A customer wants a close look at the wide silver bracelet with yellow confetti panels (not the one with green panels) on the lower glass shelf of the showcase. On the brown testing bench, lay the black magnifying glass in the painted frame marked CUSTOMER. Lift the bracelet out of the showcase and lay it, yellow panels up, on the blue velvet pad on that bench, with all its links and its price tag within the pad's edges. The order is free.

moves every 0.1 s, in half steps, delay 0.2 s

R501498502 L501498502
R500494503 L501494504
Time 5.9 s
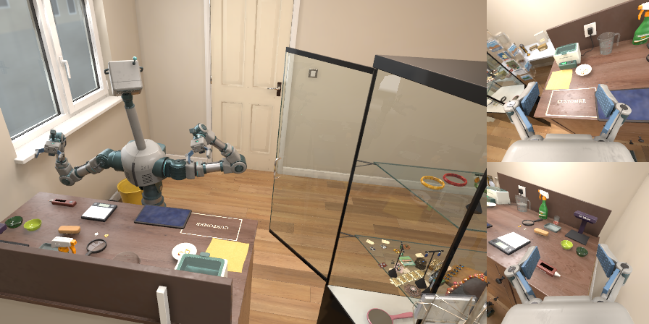C528 R250704632524506403407472476096e229778702 L452686605507529405406534503096e501727673

R501486504e500492497 L501488504e499490506
R502478506e501486494 L501480504e500482513
R502472506498500501500e503478495 L502472506498500501500e500472513
R501464504e503470497 L502464506e502464512
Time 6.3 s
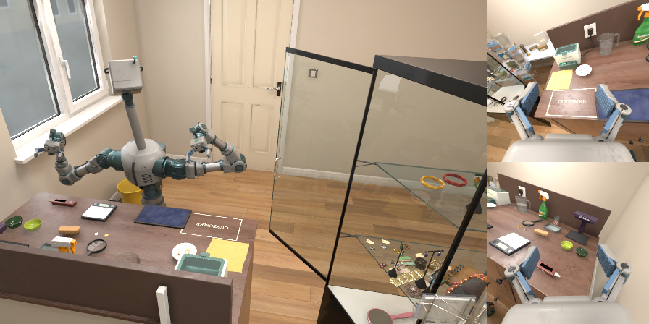C528 R250701633524506403407472476096e229776702 L453683605507529405406534503096e501725674

R500456503e502462499 L501458504e503456510
R501452502e500456500 L500452503e502450506
R501446502e497448500 L500444503e503444503
R501446502e497450500 L500446503e503446503
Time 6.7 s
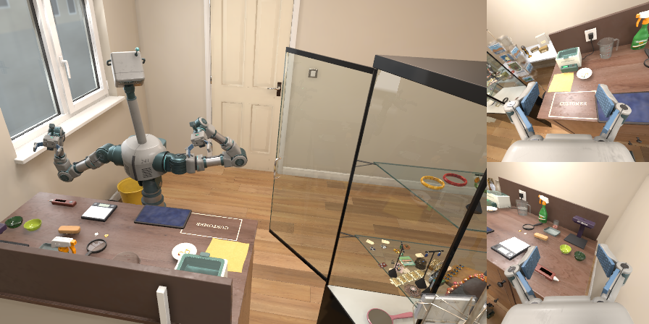C528 R250692633524506403407471476096e229767701 L453674606507528404406534503096e501715677

R500448503e498452501 L501450502e503450503
R500454503e501458502 L501454502e503454503
R501456502e503462500 L500456503e503456503
R501458502e503462500 L498456501e503456503
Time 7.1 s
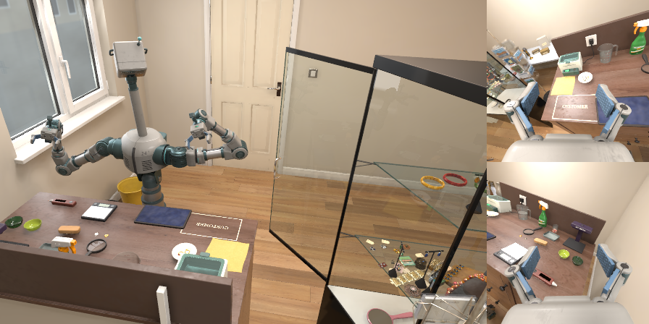C528 R250680633524506403407471476096e229756701 L453662606507529404406534503096e502703677

R500458503e504462502 L500458500e501458504
R501458502e504462502 L501458502e503458503
R501454502e501458502 L501454502e503454503
R501456502e503460500 L501456502e501456504
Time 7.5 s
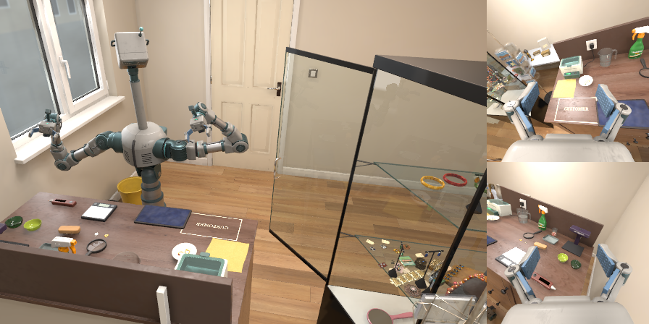C528 R250673633524506403407471476096e229747701 L453654605507529404406534503096e502693678

R501458502e503460500 L500458503e501456504
R501456502e501458502 L500456503e501456502
R500456503e501460502 L501456502e501456502
R500456503e502460499 L501456502e500456503
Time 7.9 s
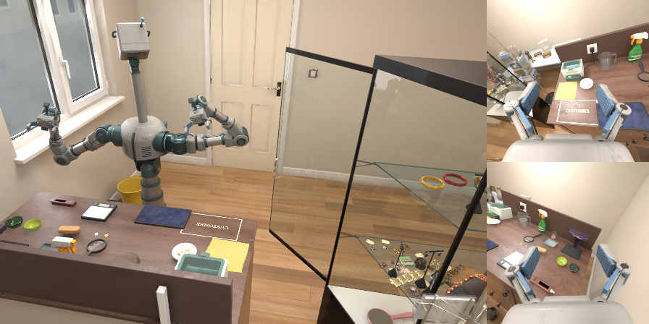C528 R250663633524506403407471476096e230737702 L453645605507529404406534503096e503683679

R501458502e502462499 L501458502e501458504
R501458502e503462500 L500458500e500458503
R501458502e503460500 L498458501e500456503
R501456502e502460499 L500458503e500456503
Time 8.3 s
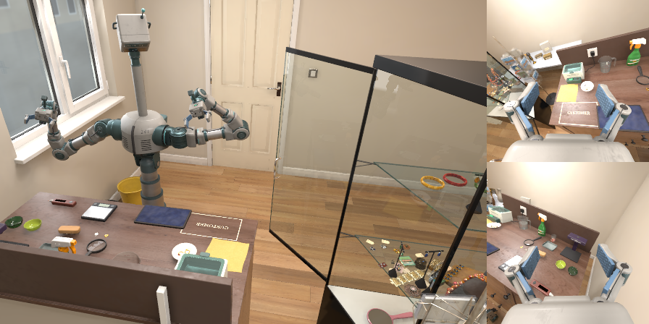C528 R250653633524506403407471476096e230728702 L453634605507529404406534503096e503674680

R500458503e502462499 L503458503e501460504
R500458503e500460500 L501456502e500458503
R501460502e500462500 L501460502e500458503
R500460500e502462499 L500462503e500460503
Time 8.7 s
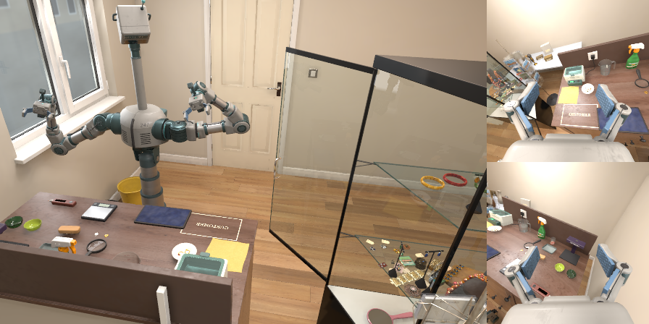C528 R250645633524506403407471476096e230719701 L453627605507529404406534503096e503664680

R501460502e502462499 L500458503e500458503
R501462502e502464499 L501460502e500460503
R501462502e502464499 L501462502e501462504
R500464503e503466497 L500464500e501462507
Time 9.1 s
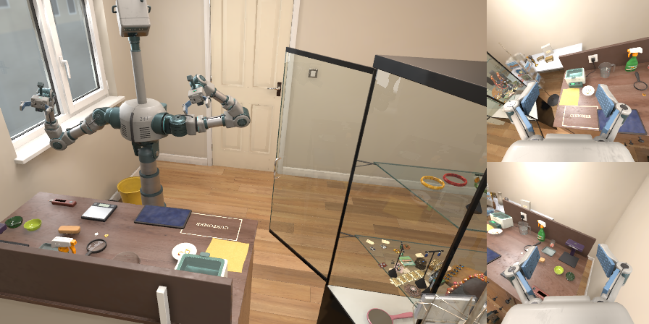C528 R250637632524506403407471476096e230711701 L453618605507529404406534503096e503655681

R500470503e506472498 L501470502502500499500e500466510
R501476502e507480496 L500478503e500474510
R501484502e505486496 L500486503e501486507
Le501496504
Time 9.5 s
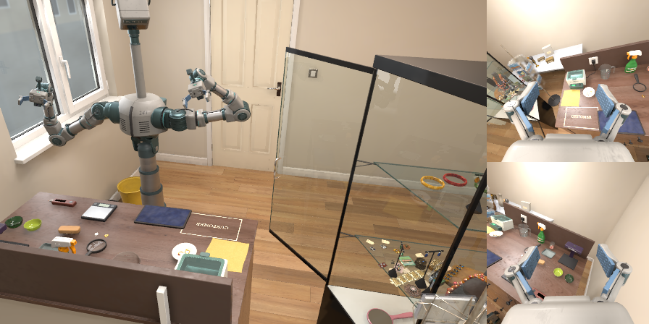C528 R250631632524506403407472476096e232705701 L452612605507529405406534503096e503648683

hold
hold
hold
R503506500503498500500 L495498494500502500500
R506520495 L486504483501506502500
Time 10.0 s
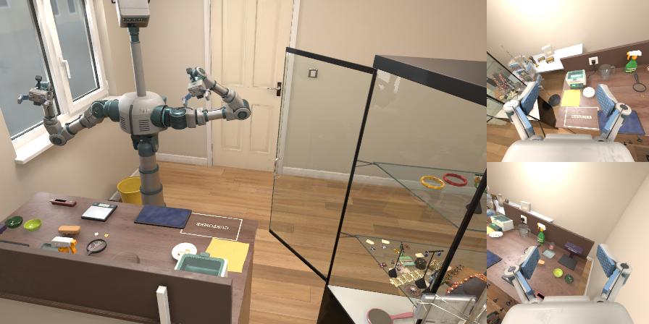C528 R250630632524506403407471476096e232705701 L452612605507529405406534503096e503647683

R513542487506494501500 L475510466505510503500
R518562480510492502500 L464518452507514505500
R523582474511490504500 L452528438508518504500
R526592471511488504500 L444534432508520504500
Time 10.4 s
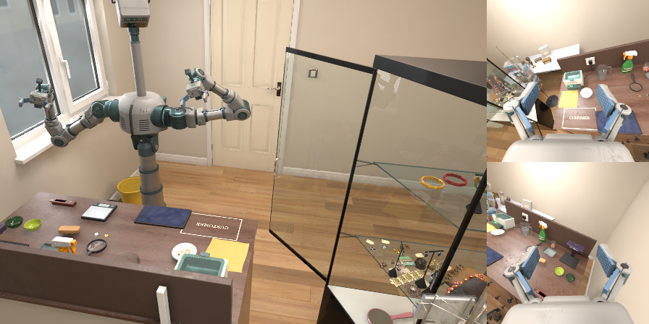C528 R251638630527510404408472472096e236711701 L448614599502532405406532509096e503646676

R530596473513488503500 L438540434509522505500
R532594476514488504500 L438546440509522505500e486542388
R536592478514486504500 L437552445509522505500e481550394
R540594480515486503500 L435556452509522505500e478542422
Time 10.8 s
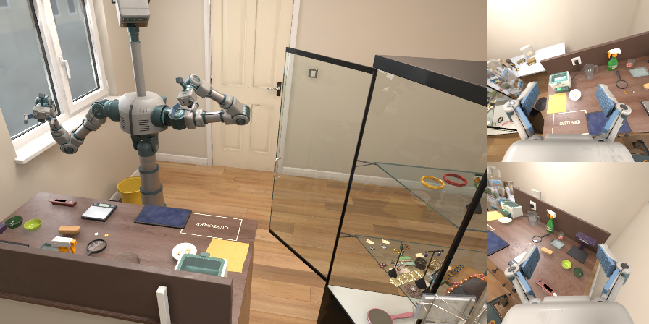C528 R257659624534519408412473462096e247723703 L436623584486539409408528526096e502651655

R543592483515486503500 L433560459509520505500
R545590486515486506500 L434564466508520504500
R550590488517486505500 L436570469508520504500
R554588490517486505500 L437572474509520505496
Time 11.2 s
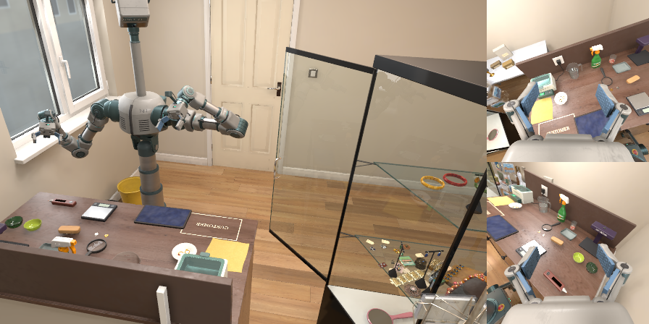C528 R266680618543529415417475450096e257730708 L421637573471545416412522542096e497661639

R559584493517484505500 L440574480509518505500
R563580495517484505497e526514510 L440576484508518504482
R566576498517484505500 L440578487508518504500
R571574501517484505485 L440580490508518504475
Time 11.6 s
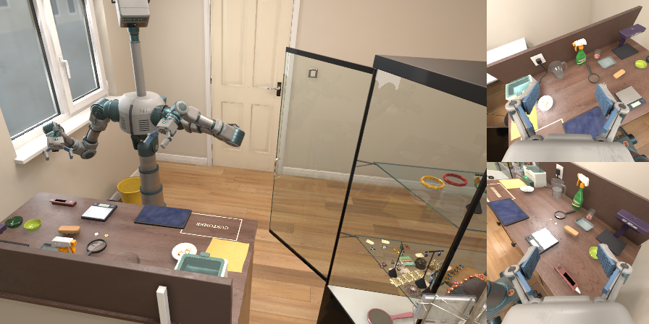C528 R279700615551541425425479438096e264734712 L408654566457550424419516556090e493669633

R576570505517484505500 L442582493508516504500
R582564508518484506473 L445582496508516504479
R584558511518484506500e518510488 L446582500507516505500
R587552514518482503479e522512482 L447582502507514505500
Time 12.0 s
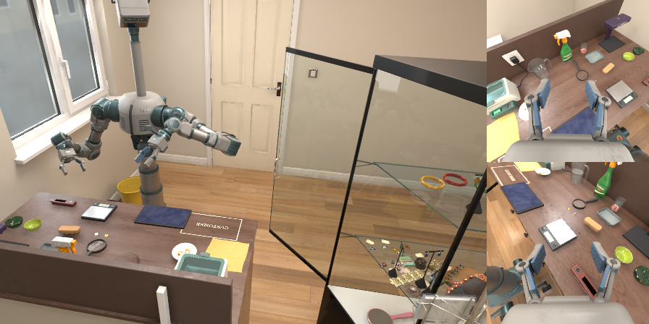C528 R296717615558552437434485427077e268736714 L394673563447553434426510567057e488680628

R592546518518482503500e522514479 L447584502507514502500
R592540521517484505500e524514475 L448584503507514502500
R582530521514486504500e524514475 L455574505505512503500
R569522518513488503500e523510474 L462560508504510502500
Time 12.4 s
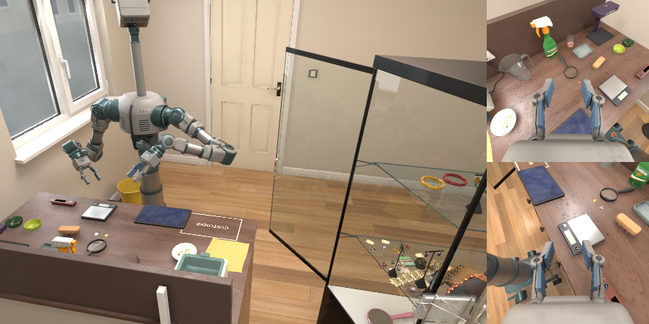C528 R318730618564563455445495416050e274739710 L381695563438555444435503576050e482692626

R550514514510492502500 L474540506504508502500
R528508508507494502500 L485522504
R512502505 L493510504500502500500
hold
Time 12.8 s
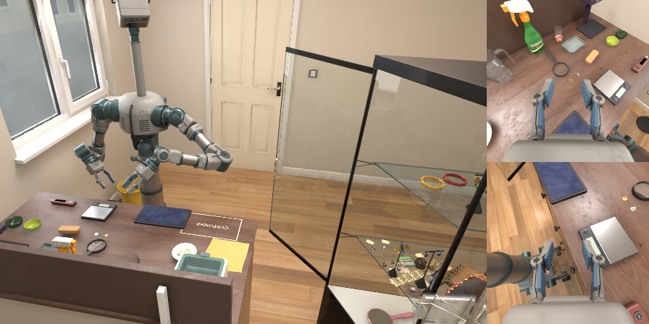C528 R330734621565567463451500413050e278741706 L376705564434556450440500580050e479698626

hold
hold
hold
hold
R495496504 L498492504
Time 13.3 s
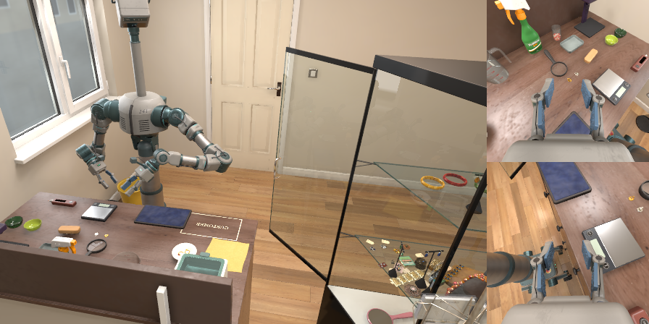C528 R331735621565567465452501412050e278741705 L375706564434555450440500580050e479698627

L497492505
hold
hold
hold
L498496501e494508499
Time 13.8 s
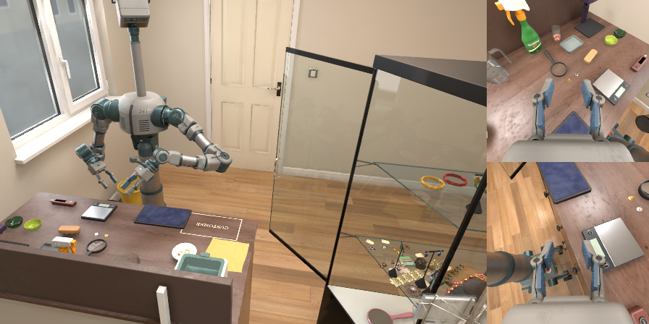C528 R330735621565567464452501412050e278741706 L375705564434555450440500580050e479698626

Le479534506
Le465560513
Le453572515
Le444574517
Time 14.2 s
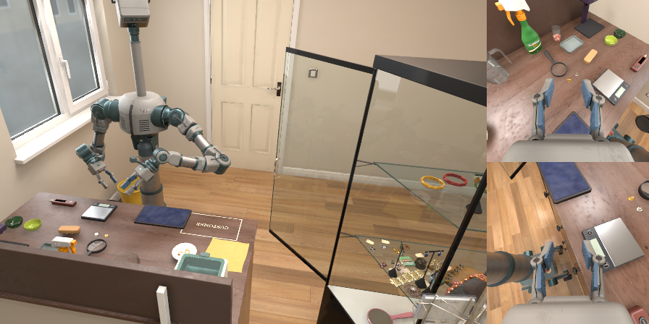C528 R330735621565567465452501412050e278740706 L375705564433555450440500580050e475705628

L498496501e436572516
Le429570517
Le423566516
Le417558516
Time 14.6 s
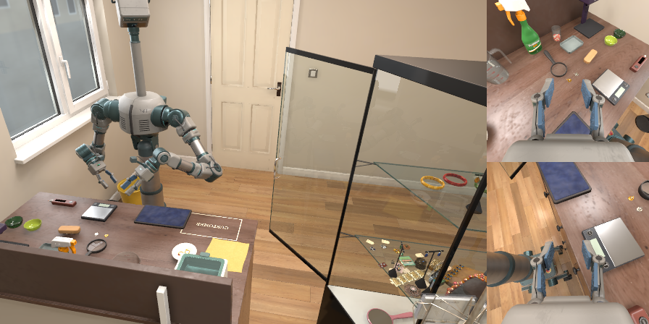C528 R330735621565567465452501413050e278741706 L375705564433555450440500580050e462721632

Le412554515
L498496501e415542513
Le447524507
hold
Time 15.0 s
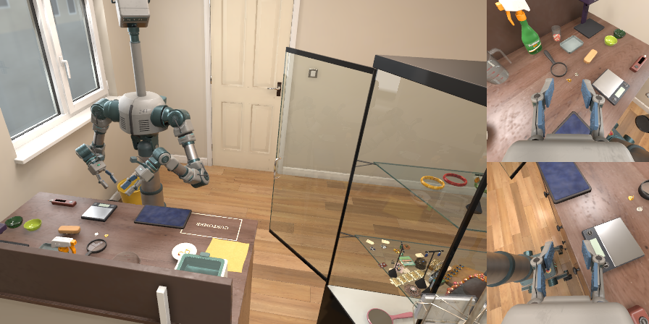C528 R330735621565567465452501412050e278741706 L375705564433555451440500580050e443732636

hold
hold
hold
B497502500
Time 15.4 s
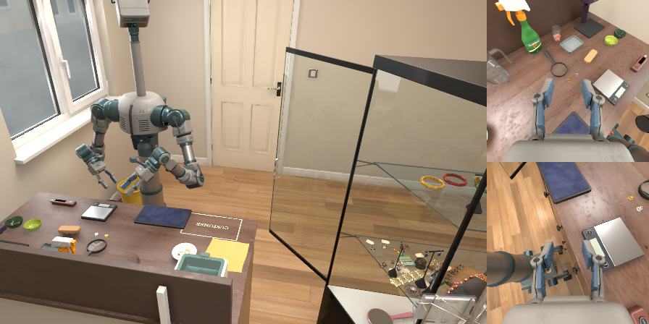C528 R330735621565567464452501412050e278741706 L375705564433556450440500580050e441733636

B494506499
B490510499
B487513499
B483516499
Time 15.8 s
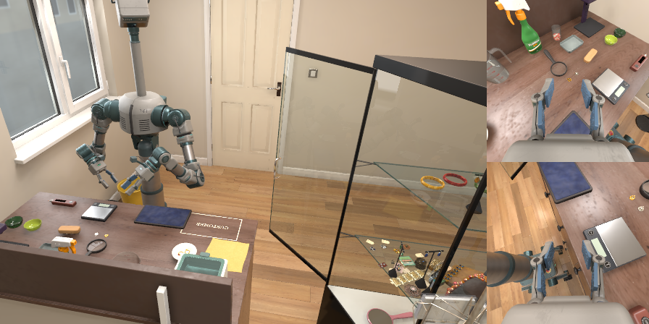C528 R332735623565567464451501413050e281741708 L376705566434556450440500580050e444733638

B479519498
B476522498
B473524498
B470527498
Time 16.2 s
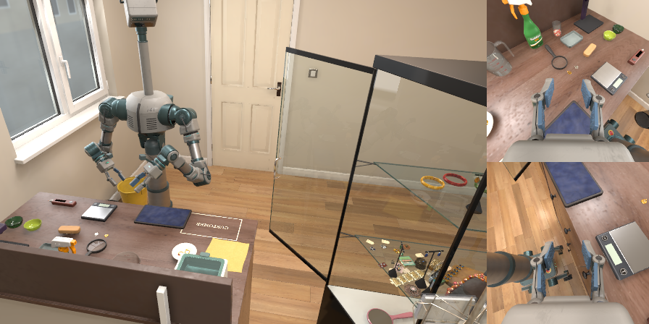C528 R342735630565567464451501413050e291741715 L386705572433556451441500581050e454733644

B468530497
B465533497
B461536497
B459538497
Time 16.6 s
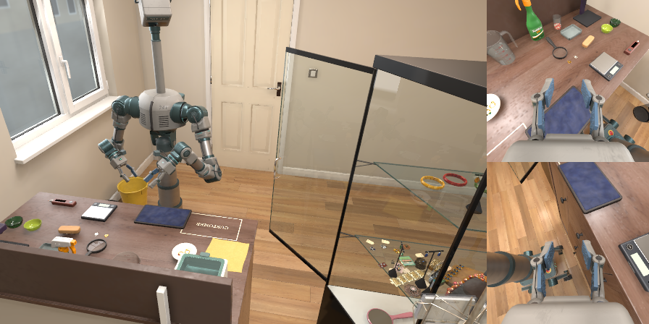C528 R360735643565567464450501413050e307741726 L403705585433556451441500581050e470733654

B457540497
B455542496
B453543496
B451545496
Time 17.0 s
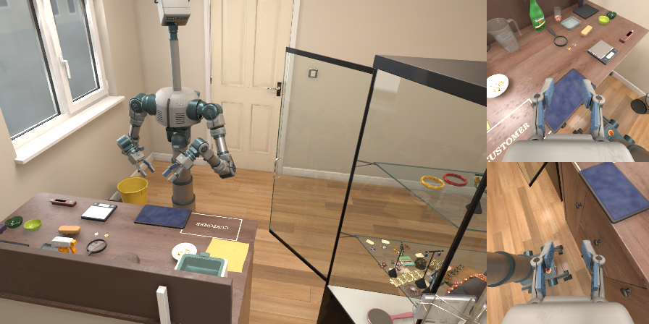C528 R382735658564567463449501414050e329741742 L425705599432556452442500582050e491733668

B450547496
B449548496
B447549496
L504498502 B446550496
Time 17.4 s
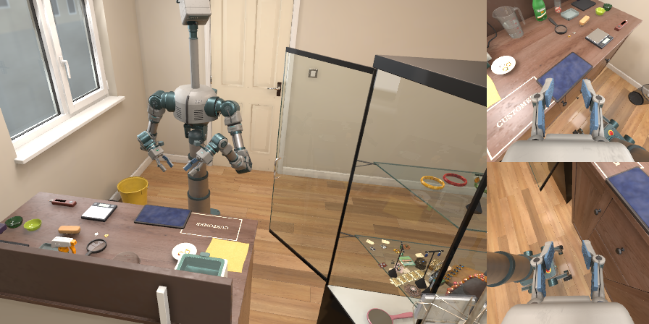C528 R403735673564567462448501414050e354741759 L445705614432556453443500582050e515733683

B447549496
B447550495
B446550495
B446550496
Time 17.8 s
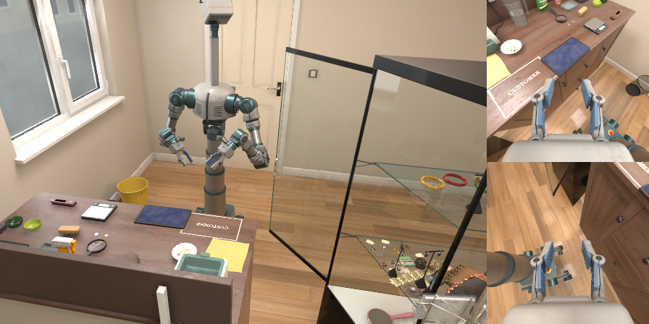C528 R433735692563567461447501415050e382741777 L475705633431556454445500583050e542733699

B447550496
B447549496
B448548496
B450547496
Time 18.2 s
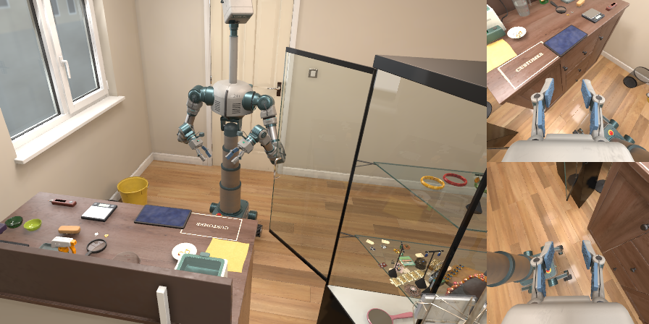C528 R457735707563567460446501416050e410741795 L498705648430556455445500584050e569733715

B451546496
B453543496
B455542496
B457540497
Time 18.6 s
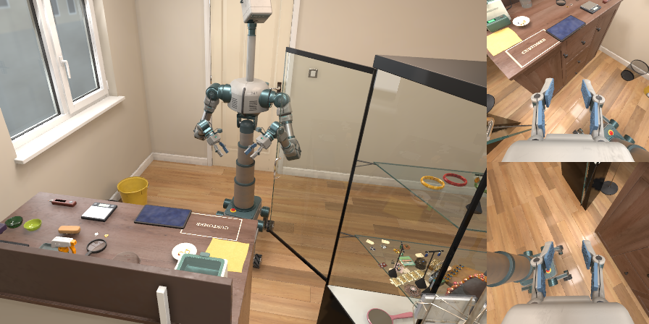C528 R482735723562567460445501416050e436741811 L523705663430556455447500584050e594733729

B459538497
B462535497
B464533497
B466531497
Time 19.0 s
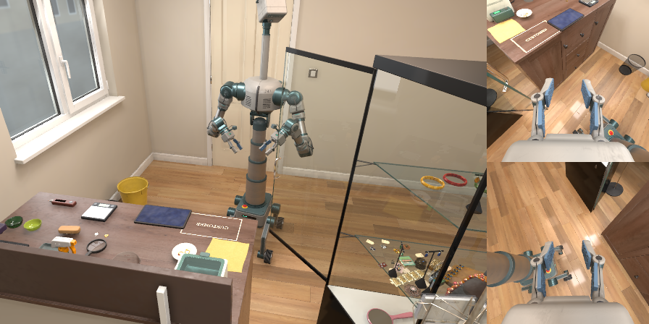C528 R503734736562567459444500417050e458741825 L543705675429555456447500585050e615733741

B470528497
B473526498
B476522498
B479519498
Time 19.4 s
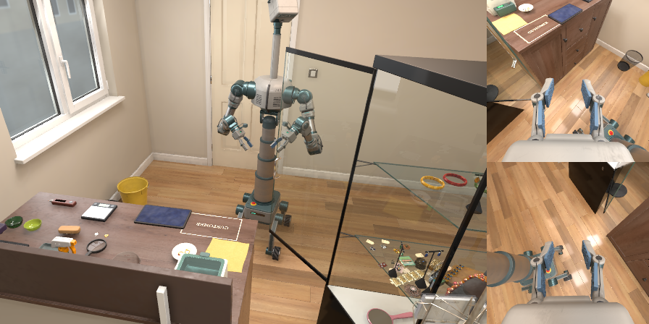C528 R521734746561567458443500418050e475741835 L560705685429555457448500585050e631733750

B483516499
B486513499
B490509499
B493506500
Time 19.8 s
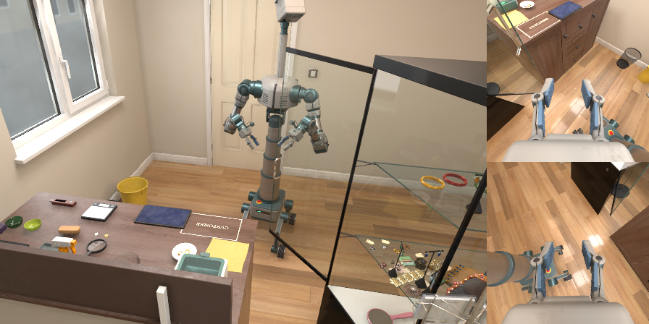C528 R529734751561567458443500418050e484741840 L568705690429555457448500586050e640733755

B497503500
B500502500
B503505500
B506510500
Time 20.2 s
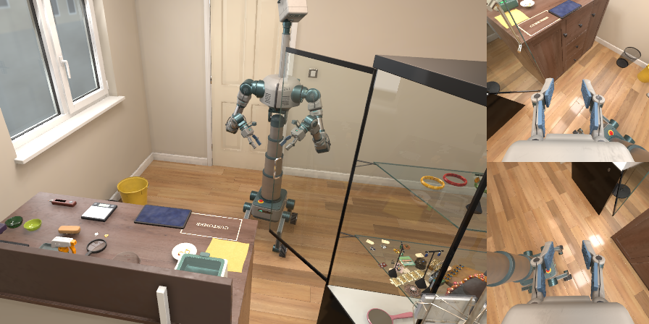C528 R530735752561567458443501418050e486741842 L569705691429556457449500586050e642733756

B510514500
B512518500
B515523500
B517527500
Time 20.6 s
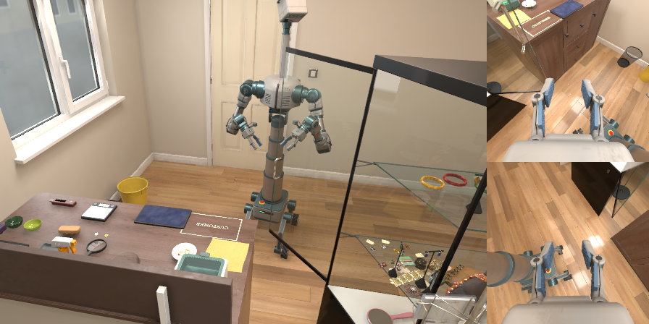C528 R534735747561567458443501418050e491741836 L572705686429556457448501586050e647733750

B520530500
B522533500
B525537500
B527541500
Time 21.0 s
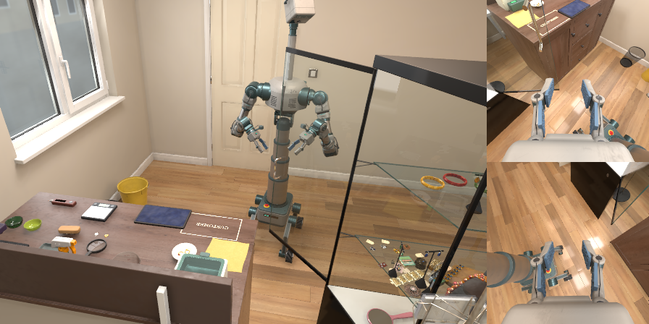C528 R546735732561567458443501418050e501741823 L585705671429556457448500586050e657733738

B529544500
B531547500
B533550501
B534552501
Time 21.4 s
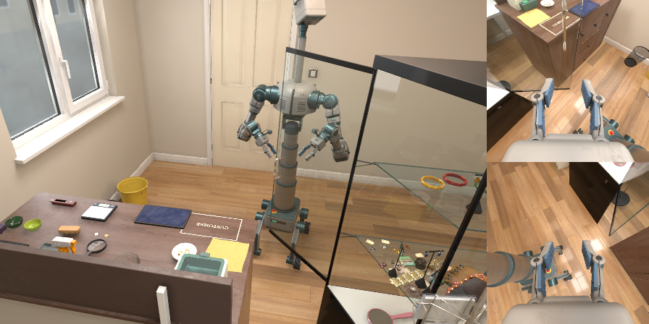C528 R558735716561567458443501418050e515741805 L597705655429556457448500586050e671733720

B536554500
B537556500
B538557500
B539559500
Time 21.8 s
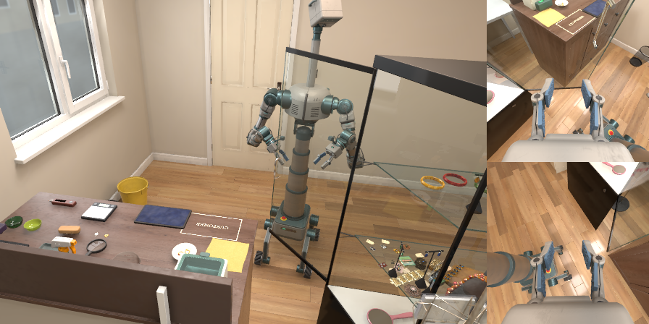C528 R576735693561567458443501418050e533741782 L615705632429556457448500586050e689733697

B539560500
B540561501
B540561501
B540561500
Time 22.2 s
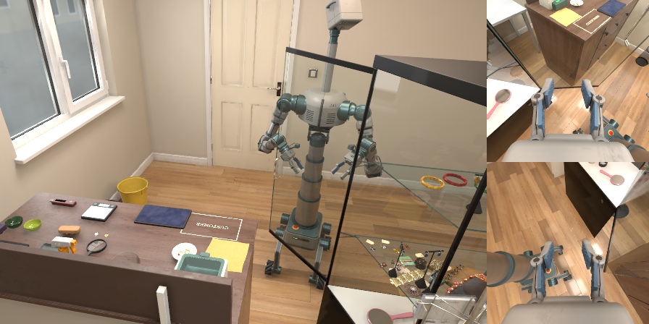C528 R599735665561567458443501418050e552741757 L638705604429556457448500586050e709733672

B541561500
B540560500
B539559500
B538558500
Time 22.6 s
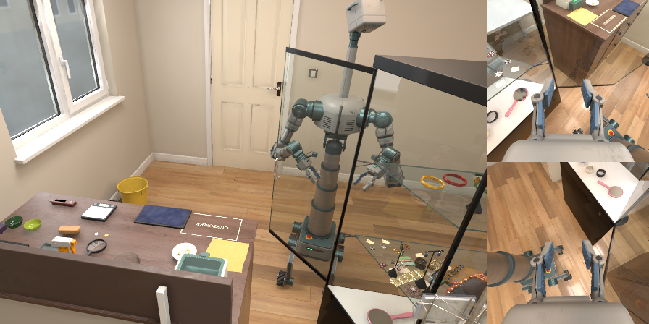C528 R616735642561567458443501418050e572741732 L655705581429556457448500586050e729733647

B537557500
B536555501
B535552501
B533550500
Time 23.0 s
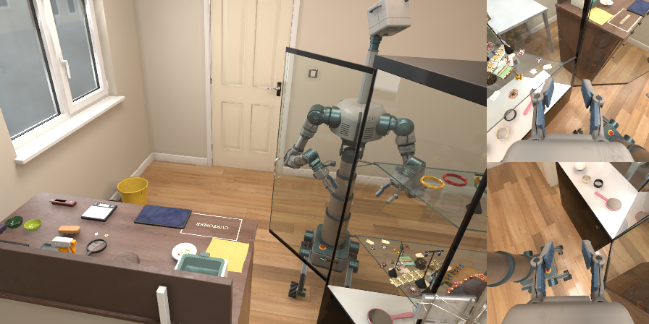C528 R635735619561567458443501418050e591741708 L674705558429556457448500586050e747733623

B531548500
B529544500
B527541500
B525537500
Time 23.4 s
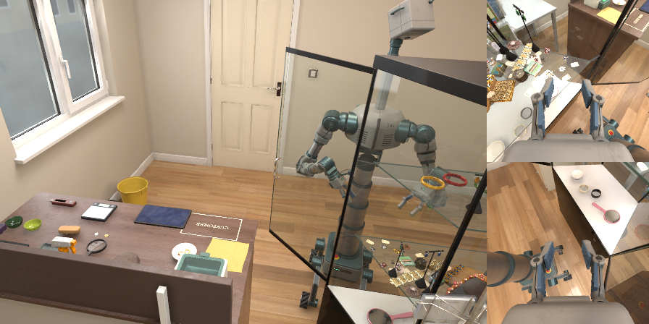C528 R652735599561567459444501417050e607741688 L691705537429556457448500585050e763733603

B522533500
B520530500
B517527500
B515523500
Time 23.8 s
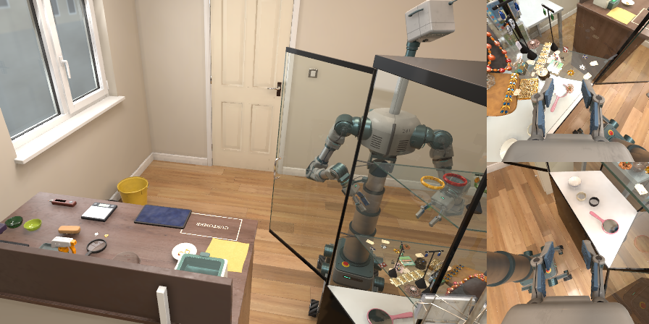C528 R664735583561567459444501417050e618741674 L703705522429556457448500585050e774733589

B512519500
B509514501
B506509501
B504505500
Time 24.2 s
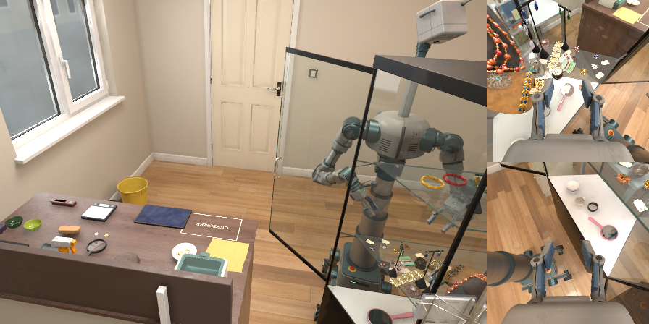C528 R669735576561567459444501417050e624741666 L709705515429556457448500585050e781733581

hold
hold
hold
hold
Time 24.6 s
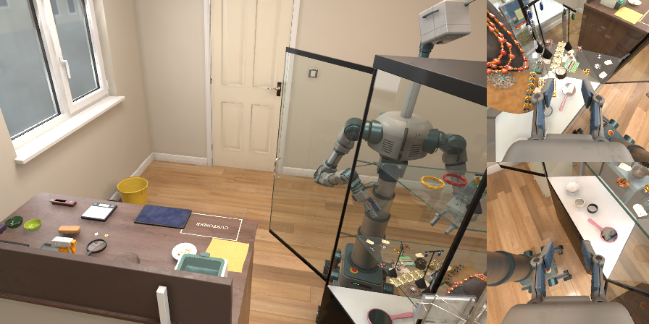C528 R670735575561567459444501417050e625741665 L709705514429556457448500585050e782733579

hold
hold
L494500499502502496500
L482504497504502492500
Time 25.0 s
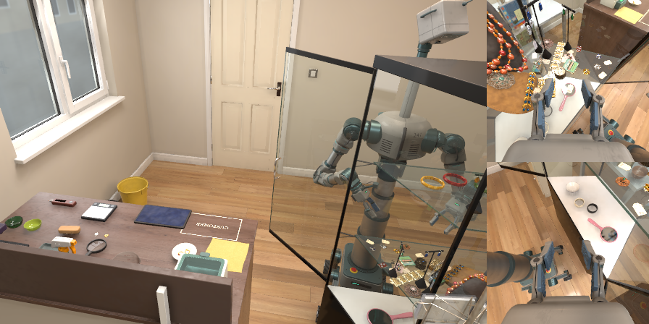C528 R670735575561567459444501417050e625741664 L709705514429556457448500585050e782733580

L467512491507504486500
L453520487510506481492
L440524484511508476500
L431528482513510471500
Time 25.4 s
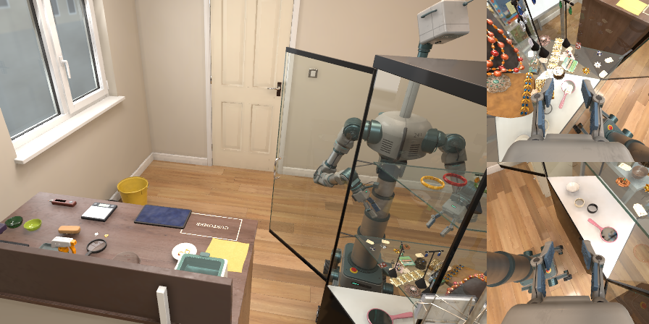C528 R670735575561567458444501417050e626741664 L702708512434565462451501587049e777730572

L427528480516512469500
L428528479516512469500e447442432
L439530473514508470500e462430431
L451530462514506470500e455428439
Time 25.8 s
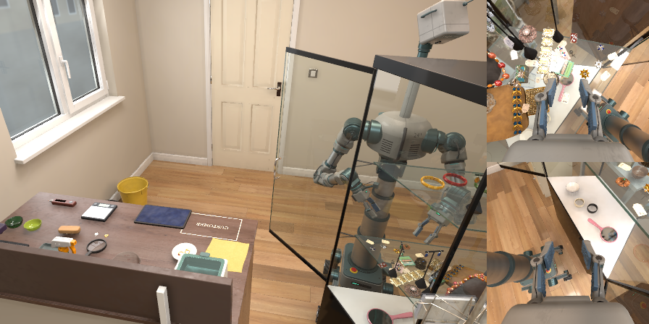C528 R670735575561567459444501417050e626741664 L684717506451584477460501591042e765720558

L471528446513506469500e442432452
L487526436515504467500
L502528436513502469500
L512530441512500470500e454424465
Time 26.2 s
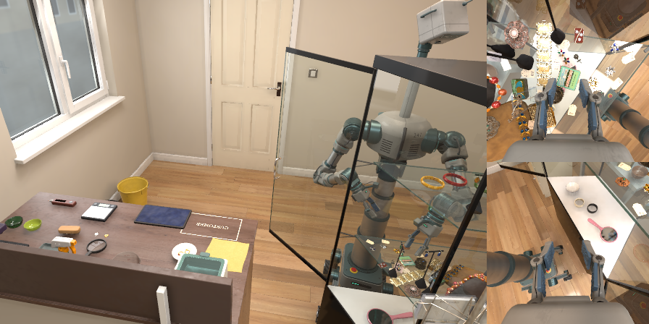C528 R670735575561567458444501417050e626741665 L679723495470595488463500593042e753704547

L517528455510500471500
L518520472508500478500
L511514488506500485500
L507508496502500490500
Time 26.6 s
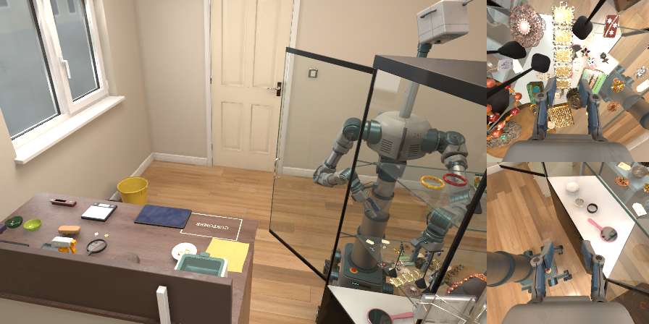C528 R670735575561567459444501417050e626741665 L682730485491600497463499593042e743690541

L504502499
hold
hold
hold
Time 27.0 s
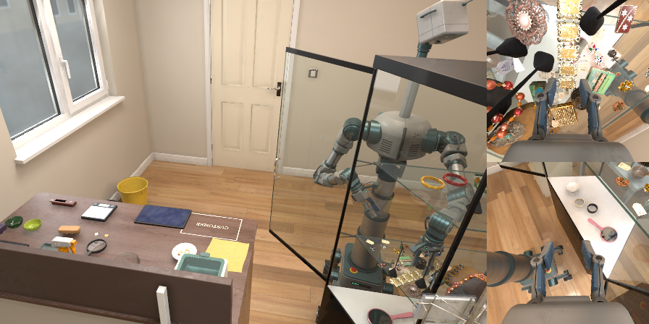C528 R670735575562567459444501417050e626741665 L682731484495600498463500593042e741688541

hold
hold
L503498503
hold
L504498502
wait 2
L501504502500498500500
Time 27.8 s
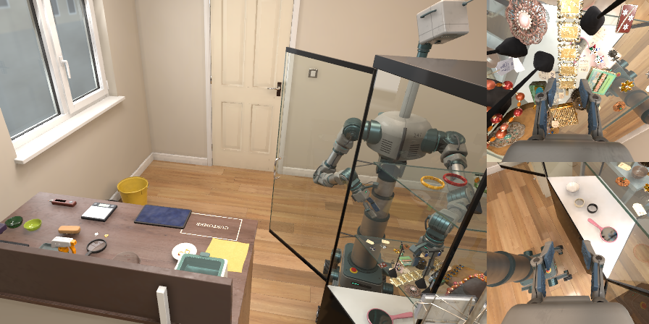C528 R670735575561567459444501417050e626741665 L683731484495600498463500593042e741689541

L502514499
L500518497500498497500
L500516497
L500512500500500497500
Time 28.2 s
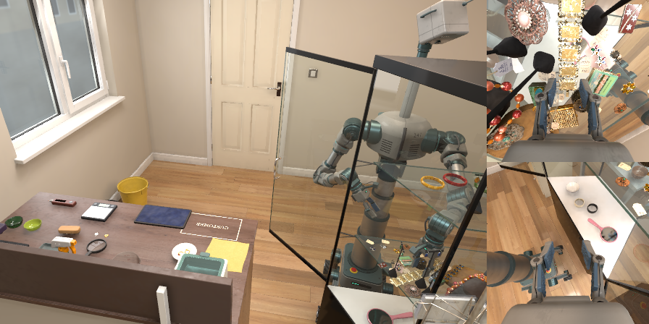C528 R670735575561567459444501417050e626741665 L683735483496600498462500592042e740689542

L501512504500500497500
L501508504500498497500
L503510503
L503510503
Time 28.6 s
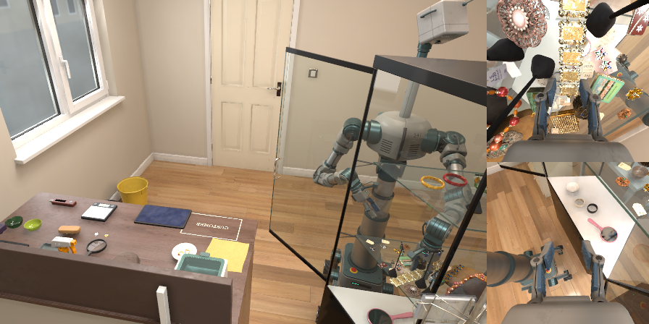C528 R670735575561567458444501417050e626741665 L682737483498600499462500592042e738688542

L504508502
hold
hold
L504506502500500500490
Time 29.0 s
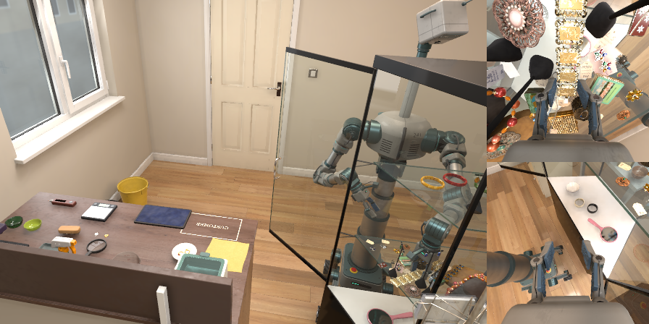C528 R670735575562567458444501417050e626741665 L682737483498600499461500592041e738688542

hold
hold
hold
hold
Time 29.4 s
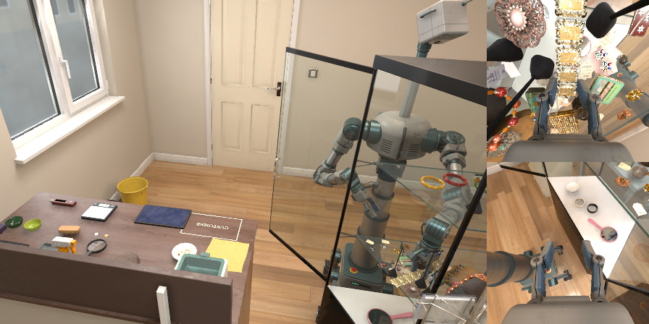C528 R670734575561567458444501417050e626741665 L682736483498600498461501592034e738688542

L502508506500498500500
L502500506501494502500
L502484506500490503500
L502466506497488505497
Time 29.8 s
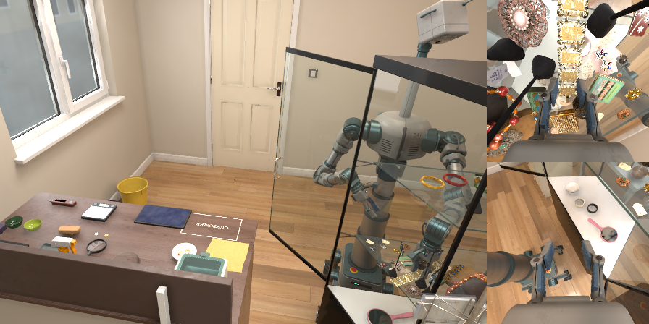C528 R670735575561567459444501417050e626741665 L682736483498600499460500592033e738688542

L502450506495490509500
L502448506493492511500
L502456506495496512500
L501472504496498511500
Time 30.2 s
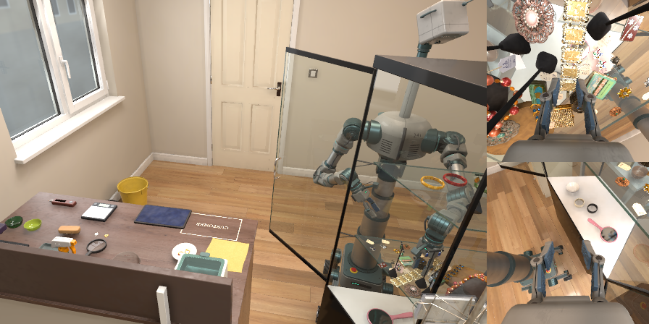C528 R670735575562567459444501417050e626741665 L682729483493600496453500588030e743689541

hold
L501494502498500501503
L503496503500500500500
L503498503
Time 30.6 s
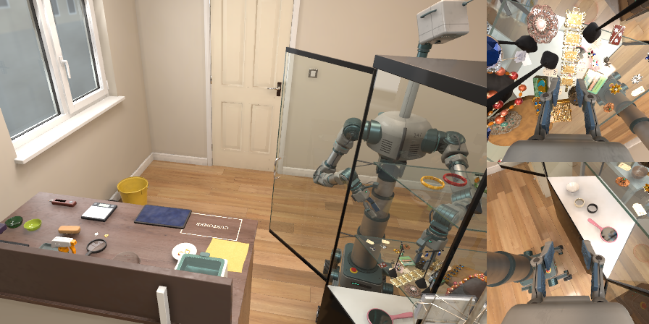C528 R670735575561567459444501417050e626741665 L682724484487599493452500587030e746690541

hold
hold
hold
L503496503
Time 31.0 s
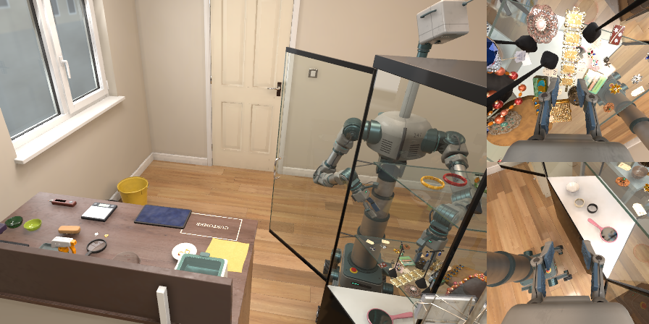C528 R670735575561567459444501417050e626741665 L682724484487599493452500587033e746690541

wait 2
L501506502502502496500
L501518502502506493500
L500526503504510492500
L500532503507510489500
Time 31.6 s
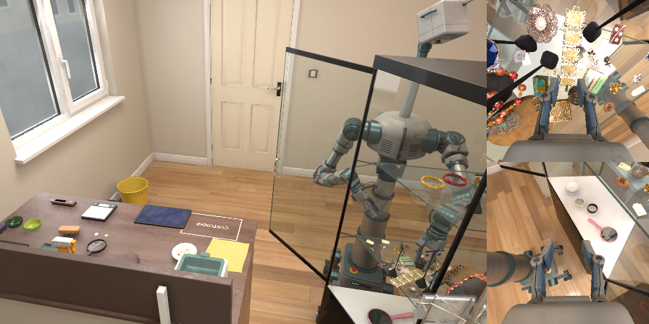C528 R670735575561567459444501417050e626741665 L682726484489599494453500588033e745689541

L501528502505506491500
L501522502502502493500
L503514503
L503510503500500497500
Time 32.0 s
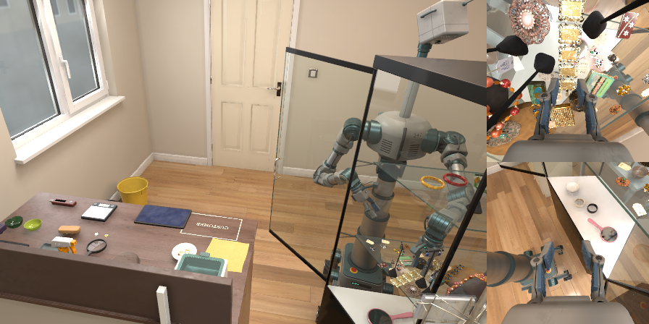C528 R670735575561567459444501417050e626741665 L682733484496600498458500591033e740688542

hold
hold
hold
hold
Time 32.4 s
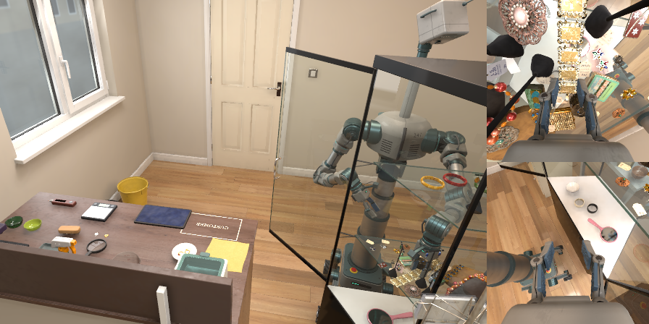C528 R670735575562567459444501417050e626741665 L682735484498600499458500591033e739688542

hold
hold
hold
L504498502
L504500502500500500517
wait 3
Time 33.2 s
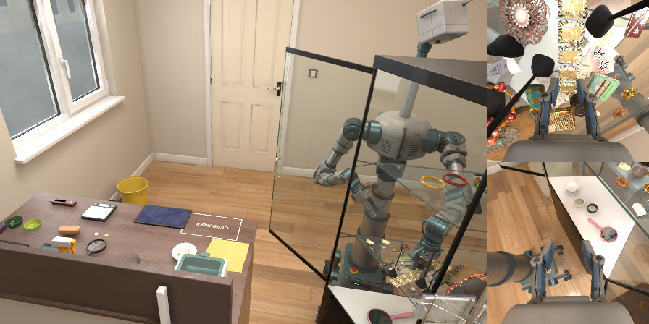C528 R670735575562567459444501417050e626741665 L682735484498600499458500591038e739688542

L501496504500500500493
L503498503
L503502503
L503506503
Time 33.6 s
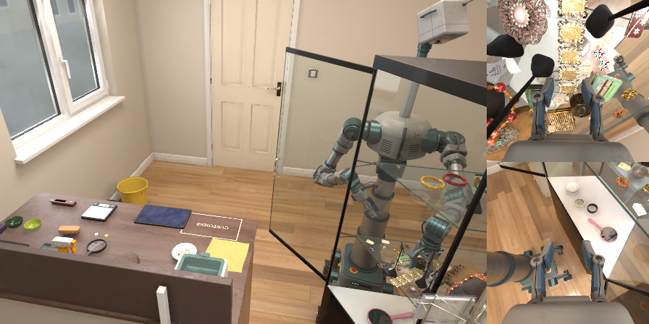C528 R670735575562567459444501417050e626741665 L682736484498600499458500591043e739688542

L503506503
L503504503
L503504503
hold
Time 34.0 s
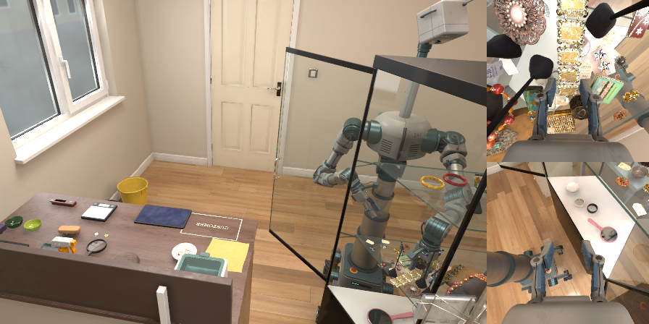C528 R670735575562567459444501417050e626741665 L682737484498600499458500591042e739689542

L503502503502500499500
hold
hold
L503502503500500500489
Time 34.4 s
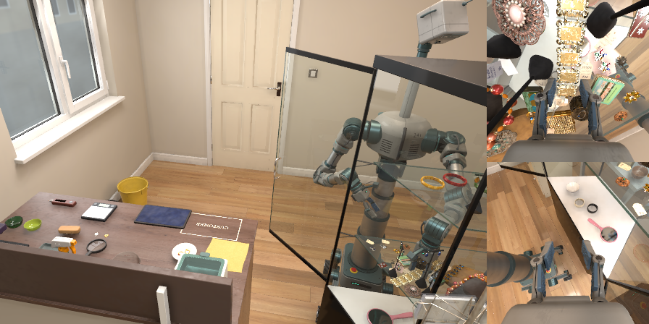C528 R670735575561567459444501417050e626741665 L682737484499600499458500591043e738688542

hold
hold
hold
hold
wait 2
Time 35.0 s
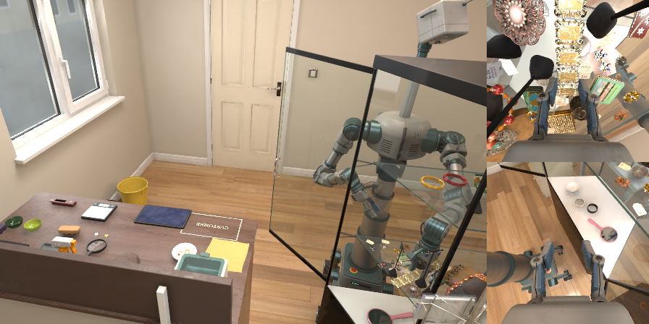C528 R670735575561567458444501417050e626741665 L682737484499600499458501591036e738688542

hold
L504498502501498502500
L504490502500496503500
L503474500499494506500
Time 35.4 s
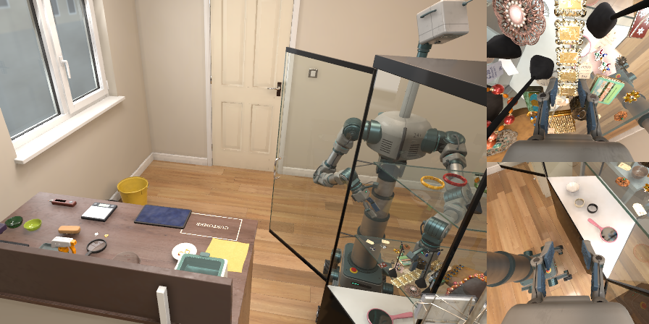C528 R670735575562567459444501417050e626741665 L682737484499600499457501590036e738688542

L503458500498494507500
L503450503496494508500
L502450506495494509500
L502456506495496512500
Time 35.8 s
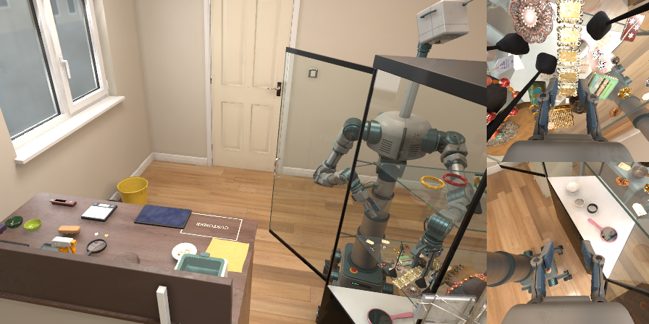C528 R670735575562567459444501417050e626741665 L682730483494600497453500588036e742688541

L502466506493498514500e521514501
L502470506491498515500
L501470504491500515500
L501472504493500516500
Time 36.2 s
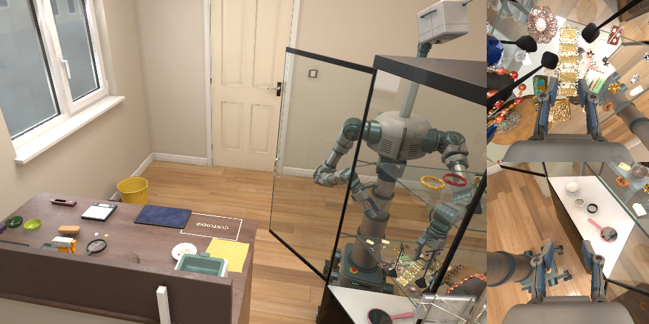C528 R670735575562567459444501417050e626741665 L682722484484598491451500587036e748691541

L502474506491498518500
L502474506491498518500
L502476506491500515500
L504478507491502515500
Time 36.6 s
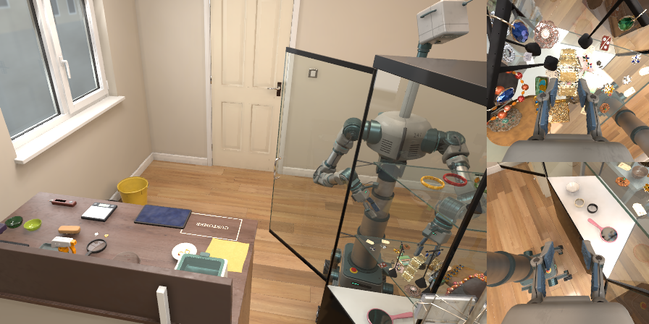C528 R670735575562567459444501417050e626741665 L682717485472595484450500587036e755695541

L504480507490500516500
L502482509493500516500
L502482509493502516500
L504484507491502515500
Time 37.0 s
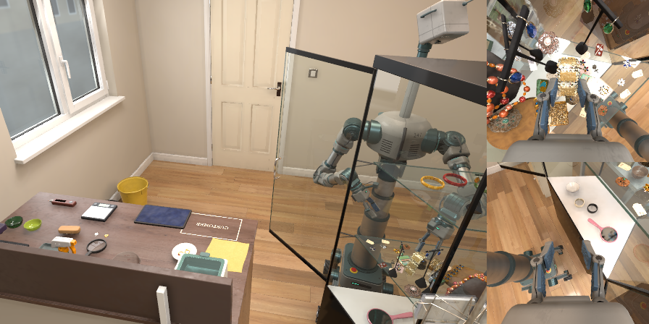C528 R670735575562567459444501417050e626741665 L682712486460589477451500587036e760699543

L504482507490500516500
L503482510491500518500
L503482510493502516500
L503484510491502515500
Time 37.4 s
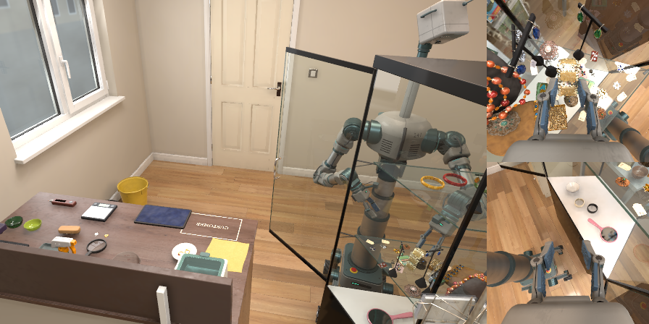C528 R670735575561567459444501417050e626741665 L682709488449581472451500587036e766703545

L504484512491500515500
L508482519491500515500e518526519
L514482527493502514500
L518484534495502512500
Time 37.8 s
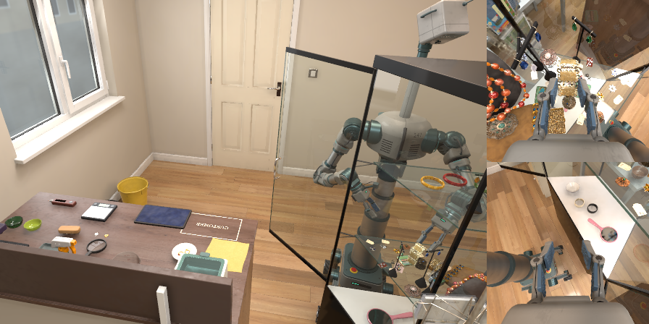C528 R670735575562567459444501417050e626741665 L684706491440573467452500588036e770708549

L520484540495502512500
L520484540493502511500
L519484539495502509500
L520484538496502511500
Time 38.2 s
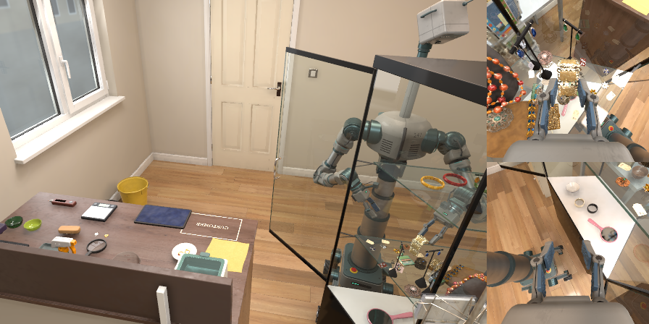C528 R670735575562567459444501417050e626741665 L688703499434566464453500588036e778713554

L519486539495504512500
L520486538493504511500
L519486536495502509500
L514488527498500507500
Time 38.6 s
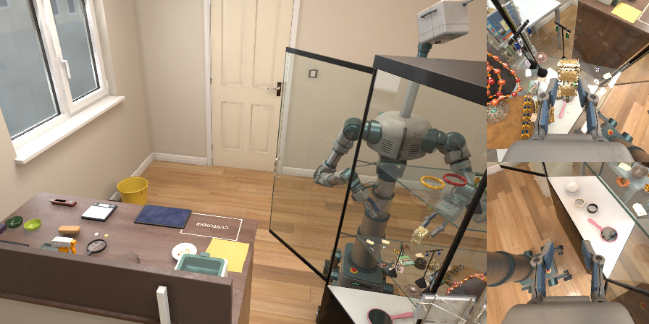C528 R670735575561567459444501417050e626741665 L692701506428559463455500589036e785716559

L507492518498502504500
hold
L500496503
hold
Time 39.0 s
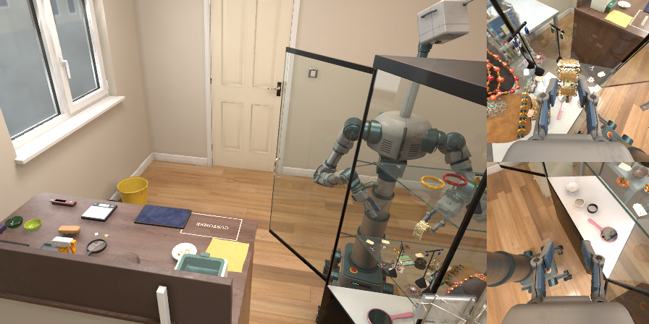C528 R670735575561567459444501417050e626741665 L694699510426556463455500590036e788718562

hold
hold
hold
L497498503
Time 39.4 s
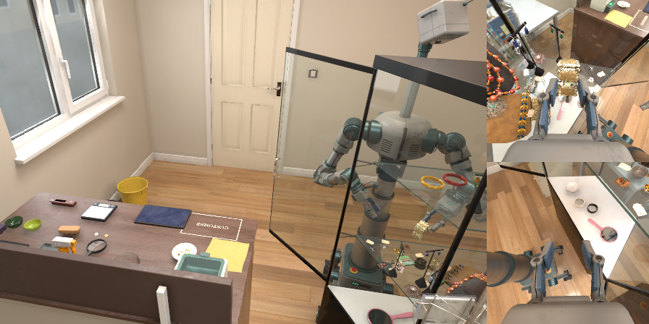C528 R670735575561567459444501417050e626741665 L694699510426556463455500590036e788718562

hold
hold
hold
hold
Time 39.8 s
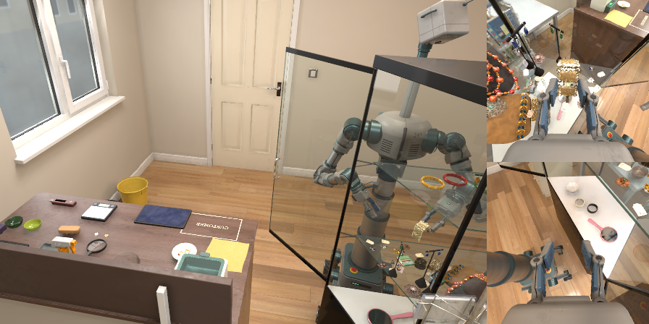C528 R670735575561567459444501417050e626741665 L694699510426556463455500590036e788718562

B499499500
B498496500
B495492501
B492488502
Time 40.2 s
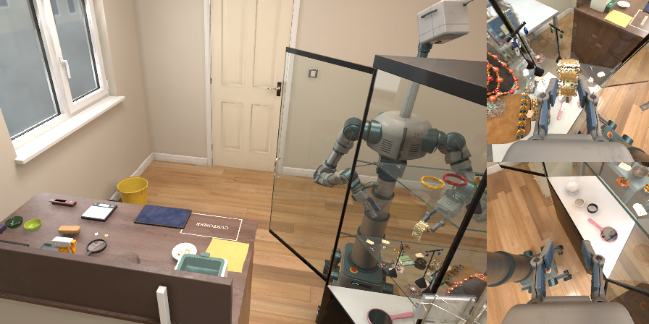C528 R670735575561567459444501417050e625741665 L694700510426556463455500590036e788718562

B490484502
L494494508498498501500 B488480502
B485476503
B482472504
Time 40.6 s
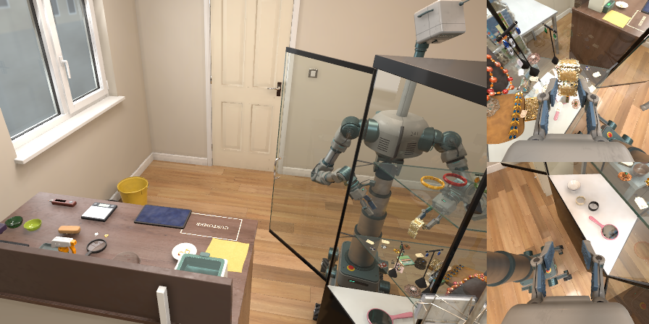C528 R665735582562567459444501417050e620740671 L690700516426556462454500589036e782718569

B480469504
B478465504
B476462505
B473459505
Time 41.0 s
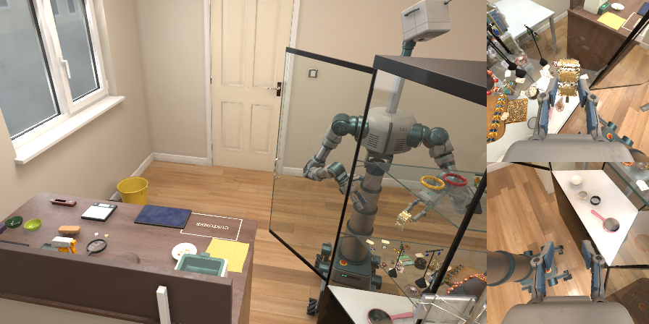C528 R655735594562567460445501416050e609740683 L680699529427556461453500588036e773718583

B472456505
B470452506
B468450507
B467448507
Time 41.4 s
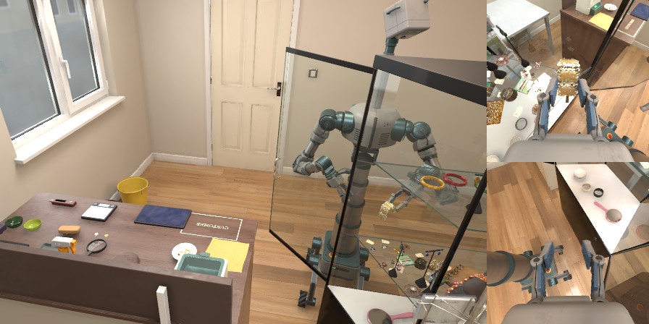C528 R642735610563567461447501415050e593740699 L668700546427556460452500587036e759718602

B466446506
B465444507
B463442507
B463441507
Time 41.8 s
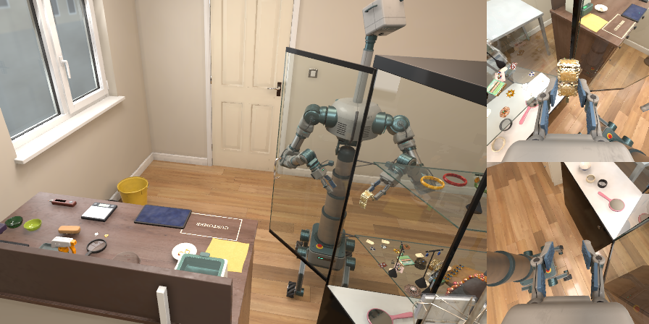C528 R621735634564567462449501414050e574741718 L649699570428556458449500586036e742718625

B462439508
B461439508
B461439508
B461438508
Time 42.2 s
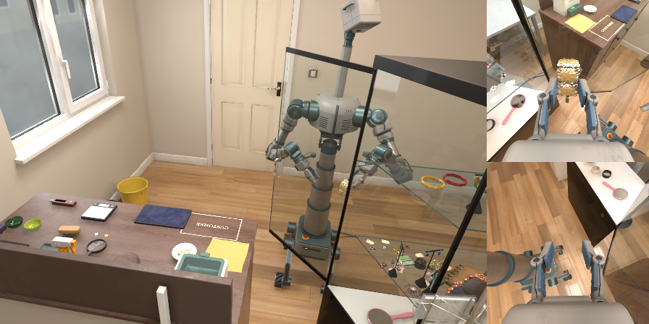C528 R601735656565567464451501413050e552741739 L630699593429556456447500585036e722718650

B461437508
B461438507
B460438507
B461439507
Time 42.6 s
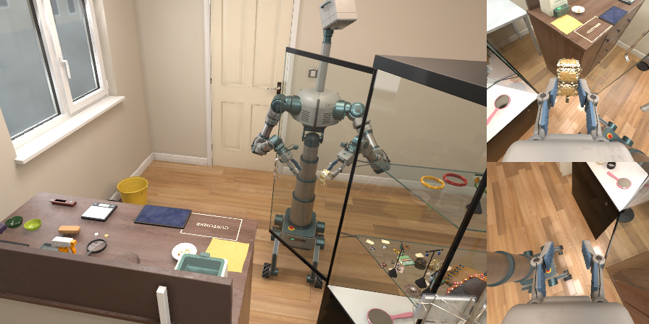C528 R583735676565567465452501412050e529741760 L613699613430556455446500584036e701718675

B463441508
B463442508
B465444507
B466445506
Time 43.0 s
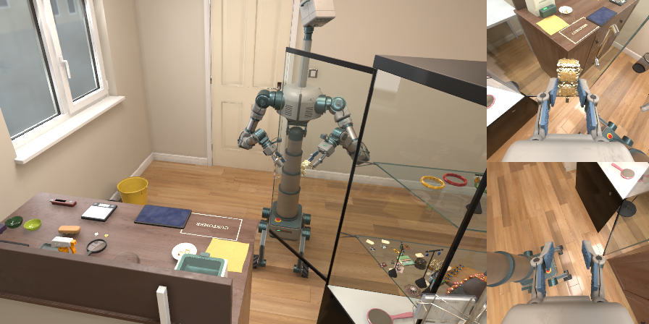C528 R559735700566567467455501411050e506741780 L591699638431556453443500582036e681718700

B467447506
B468450507
B469452506
B471455505
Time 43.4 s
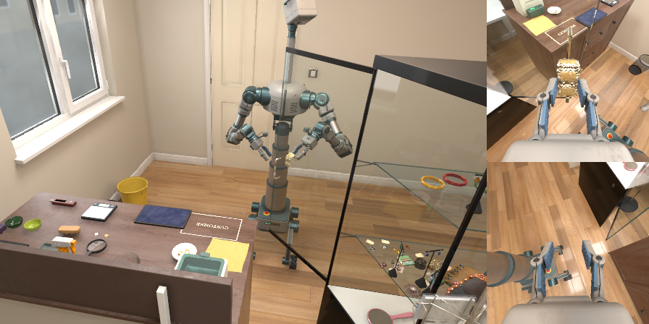C528 R542735716567567468456501410050e486741797 L576699655432556452442500581036e661718720

B473458505
B476461505
B478464505
B479467504
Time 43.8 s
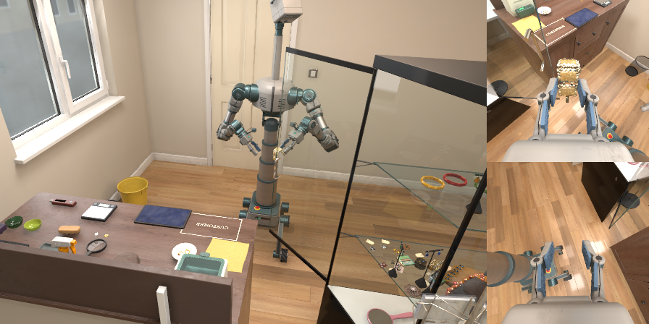C528 R525735732568567469458501409050e469741811 L559699671433556451441500580036e646718737

B482471504
B485476503
B487480502
B489483502
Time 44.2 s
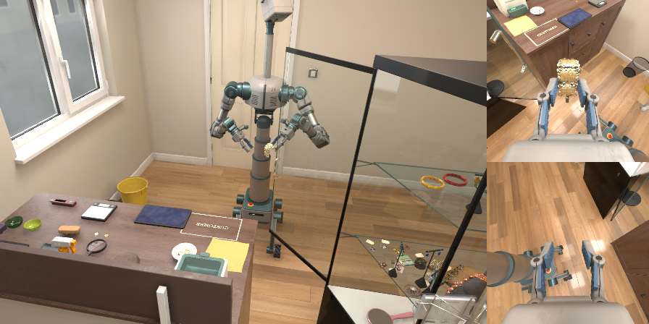C528 R516735740568567470459501409050e457741820 L550699680434556450440500580036e635718748

B491487502
B494491501
B497495501
B500498500
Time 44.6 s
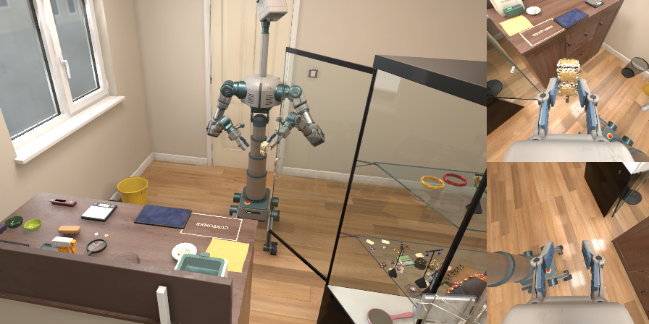C528 R511735745568567470459501409050e452741824 L546699685434556450439500580036e630718753

B504497499
B508494497
B512491495
B516487494
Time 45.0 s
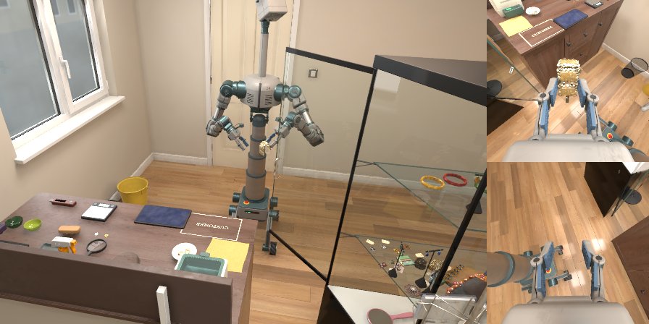C528 R510734744568567470459500409050e450741823 L545699683434555450440500580036e628718752

B521484492
B525481491
B529478489
B533475488
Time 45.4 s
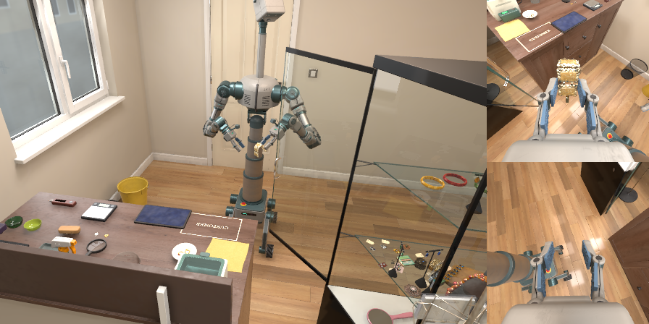C528 R500734736567567468457500410050e442741818 L534699676432556451442500581036e618718741

B536473486
B539470485
B542467484
B544465483
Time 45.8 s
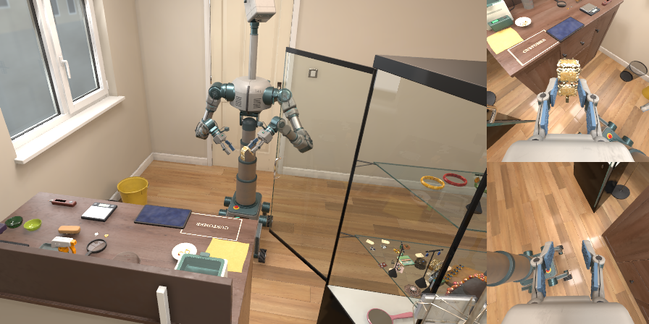C528 R482735724566567466453501412050e428741808 L513699662431556454445500584036e600718724

B547463482
B549461481
B552459480
B554458480
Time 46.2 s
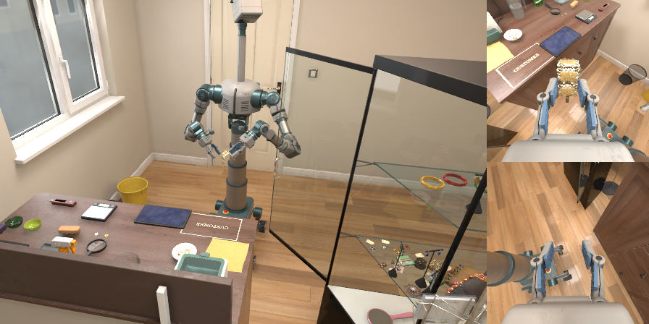C528 R458735709564567462448501414050e408741796 L485699645428556458450500586036e576718703

B556457479
B557456478
B557455478
B557455478
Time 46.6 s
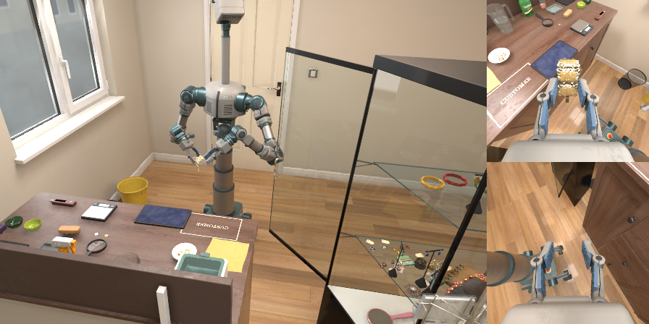C528 R428735693561567458443501418050e384741783 L452699628426556463456500590036e546718679

B557455478
B556456478
B556456479
B555457479
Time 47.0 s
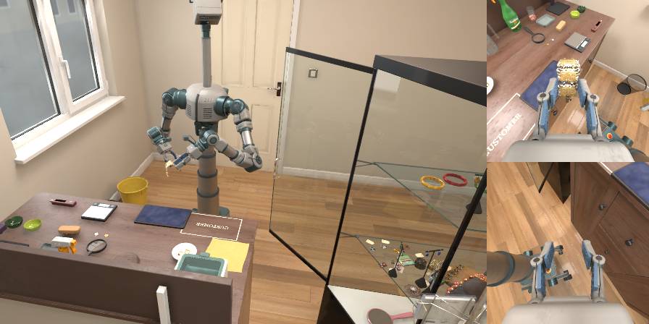C528 R396735679558567454437501422050e359741772 L415699612423556468462500592036e513718657

B554457479
B553458480
B551460481
B549462481
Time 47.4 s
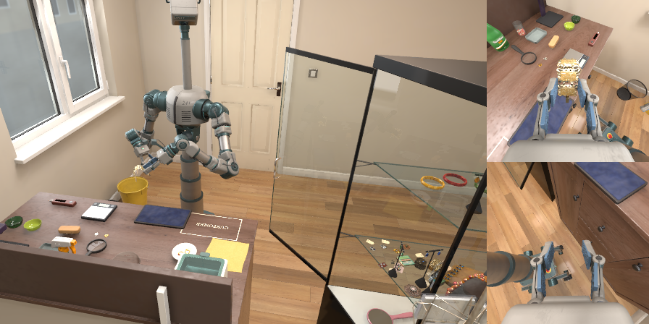C528 R365735667555567450432501426050e334741762 L379700599421556473468500595036e480718638

B547464482
B544466483
B541468484
B539470485
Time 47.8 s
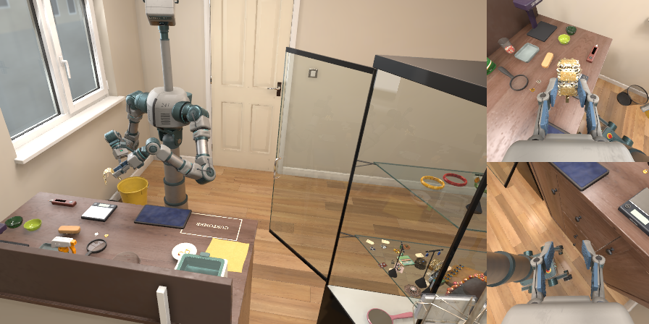C528 R334735658552567447428501431050e312741755 L344700589420556478474500596036e451718623

B535473487
B532475488
B527479490
B524482491
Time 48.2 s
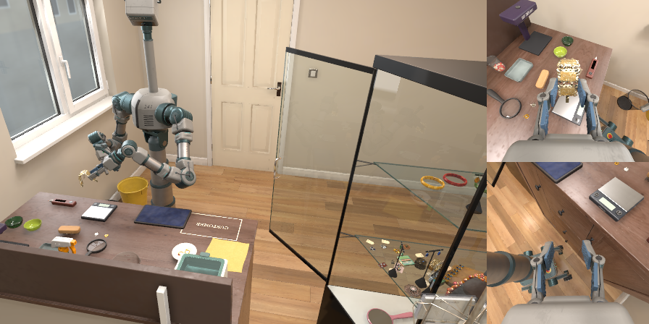C528 R316735653550567445426501433050e295741751 L324700584419556481477500597036e428718613

B519485492
B515488494
B511491496
B507495497
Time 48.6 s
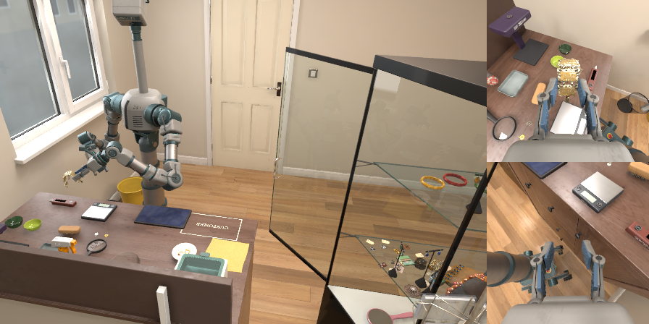C528 R303735651549567444424501435050e285741749 L309699581419556483480500598036e416718607

hold
hold
hold
hold
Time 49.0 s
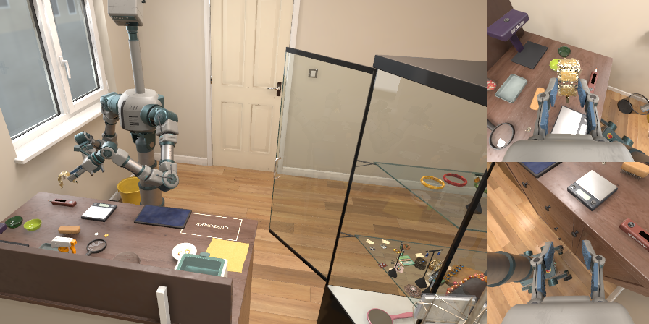C528 R302735650548567444424501435050e284741748 L307699581419556483480500598036e413718606

hold
hold
L505498503
L512502505499502498500
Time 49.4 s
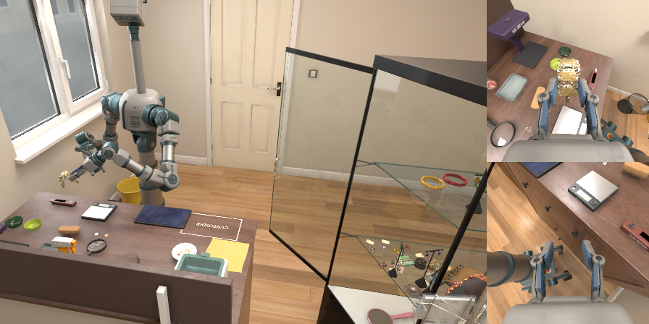C528 R302735650548567444424501435050e284741748 L308700581419556483480500598036e413718606

L522506505499504496500
L529510504501504494500
L535512505501504494500
L538512505499504493500
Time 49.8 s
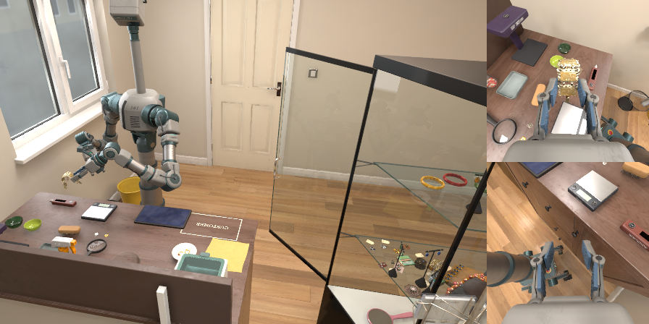C528 R302735650548567444424501435050e283741748 L312701582420558485482500598036e417718607

L538512505499506493500
L538512505501506494500
L537512504502504493500
L535514505501504492500
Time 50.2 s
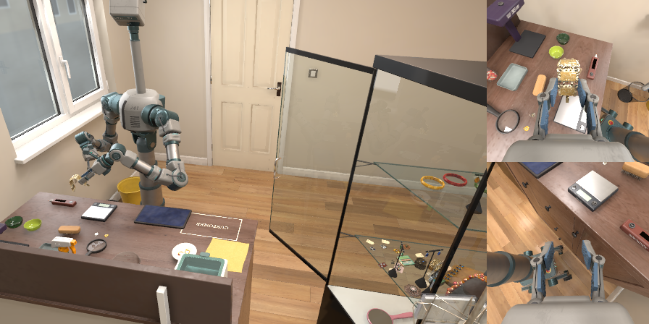C528 R302735650548567444424501435050e283741748 L321705582422561488486501599036e426716608

L535512505499506493500
L536512507499506493500
L536512507501504494500
L536512507501504494500
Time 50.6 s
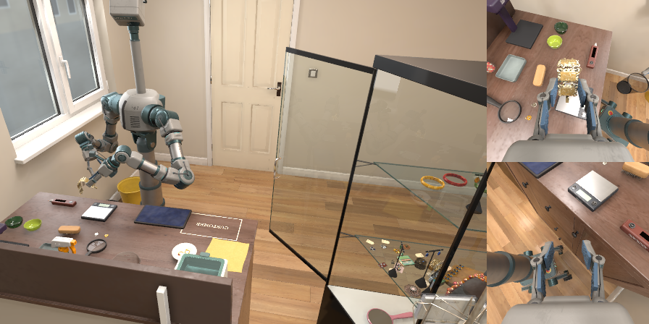C528 R302735650548567444424501435050e283741748 L329708583425566491490502599036e434714610

L538514505499506493500
L537514504499506493500
L535512505499504493500
L536512507499504493500
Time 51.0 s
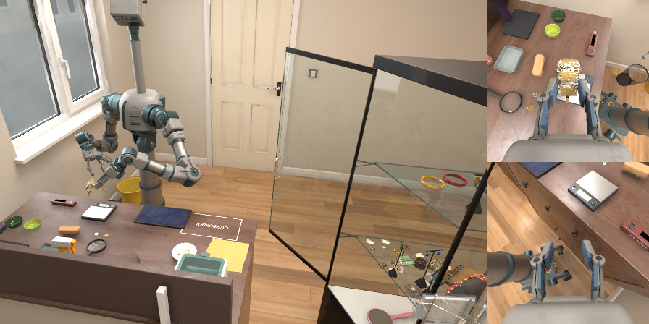C528 R302735650548567444424501435050e283741748 L338712583429570494494502600036e442712612

L536514507501506492500
L536512507502506493500e526492513
L536512507501504494500
L535512505499504493500
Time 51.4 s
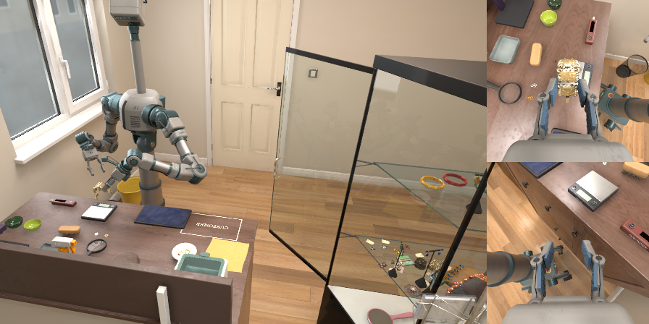C528 R302735650548567444424501435050e283741748 L346715584432573497498502600036e449709615

L535512505499504493500
L535512505499506493500
L536514507499506493500
L536514507501504492500
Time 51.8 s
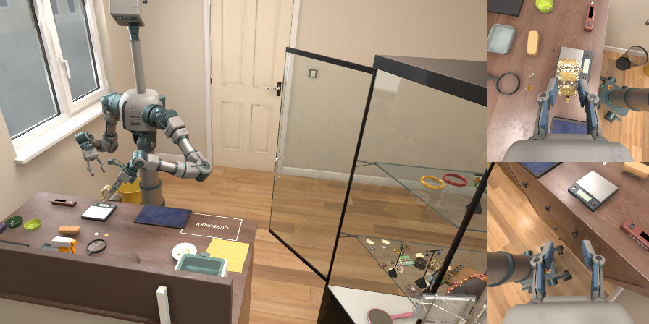C528 R302735650548567444424501435050e283741748 L355719585436577500502502600036e456706618

L536512507501504492500
L536512507499506493500
L536512507501506494500
L535512505501504494500
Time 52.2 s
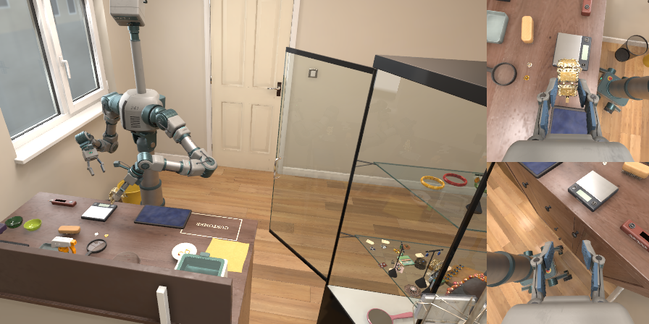C528 R302735650548567444424501435050e283741748 L362723585440580502505502600036e462702621

L535512505499504493500
L536512507499504493500
L536512507499506493500
L536512507501506492500
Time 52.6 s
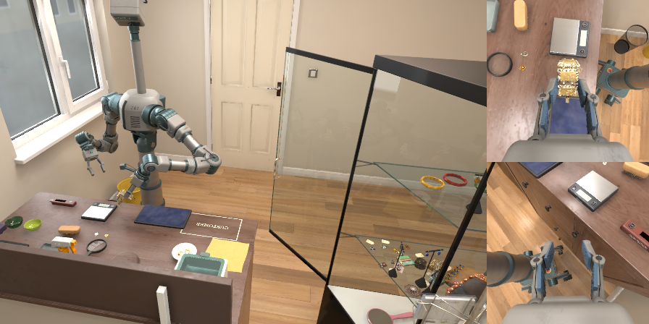C528 R302735650548567444424501435050e283741748 L371726586444583504509501600036e466700626

L535512505501504492500
L537514504499504493500
L538514505499504493500
L536512507499504493500
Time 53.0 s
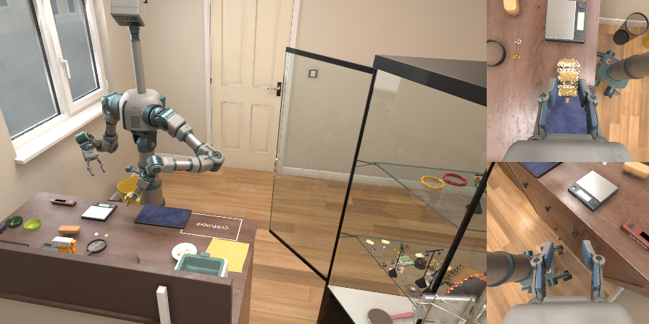C528 R302735650548567444424501435050e283741748 L378730586448585506513501599036e470698630

L537512504501504492500
L540512501500504490500
L542512497498502488500
L543512496498500488500
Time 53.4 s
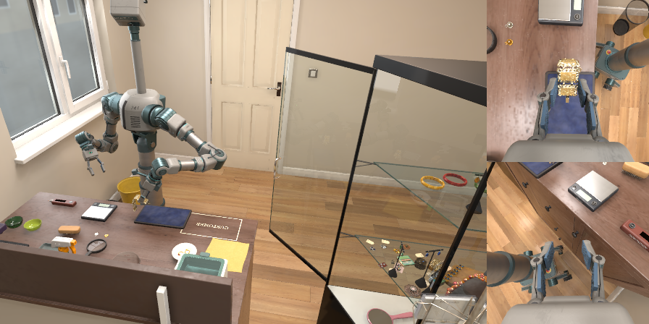C528 R302735650548567444424501435050e283741748 L387733587453588508516500599036e472698634

L546510496497500487500
L546510496497500487500
L543512496497500487500
L540512496499500486500
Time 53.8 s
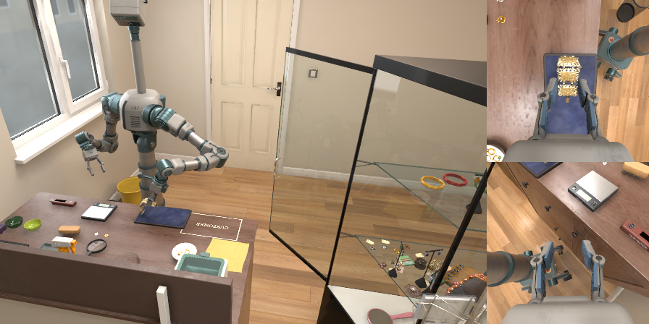C528 R302735650548567444424501435050e283741748 L397736585461592506516500599036e475697637

L537512495497500484500
L536512497497500484500
L533514499497500484500
L532512497497500484500
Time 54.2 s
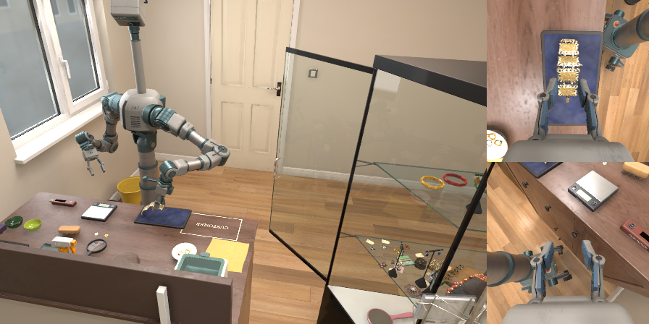C528 R302735650548567444424501435050e283741748 L406740584472596505516500599036e476695639

L532514497496500483500
L529516497496500483500
L527518498497500484500
L527520498499500486500
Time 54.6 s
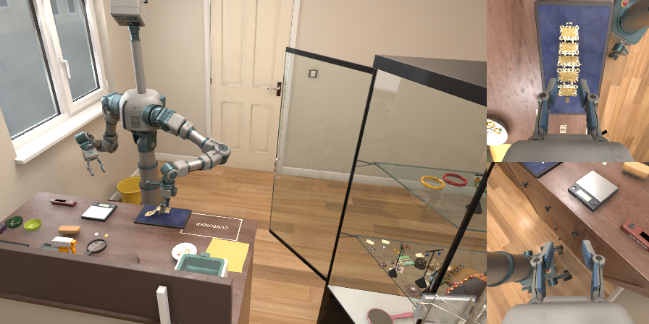C528 R302735650548567444424501435050e283741748 L413744582484599503516500599036e477692639

L527520498497500487500
L527520498497500490500
L523522499498500491500
L518522500499500493500
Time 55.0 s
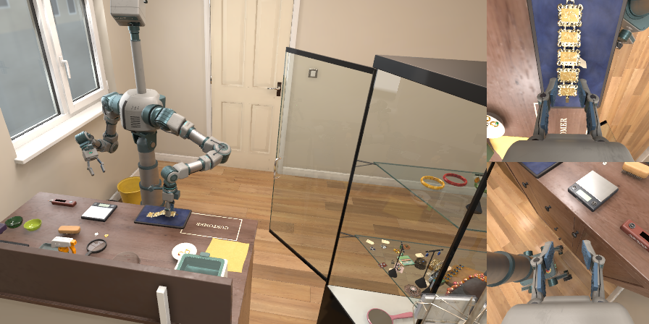C528 R302735650548567444424501435050e283741748 L420750581494600501516500599036e478691639

L513516500499500496500
L507512502497500497500
L503506503
L500502503
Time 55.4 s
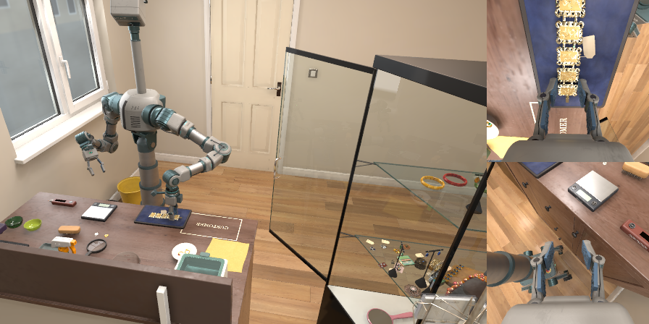C528 R302735650548567444424501435050e283741748 L423754581498600500516500599036e478691639

hold
hold
L500500503502500499514
hold
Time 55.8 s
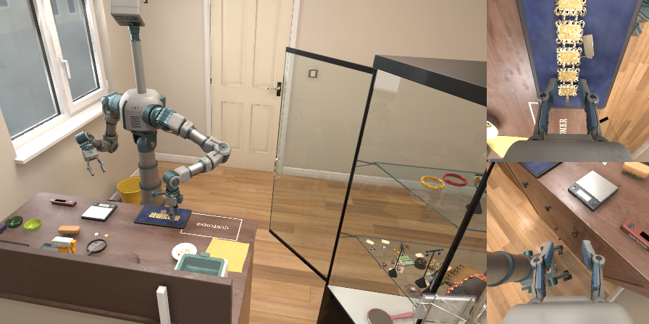C528 R302735650548567444424501435050e283741748 L423754581498600500516501599036e478691639

hold
hold
L498494501
L500482503501500504500
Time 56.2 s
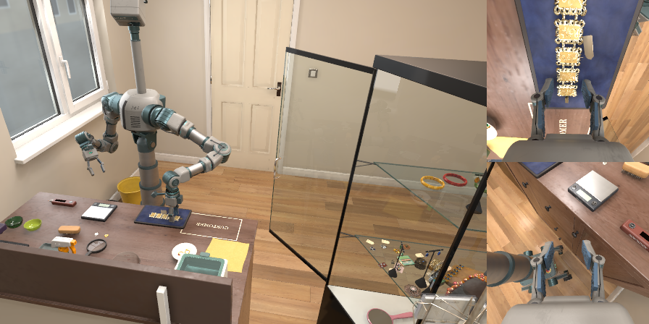C528 R302735650548567444424501435050e283741748 L423755581499600500516500599050e478691639

L501470502501500507500
L495456497499496511500
L483450488499490514500
L463460474497480515500
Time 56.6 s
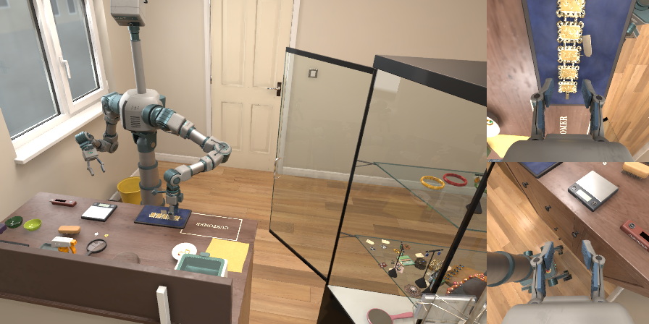C528 R303735650548567444424501435050e283741748 L422749580493600500514501599050e478692641

L445476457494472515500
L434486451493468514500
L431490450493466514500
L430490449490466513500
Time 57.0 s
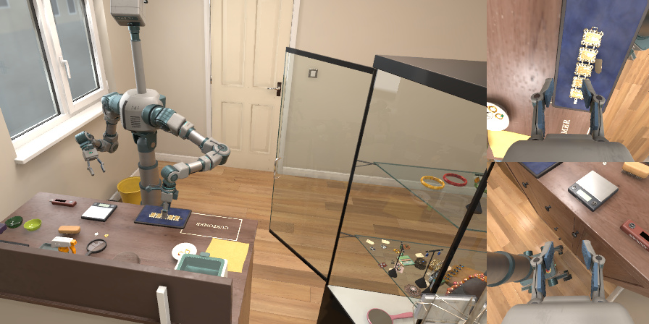C528 R302735650548567444424501435050e283741748 L409744570482598493492505600050e475692633

L429490447490466513500e466514455
L427488449491464515500e457532460
L429490447491464515500e451544465
L429492447490466513500e443552469
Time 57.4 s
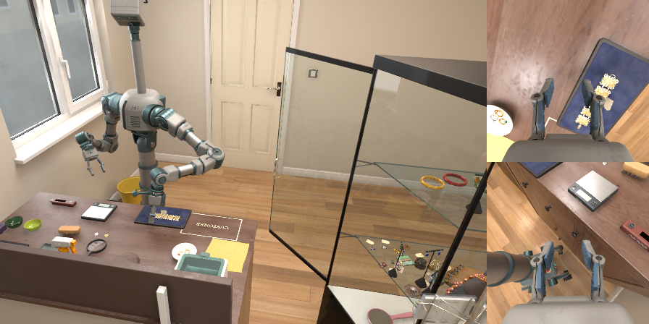C528 R303735650548567444424501435050e283740748 L396742560476596484468508594050e468694623

L429490447490466513500e438554471
L427490449489466514500e432552473
L428490450489464514500
L430490449490464513500
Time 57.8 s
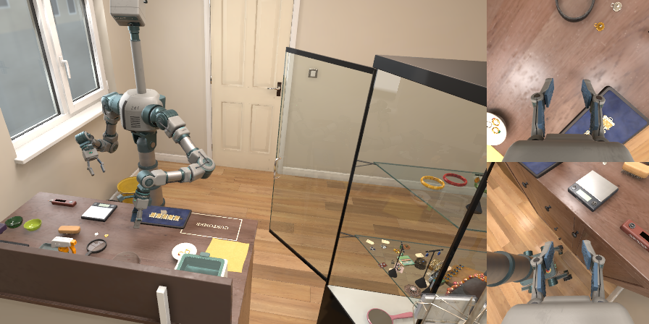C528 R302735650548567444424501435050e283741748 L378741546473591469441510581050e454705616

L430490449490466513500
L429490447490464513500
L429490447490464513500
L430490449490466513500
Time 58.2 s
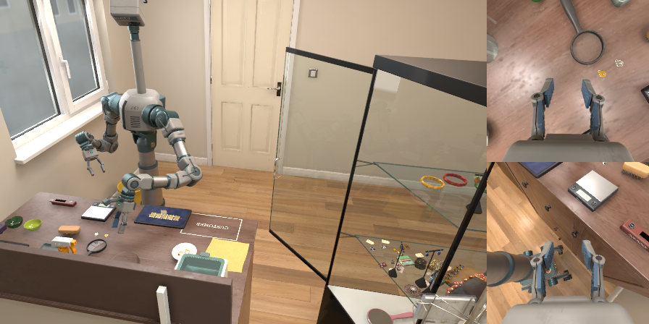C528 R302735650548567444424501435050e283741748 L365740536474587458424508564050e437713610

L431490450490466513500
L431492453490466513500e420502478
L436492457490468510500e435486471
L453492468494476508500e457478473
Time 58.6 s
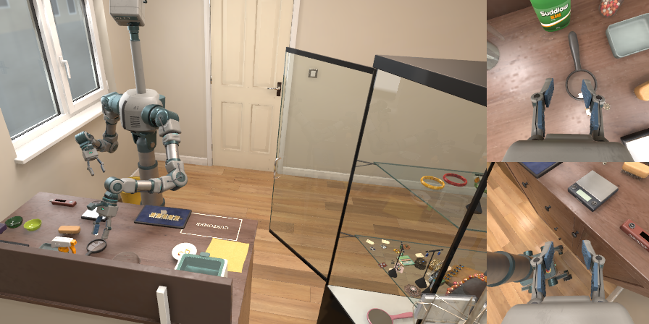C528 R302735650548567444424501435050e283741748 L350738524478582447409503542050e419715605

L471492480495486507500e476480481
L486494493e490488490
L498496501498498501500e497496497
hold
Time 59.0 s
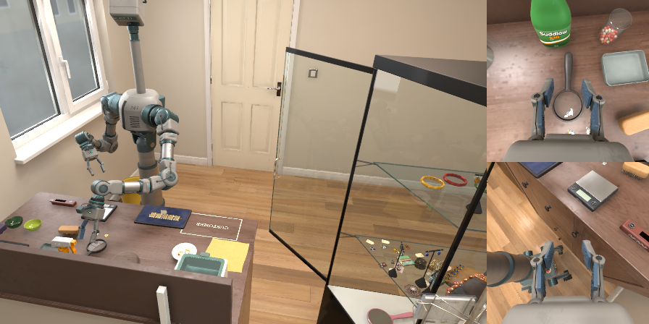C528 R302735650548567444424501435050e284740748 L342738518481579442405500530050e413711600

L500498503
L498500501500500500497
L497512497e499494496
L496528493499500498492e499490493
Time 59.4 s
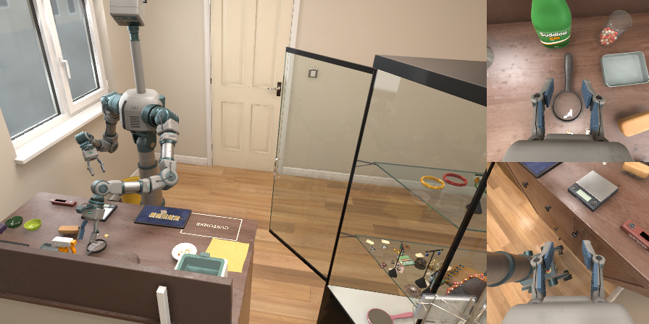C528 R302735650548567444424501435050e284741748 L343738518481579442405500530050e413711600

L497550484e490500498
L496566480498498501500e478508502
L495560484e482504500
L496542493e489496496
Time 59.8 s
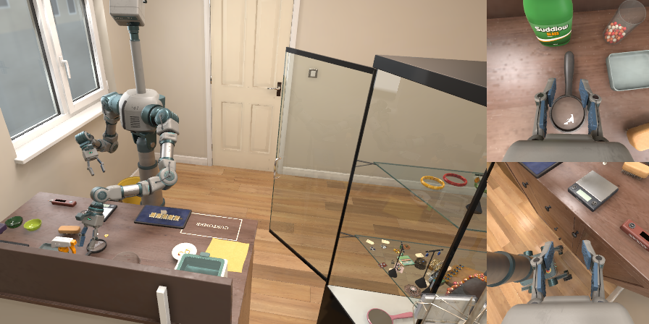C528 R302735650548567444424501435050e284741748 L342749514482579441404500529042e411711600

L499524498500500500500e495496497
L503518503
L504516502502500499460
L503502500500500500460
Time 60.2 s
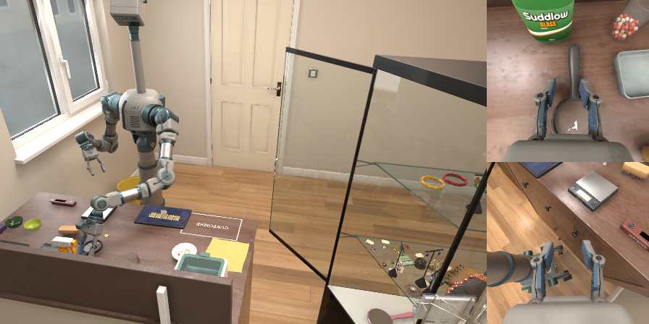C528 R302735651548567444424501435050e283741748 L341756513482579441404500529042e410710599

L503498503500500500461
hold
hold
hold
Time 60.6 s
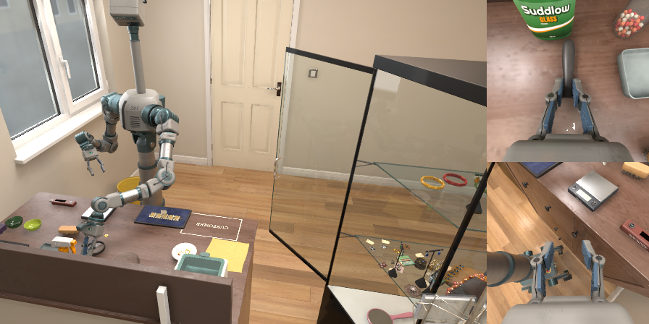C528 R302735650548567444424501435050e283741748 L341756513482579441404499529016e410711599

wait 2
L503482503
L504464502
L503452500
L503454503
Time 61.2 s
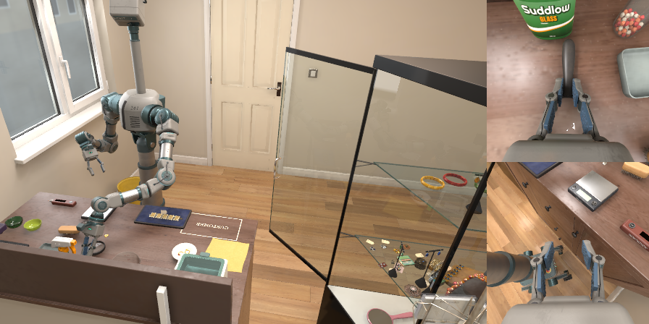C528 R302735650548567444424501435050e283741748 L342754513482579441404500529016e411710599

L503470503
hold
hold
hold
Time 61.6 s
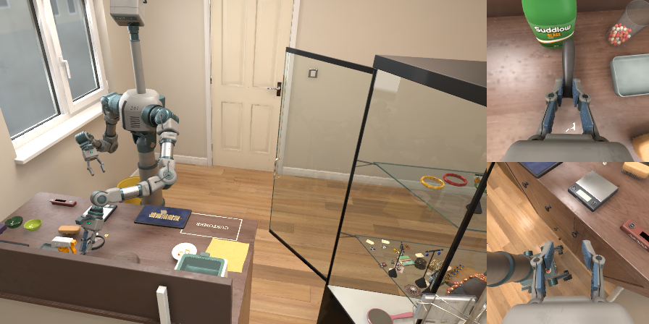C528 R302735650548567444424501435050e283741748 L342748513482579441404499529016e412708598

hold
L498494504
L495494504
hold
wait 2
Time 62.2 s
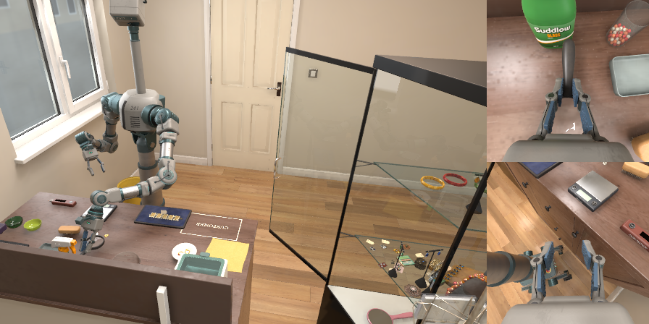C528 R302735650548567444424501435050e283741748 L342748513482579441404499529016e412708598

L515492509499506498500
L532488517499512498500
L554484528500520500500
L576482536501528502500
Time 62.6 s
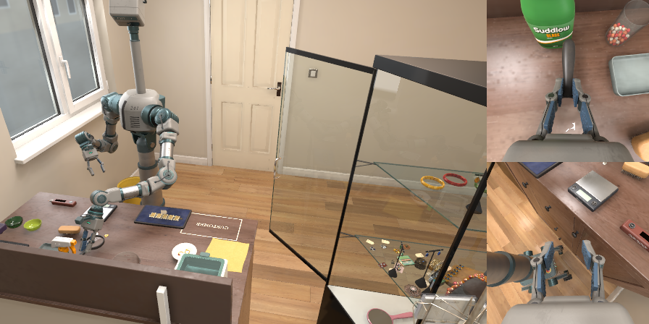C528 R302735650548567444424501435050e283741748 L345747514480579441406500533016e417708599

L590480540501532502500
L594478542502536499500
L595478544502538499500
L595480544501536502500
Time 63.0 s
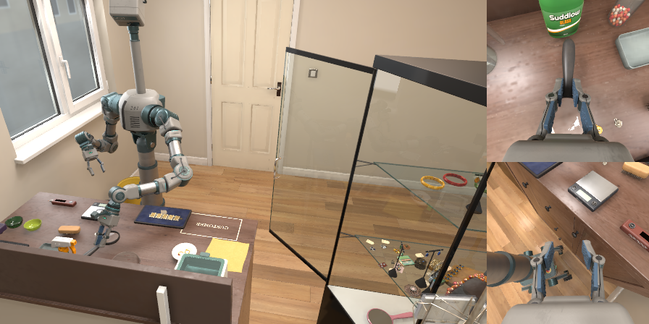C528 R303735650548567444424501435050e283741748 L361744521469579447414500551016e442701604

L594482545501534502500
L594486545502534499500
L595492547502534499500
L594496545501534502500
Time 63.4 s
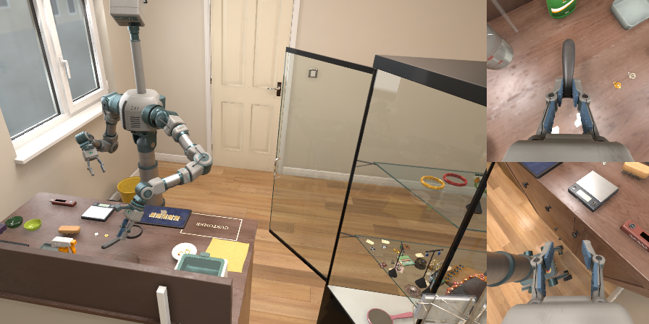C528 R303735650548567444424501435050e283741748 L382741530456579457430500572016e464683611

L589496543500532500500
L583498538500528500500
Re502500496 L586500538502528499500e508426509
L594498539500530500500e508444516
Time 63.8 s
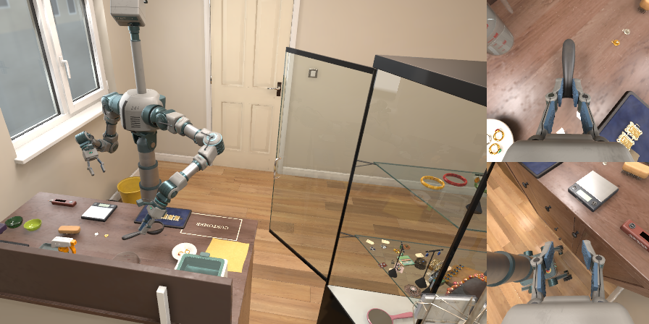C528 R303735650548567444424501435050e283741748 L402741540447579469450500587016e471658615

L598496541498530501500
L599498543500532500500
L598498544500532500500
L598500544500532500500
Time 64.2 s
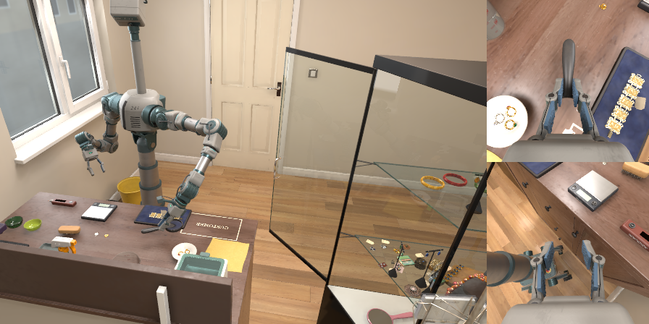C528 R302735650548567444424501435050e283741748 L422742548441579482470500595016e473648619

L598500544500532500500
L596502545500530500500
L592508543500528500500
L586516538502524499500
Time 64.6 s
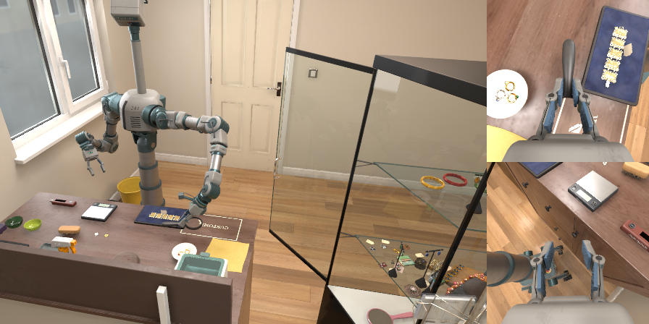C528 R303735650548567444424501435050e283741748 L444742557438578496494500600016e474647621

L582524537500518497500
L576528536499514498500
L564530531500512500500
L550530526502510499500
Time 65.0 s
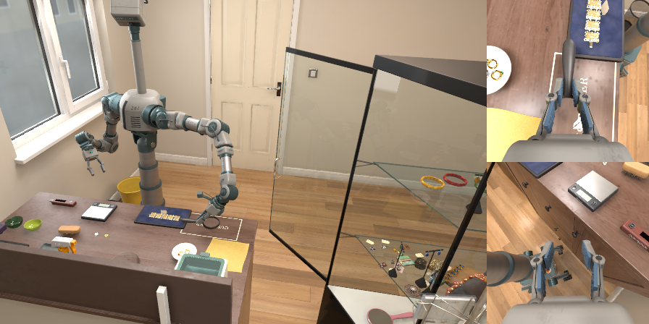C528 R303735650548567444424501435050e283741748 L463747565438579506510500600016e475653620

L532528517
L516524510
L505518506
L498510504
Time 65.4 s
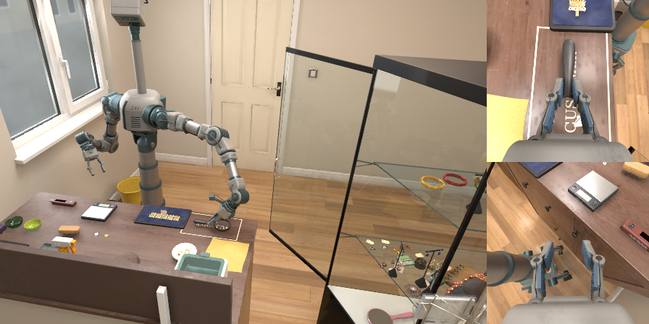C528 R303735650548567444424501435050e283741748 L473754570439578510516500599016e474661619

L500504503
hold
hold
L498504504500502500529
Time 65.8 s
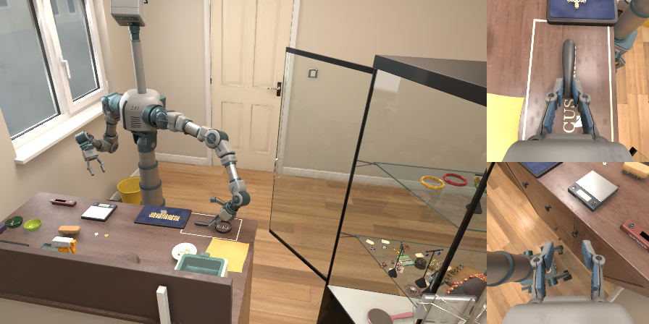C528 R302735650548567444424501435050e283741748 L473756570439579510516500599016e473663618

hold
hold
hold
hold
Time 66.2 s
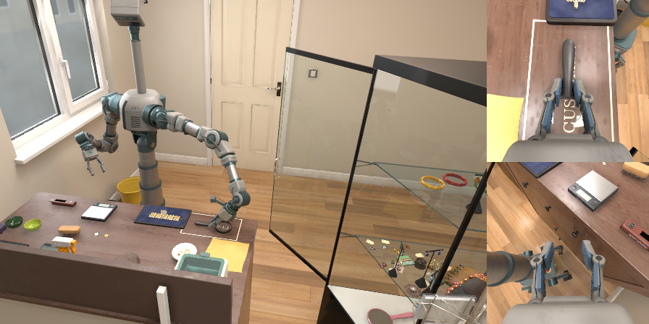C528 R302735650548567444424501435050e283741748 L473756570439578510516500599039e473664618

L500496503
L501486502
L507466505
L510444512
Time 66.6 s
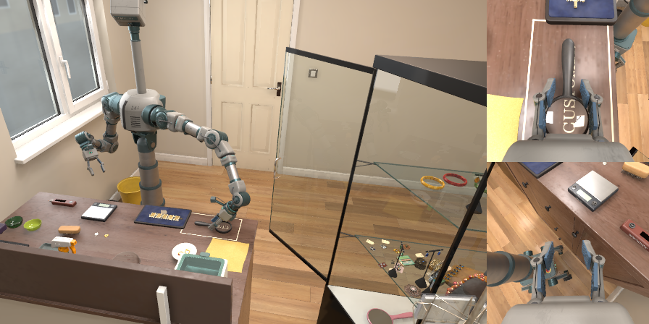C528 R303735650548567444424501435050e283741748 L473755570439578510517500599045e473663618

L513432525
L513428541
L513430551
L515434553500500500500
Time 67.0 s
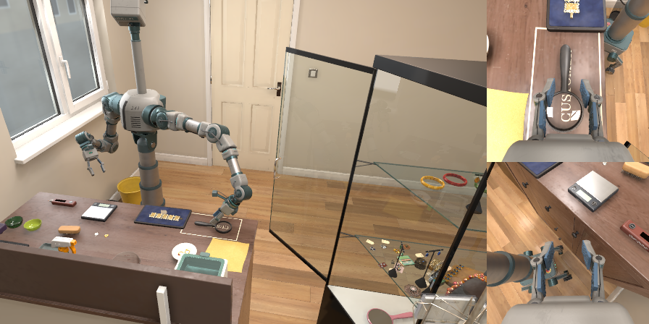C528 R303735650548567444424501435050e283741748 L476745573439579510516500599045e475649622

L511448545
L507466531
L504480517
hold
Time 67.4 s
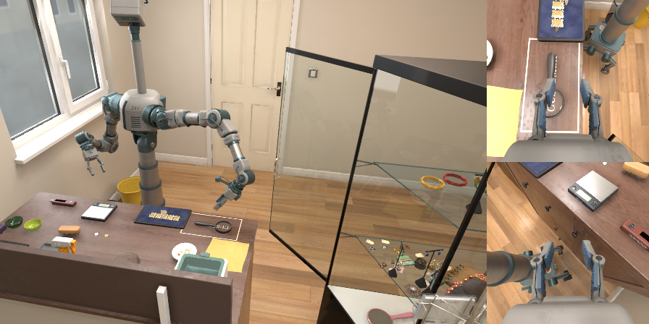C528 R302735650548567444424501435050e283741748 L479732583439579510516500599045e475636626

hold
hold
hold
hold
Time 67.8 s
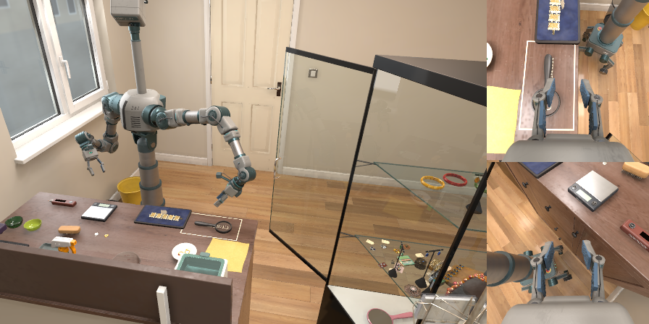C528 R302735650548567444424501435050e283741748 L479731584439579510516500599045e475635627

hold
hold
hold
hold
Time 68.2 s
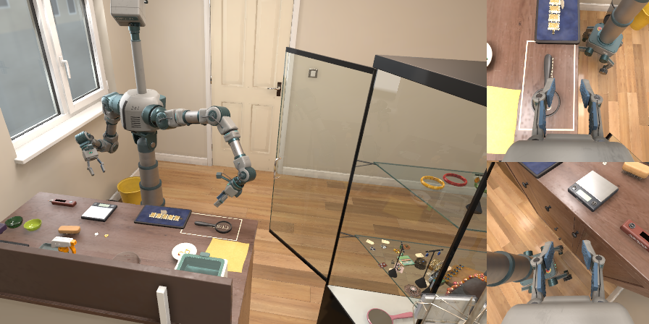C528 R302735650548567444424501435050e283741748 L479731584439579510516500599045e475635627

hold
hold
hold
hold
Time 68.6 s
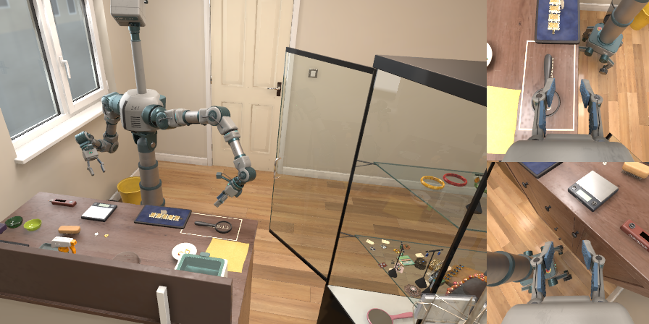C528 R303735650548567444424501435050e283741748 L479731584439579510516500599045e475635627

done
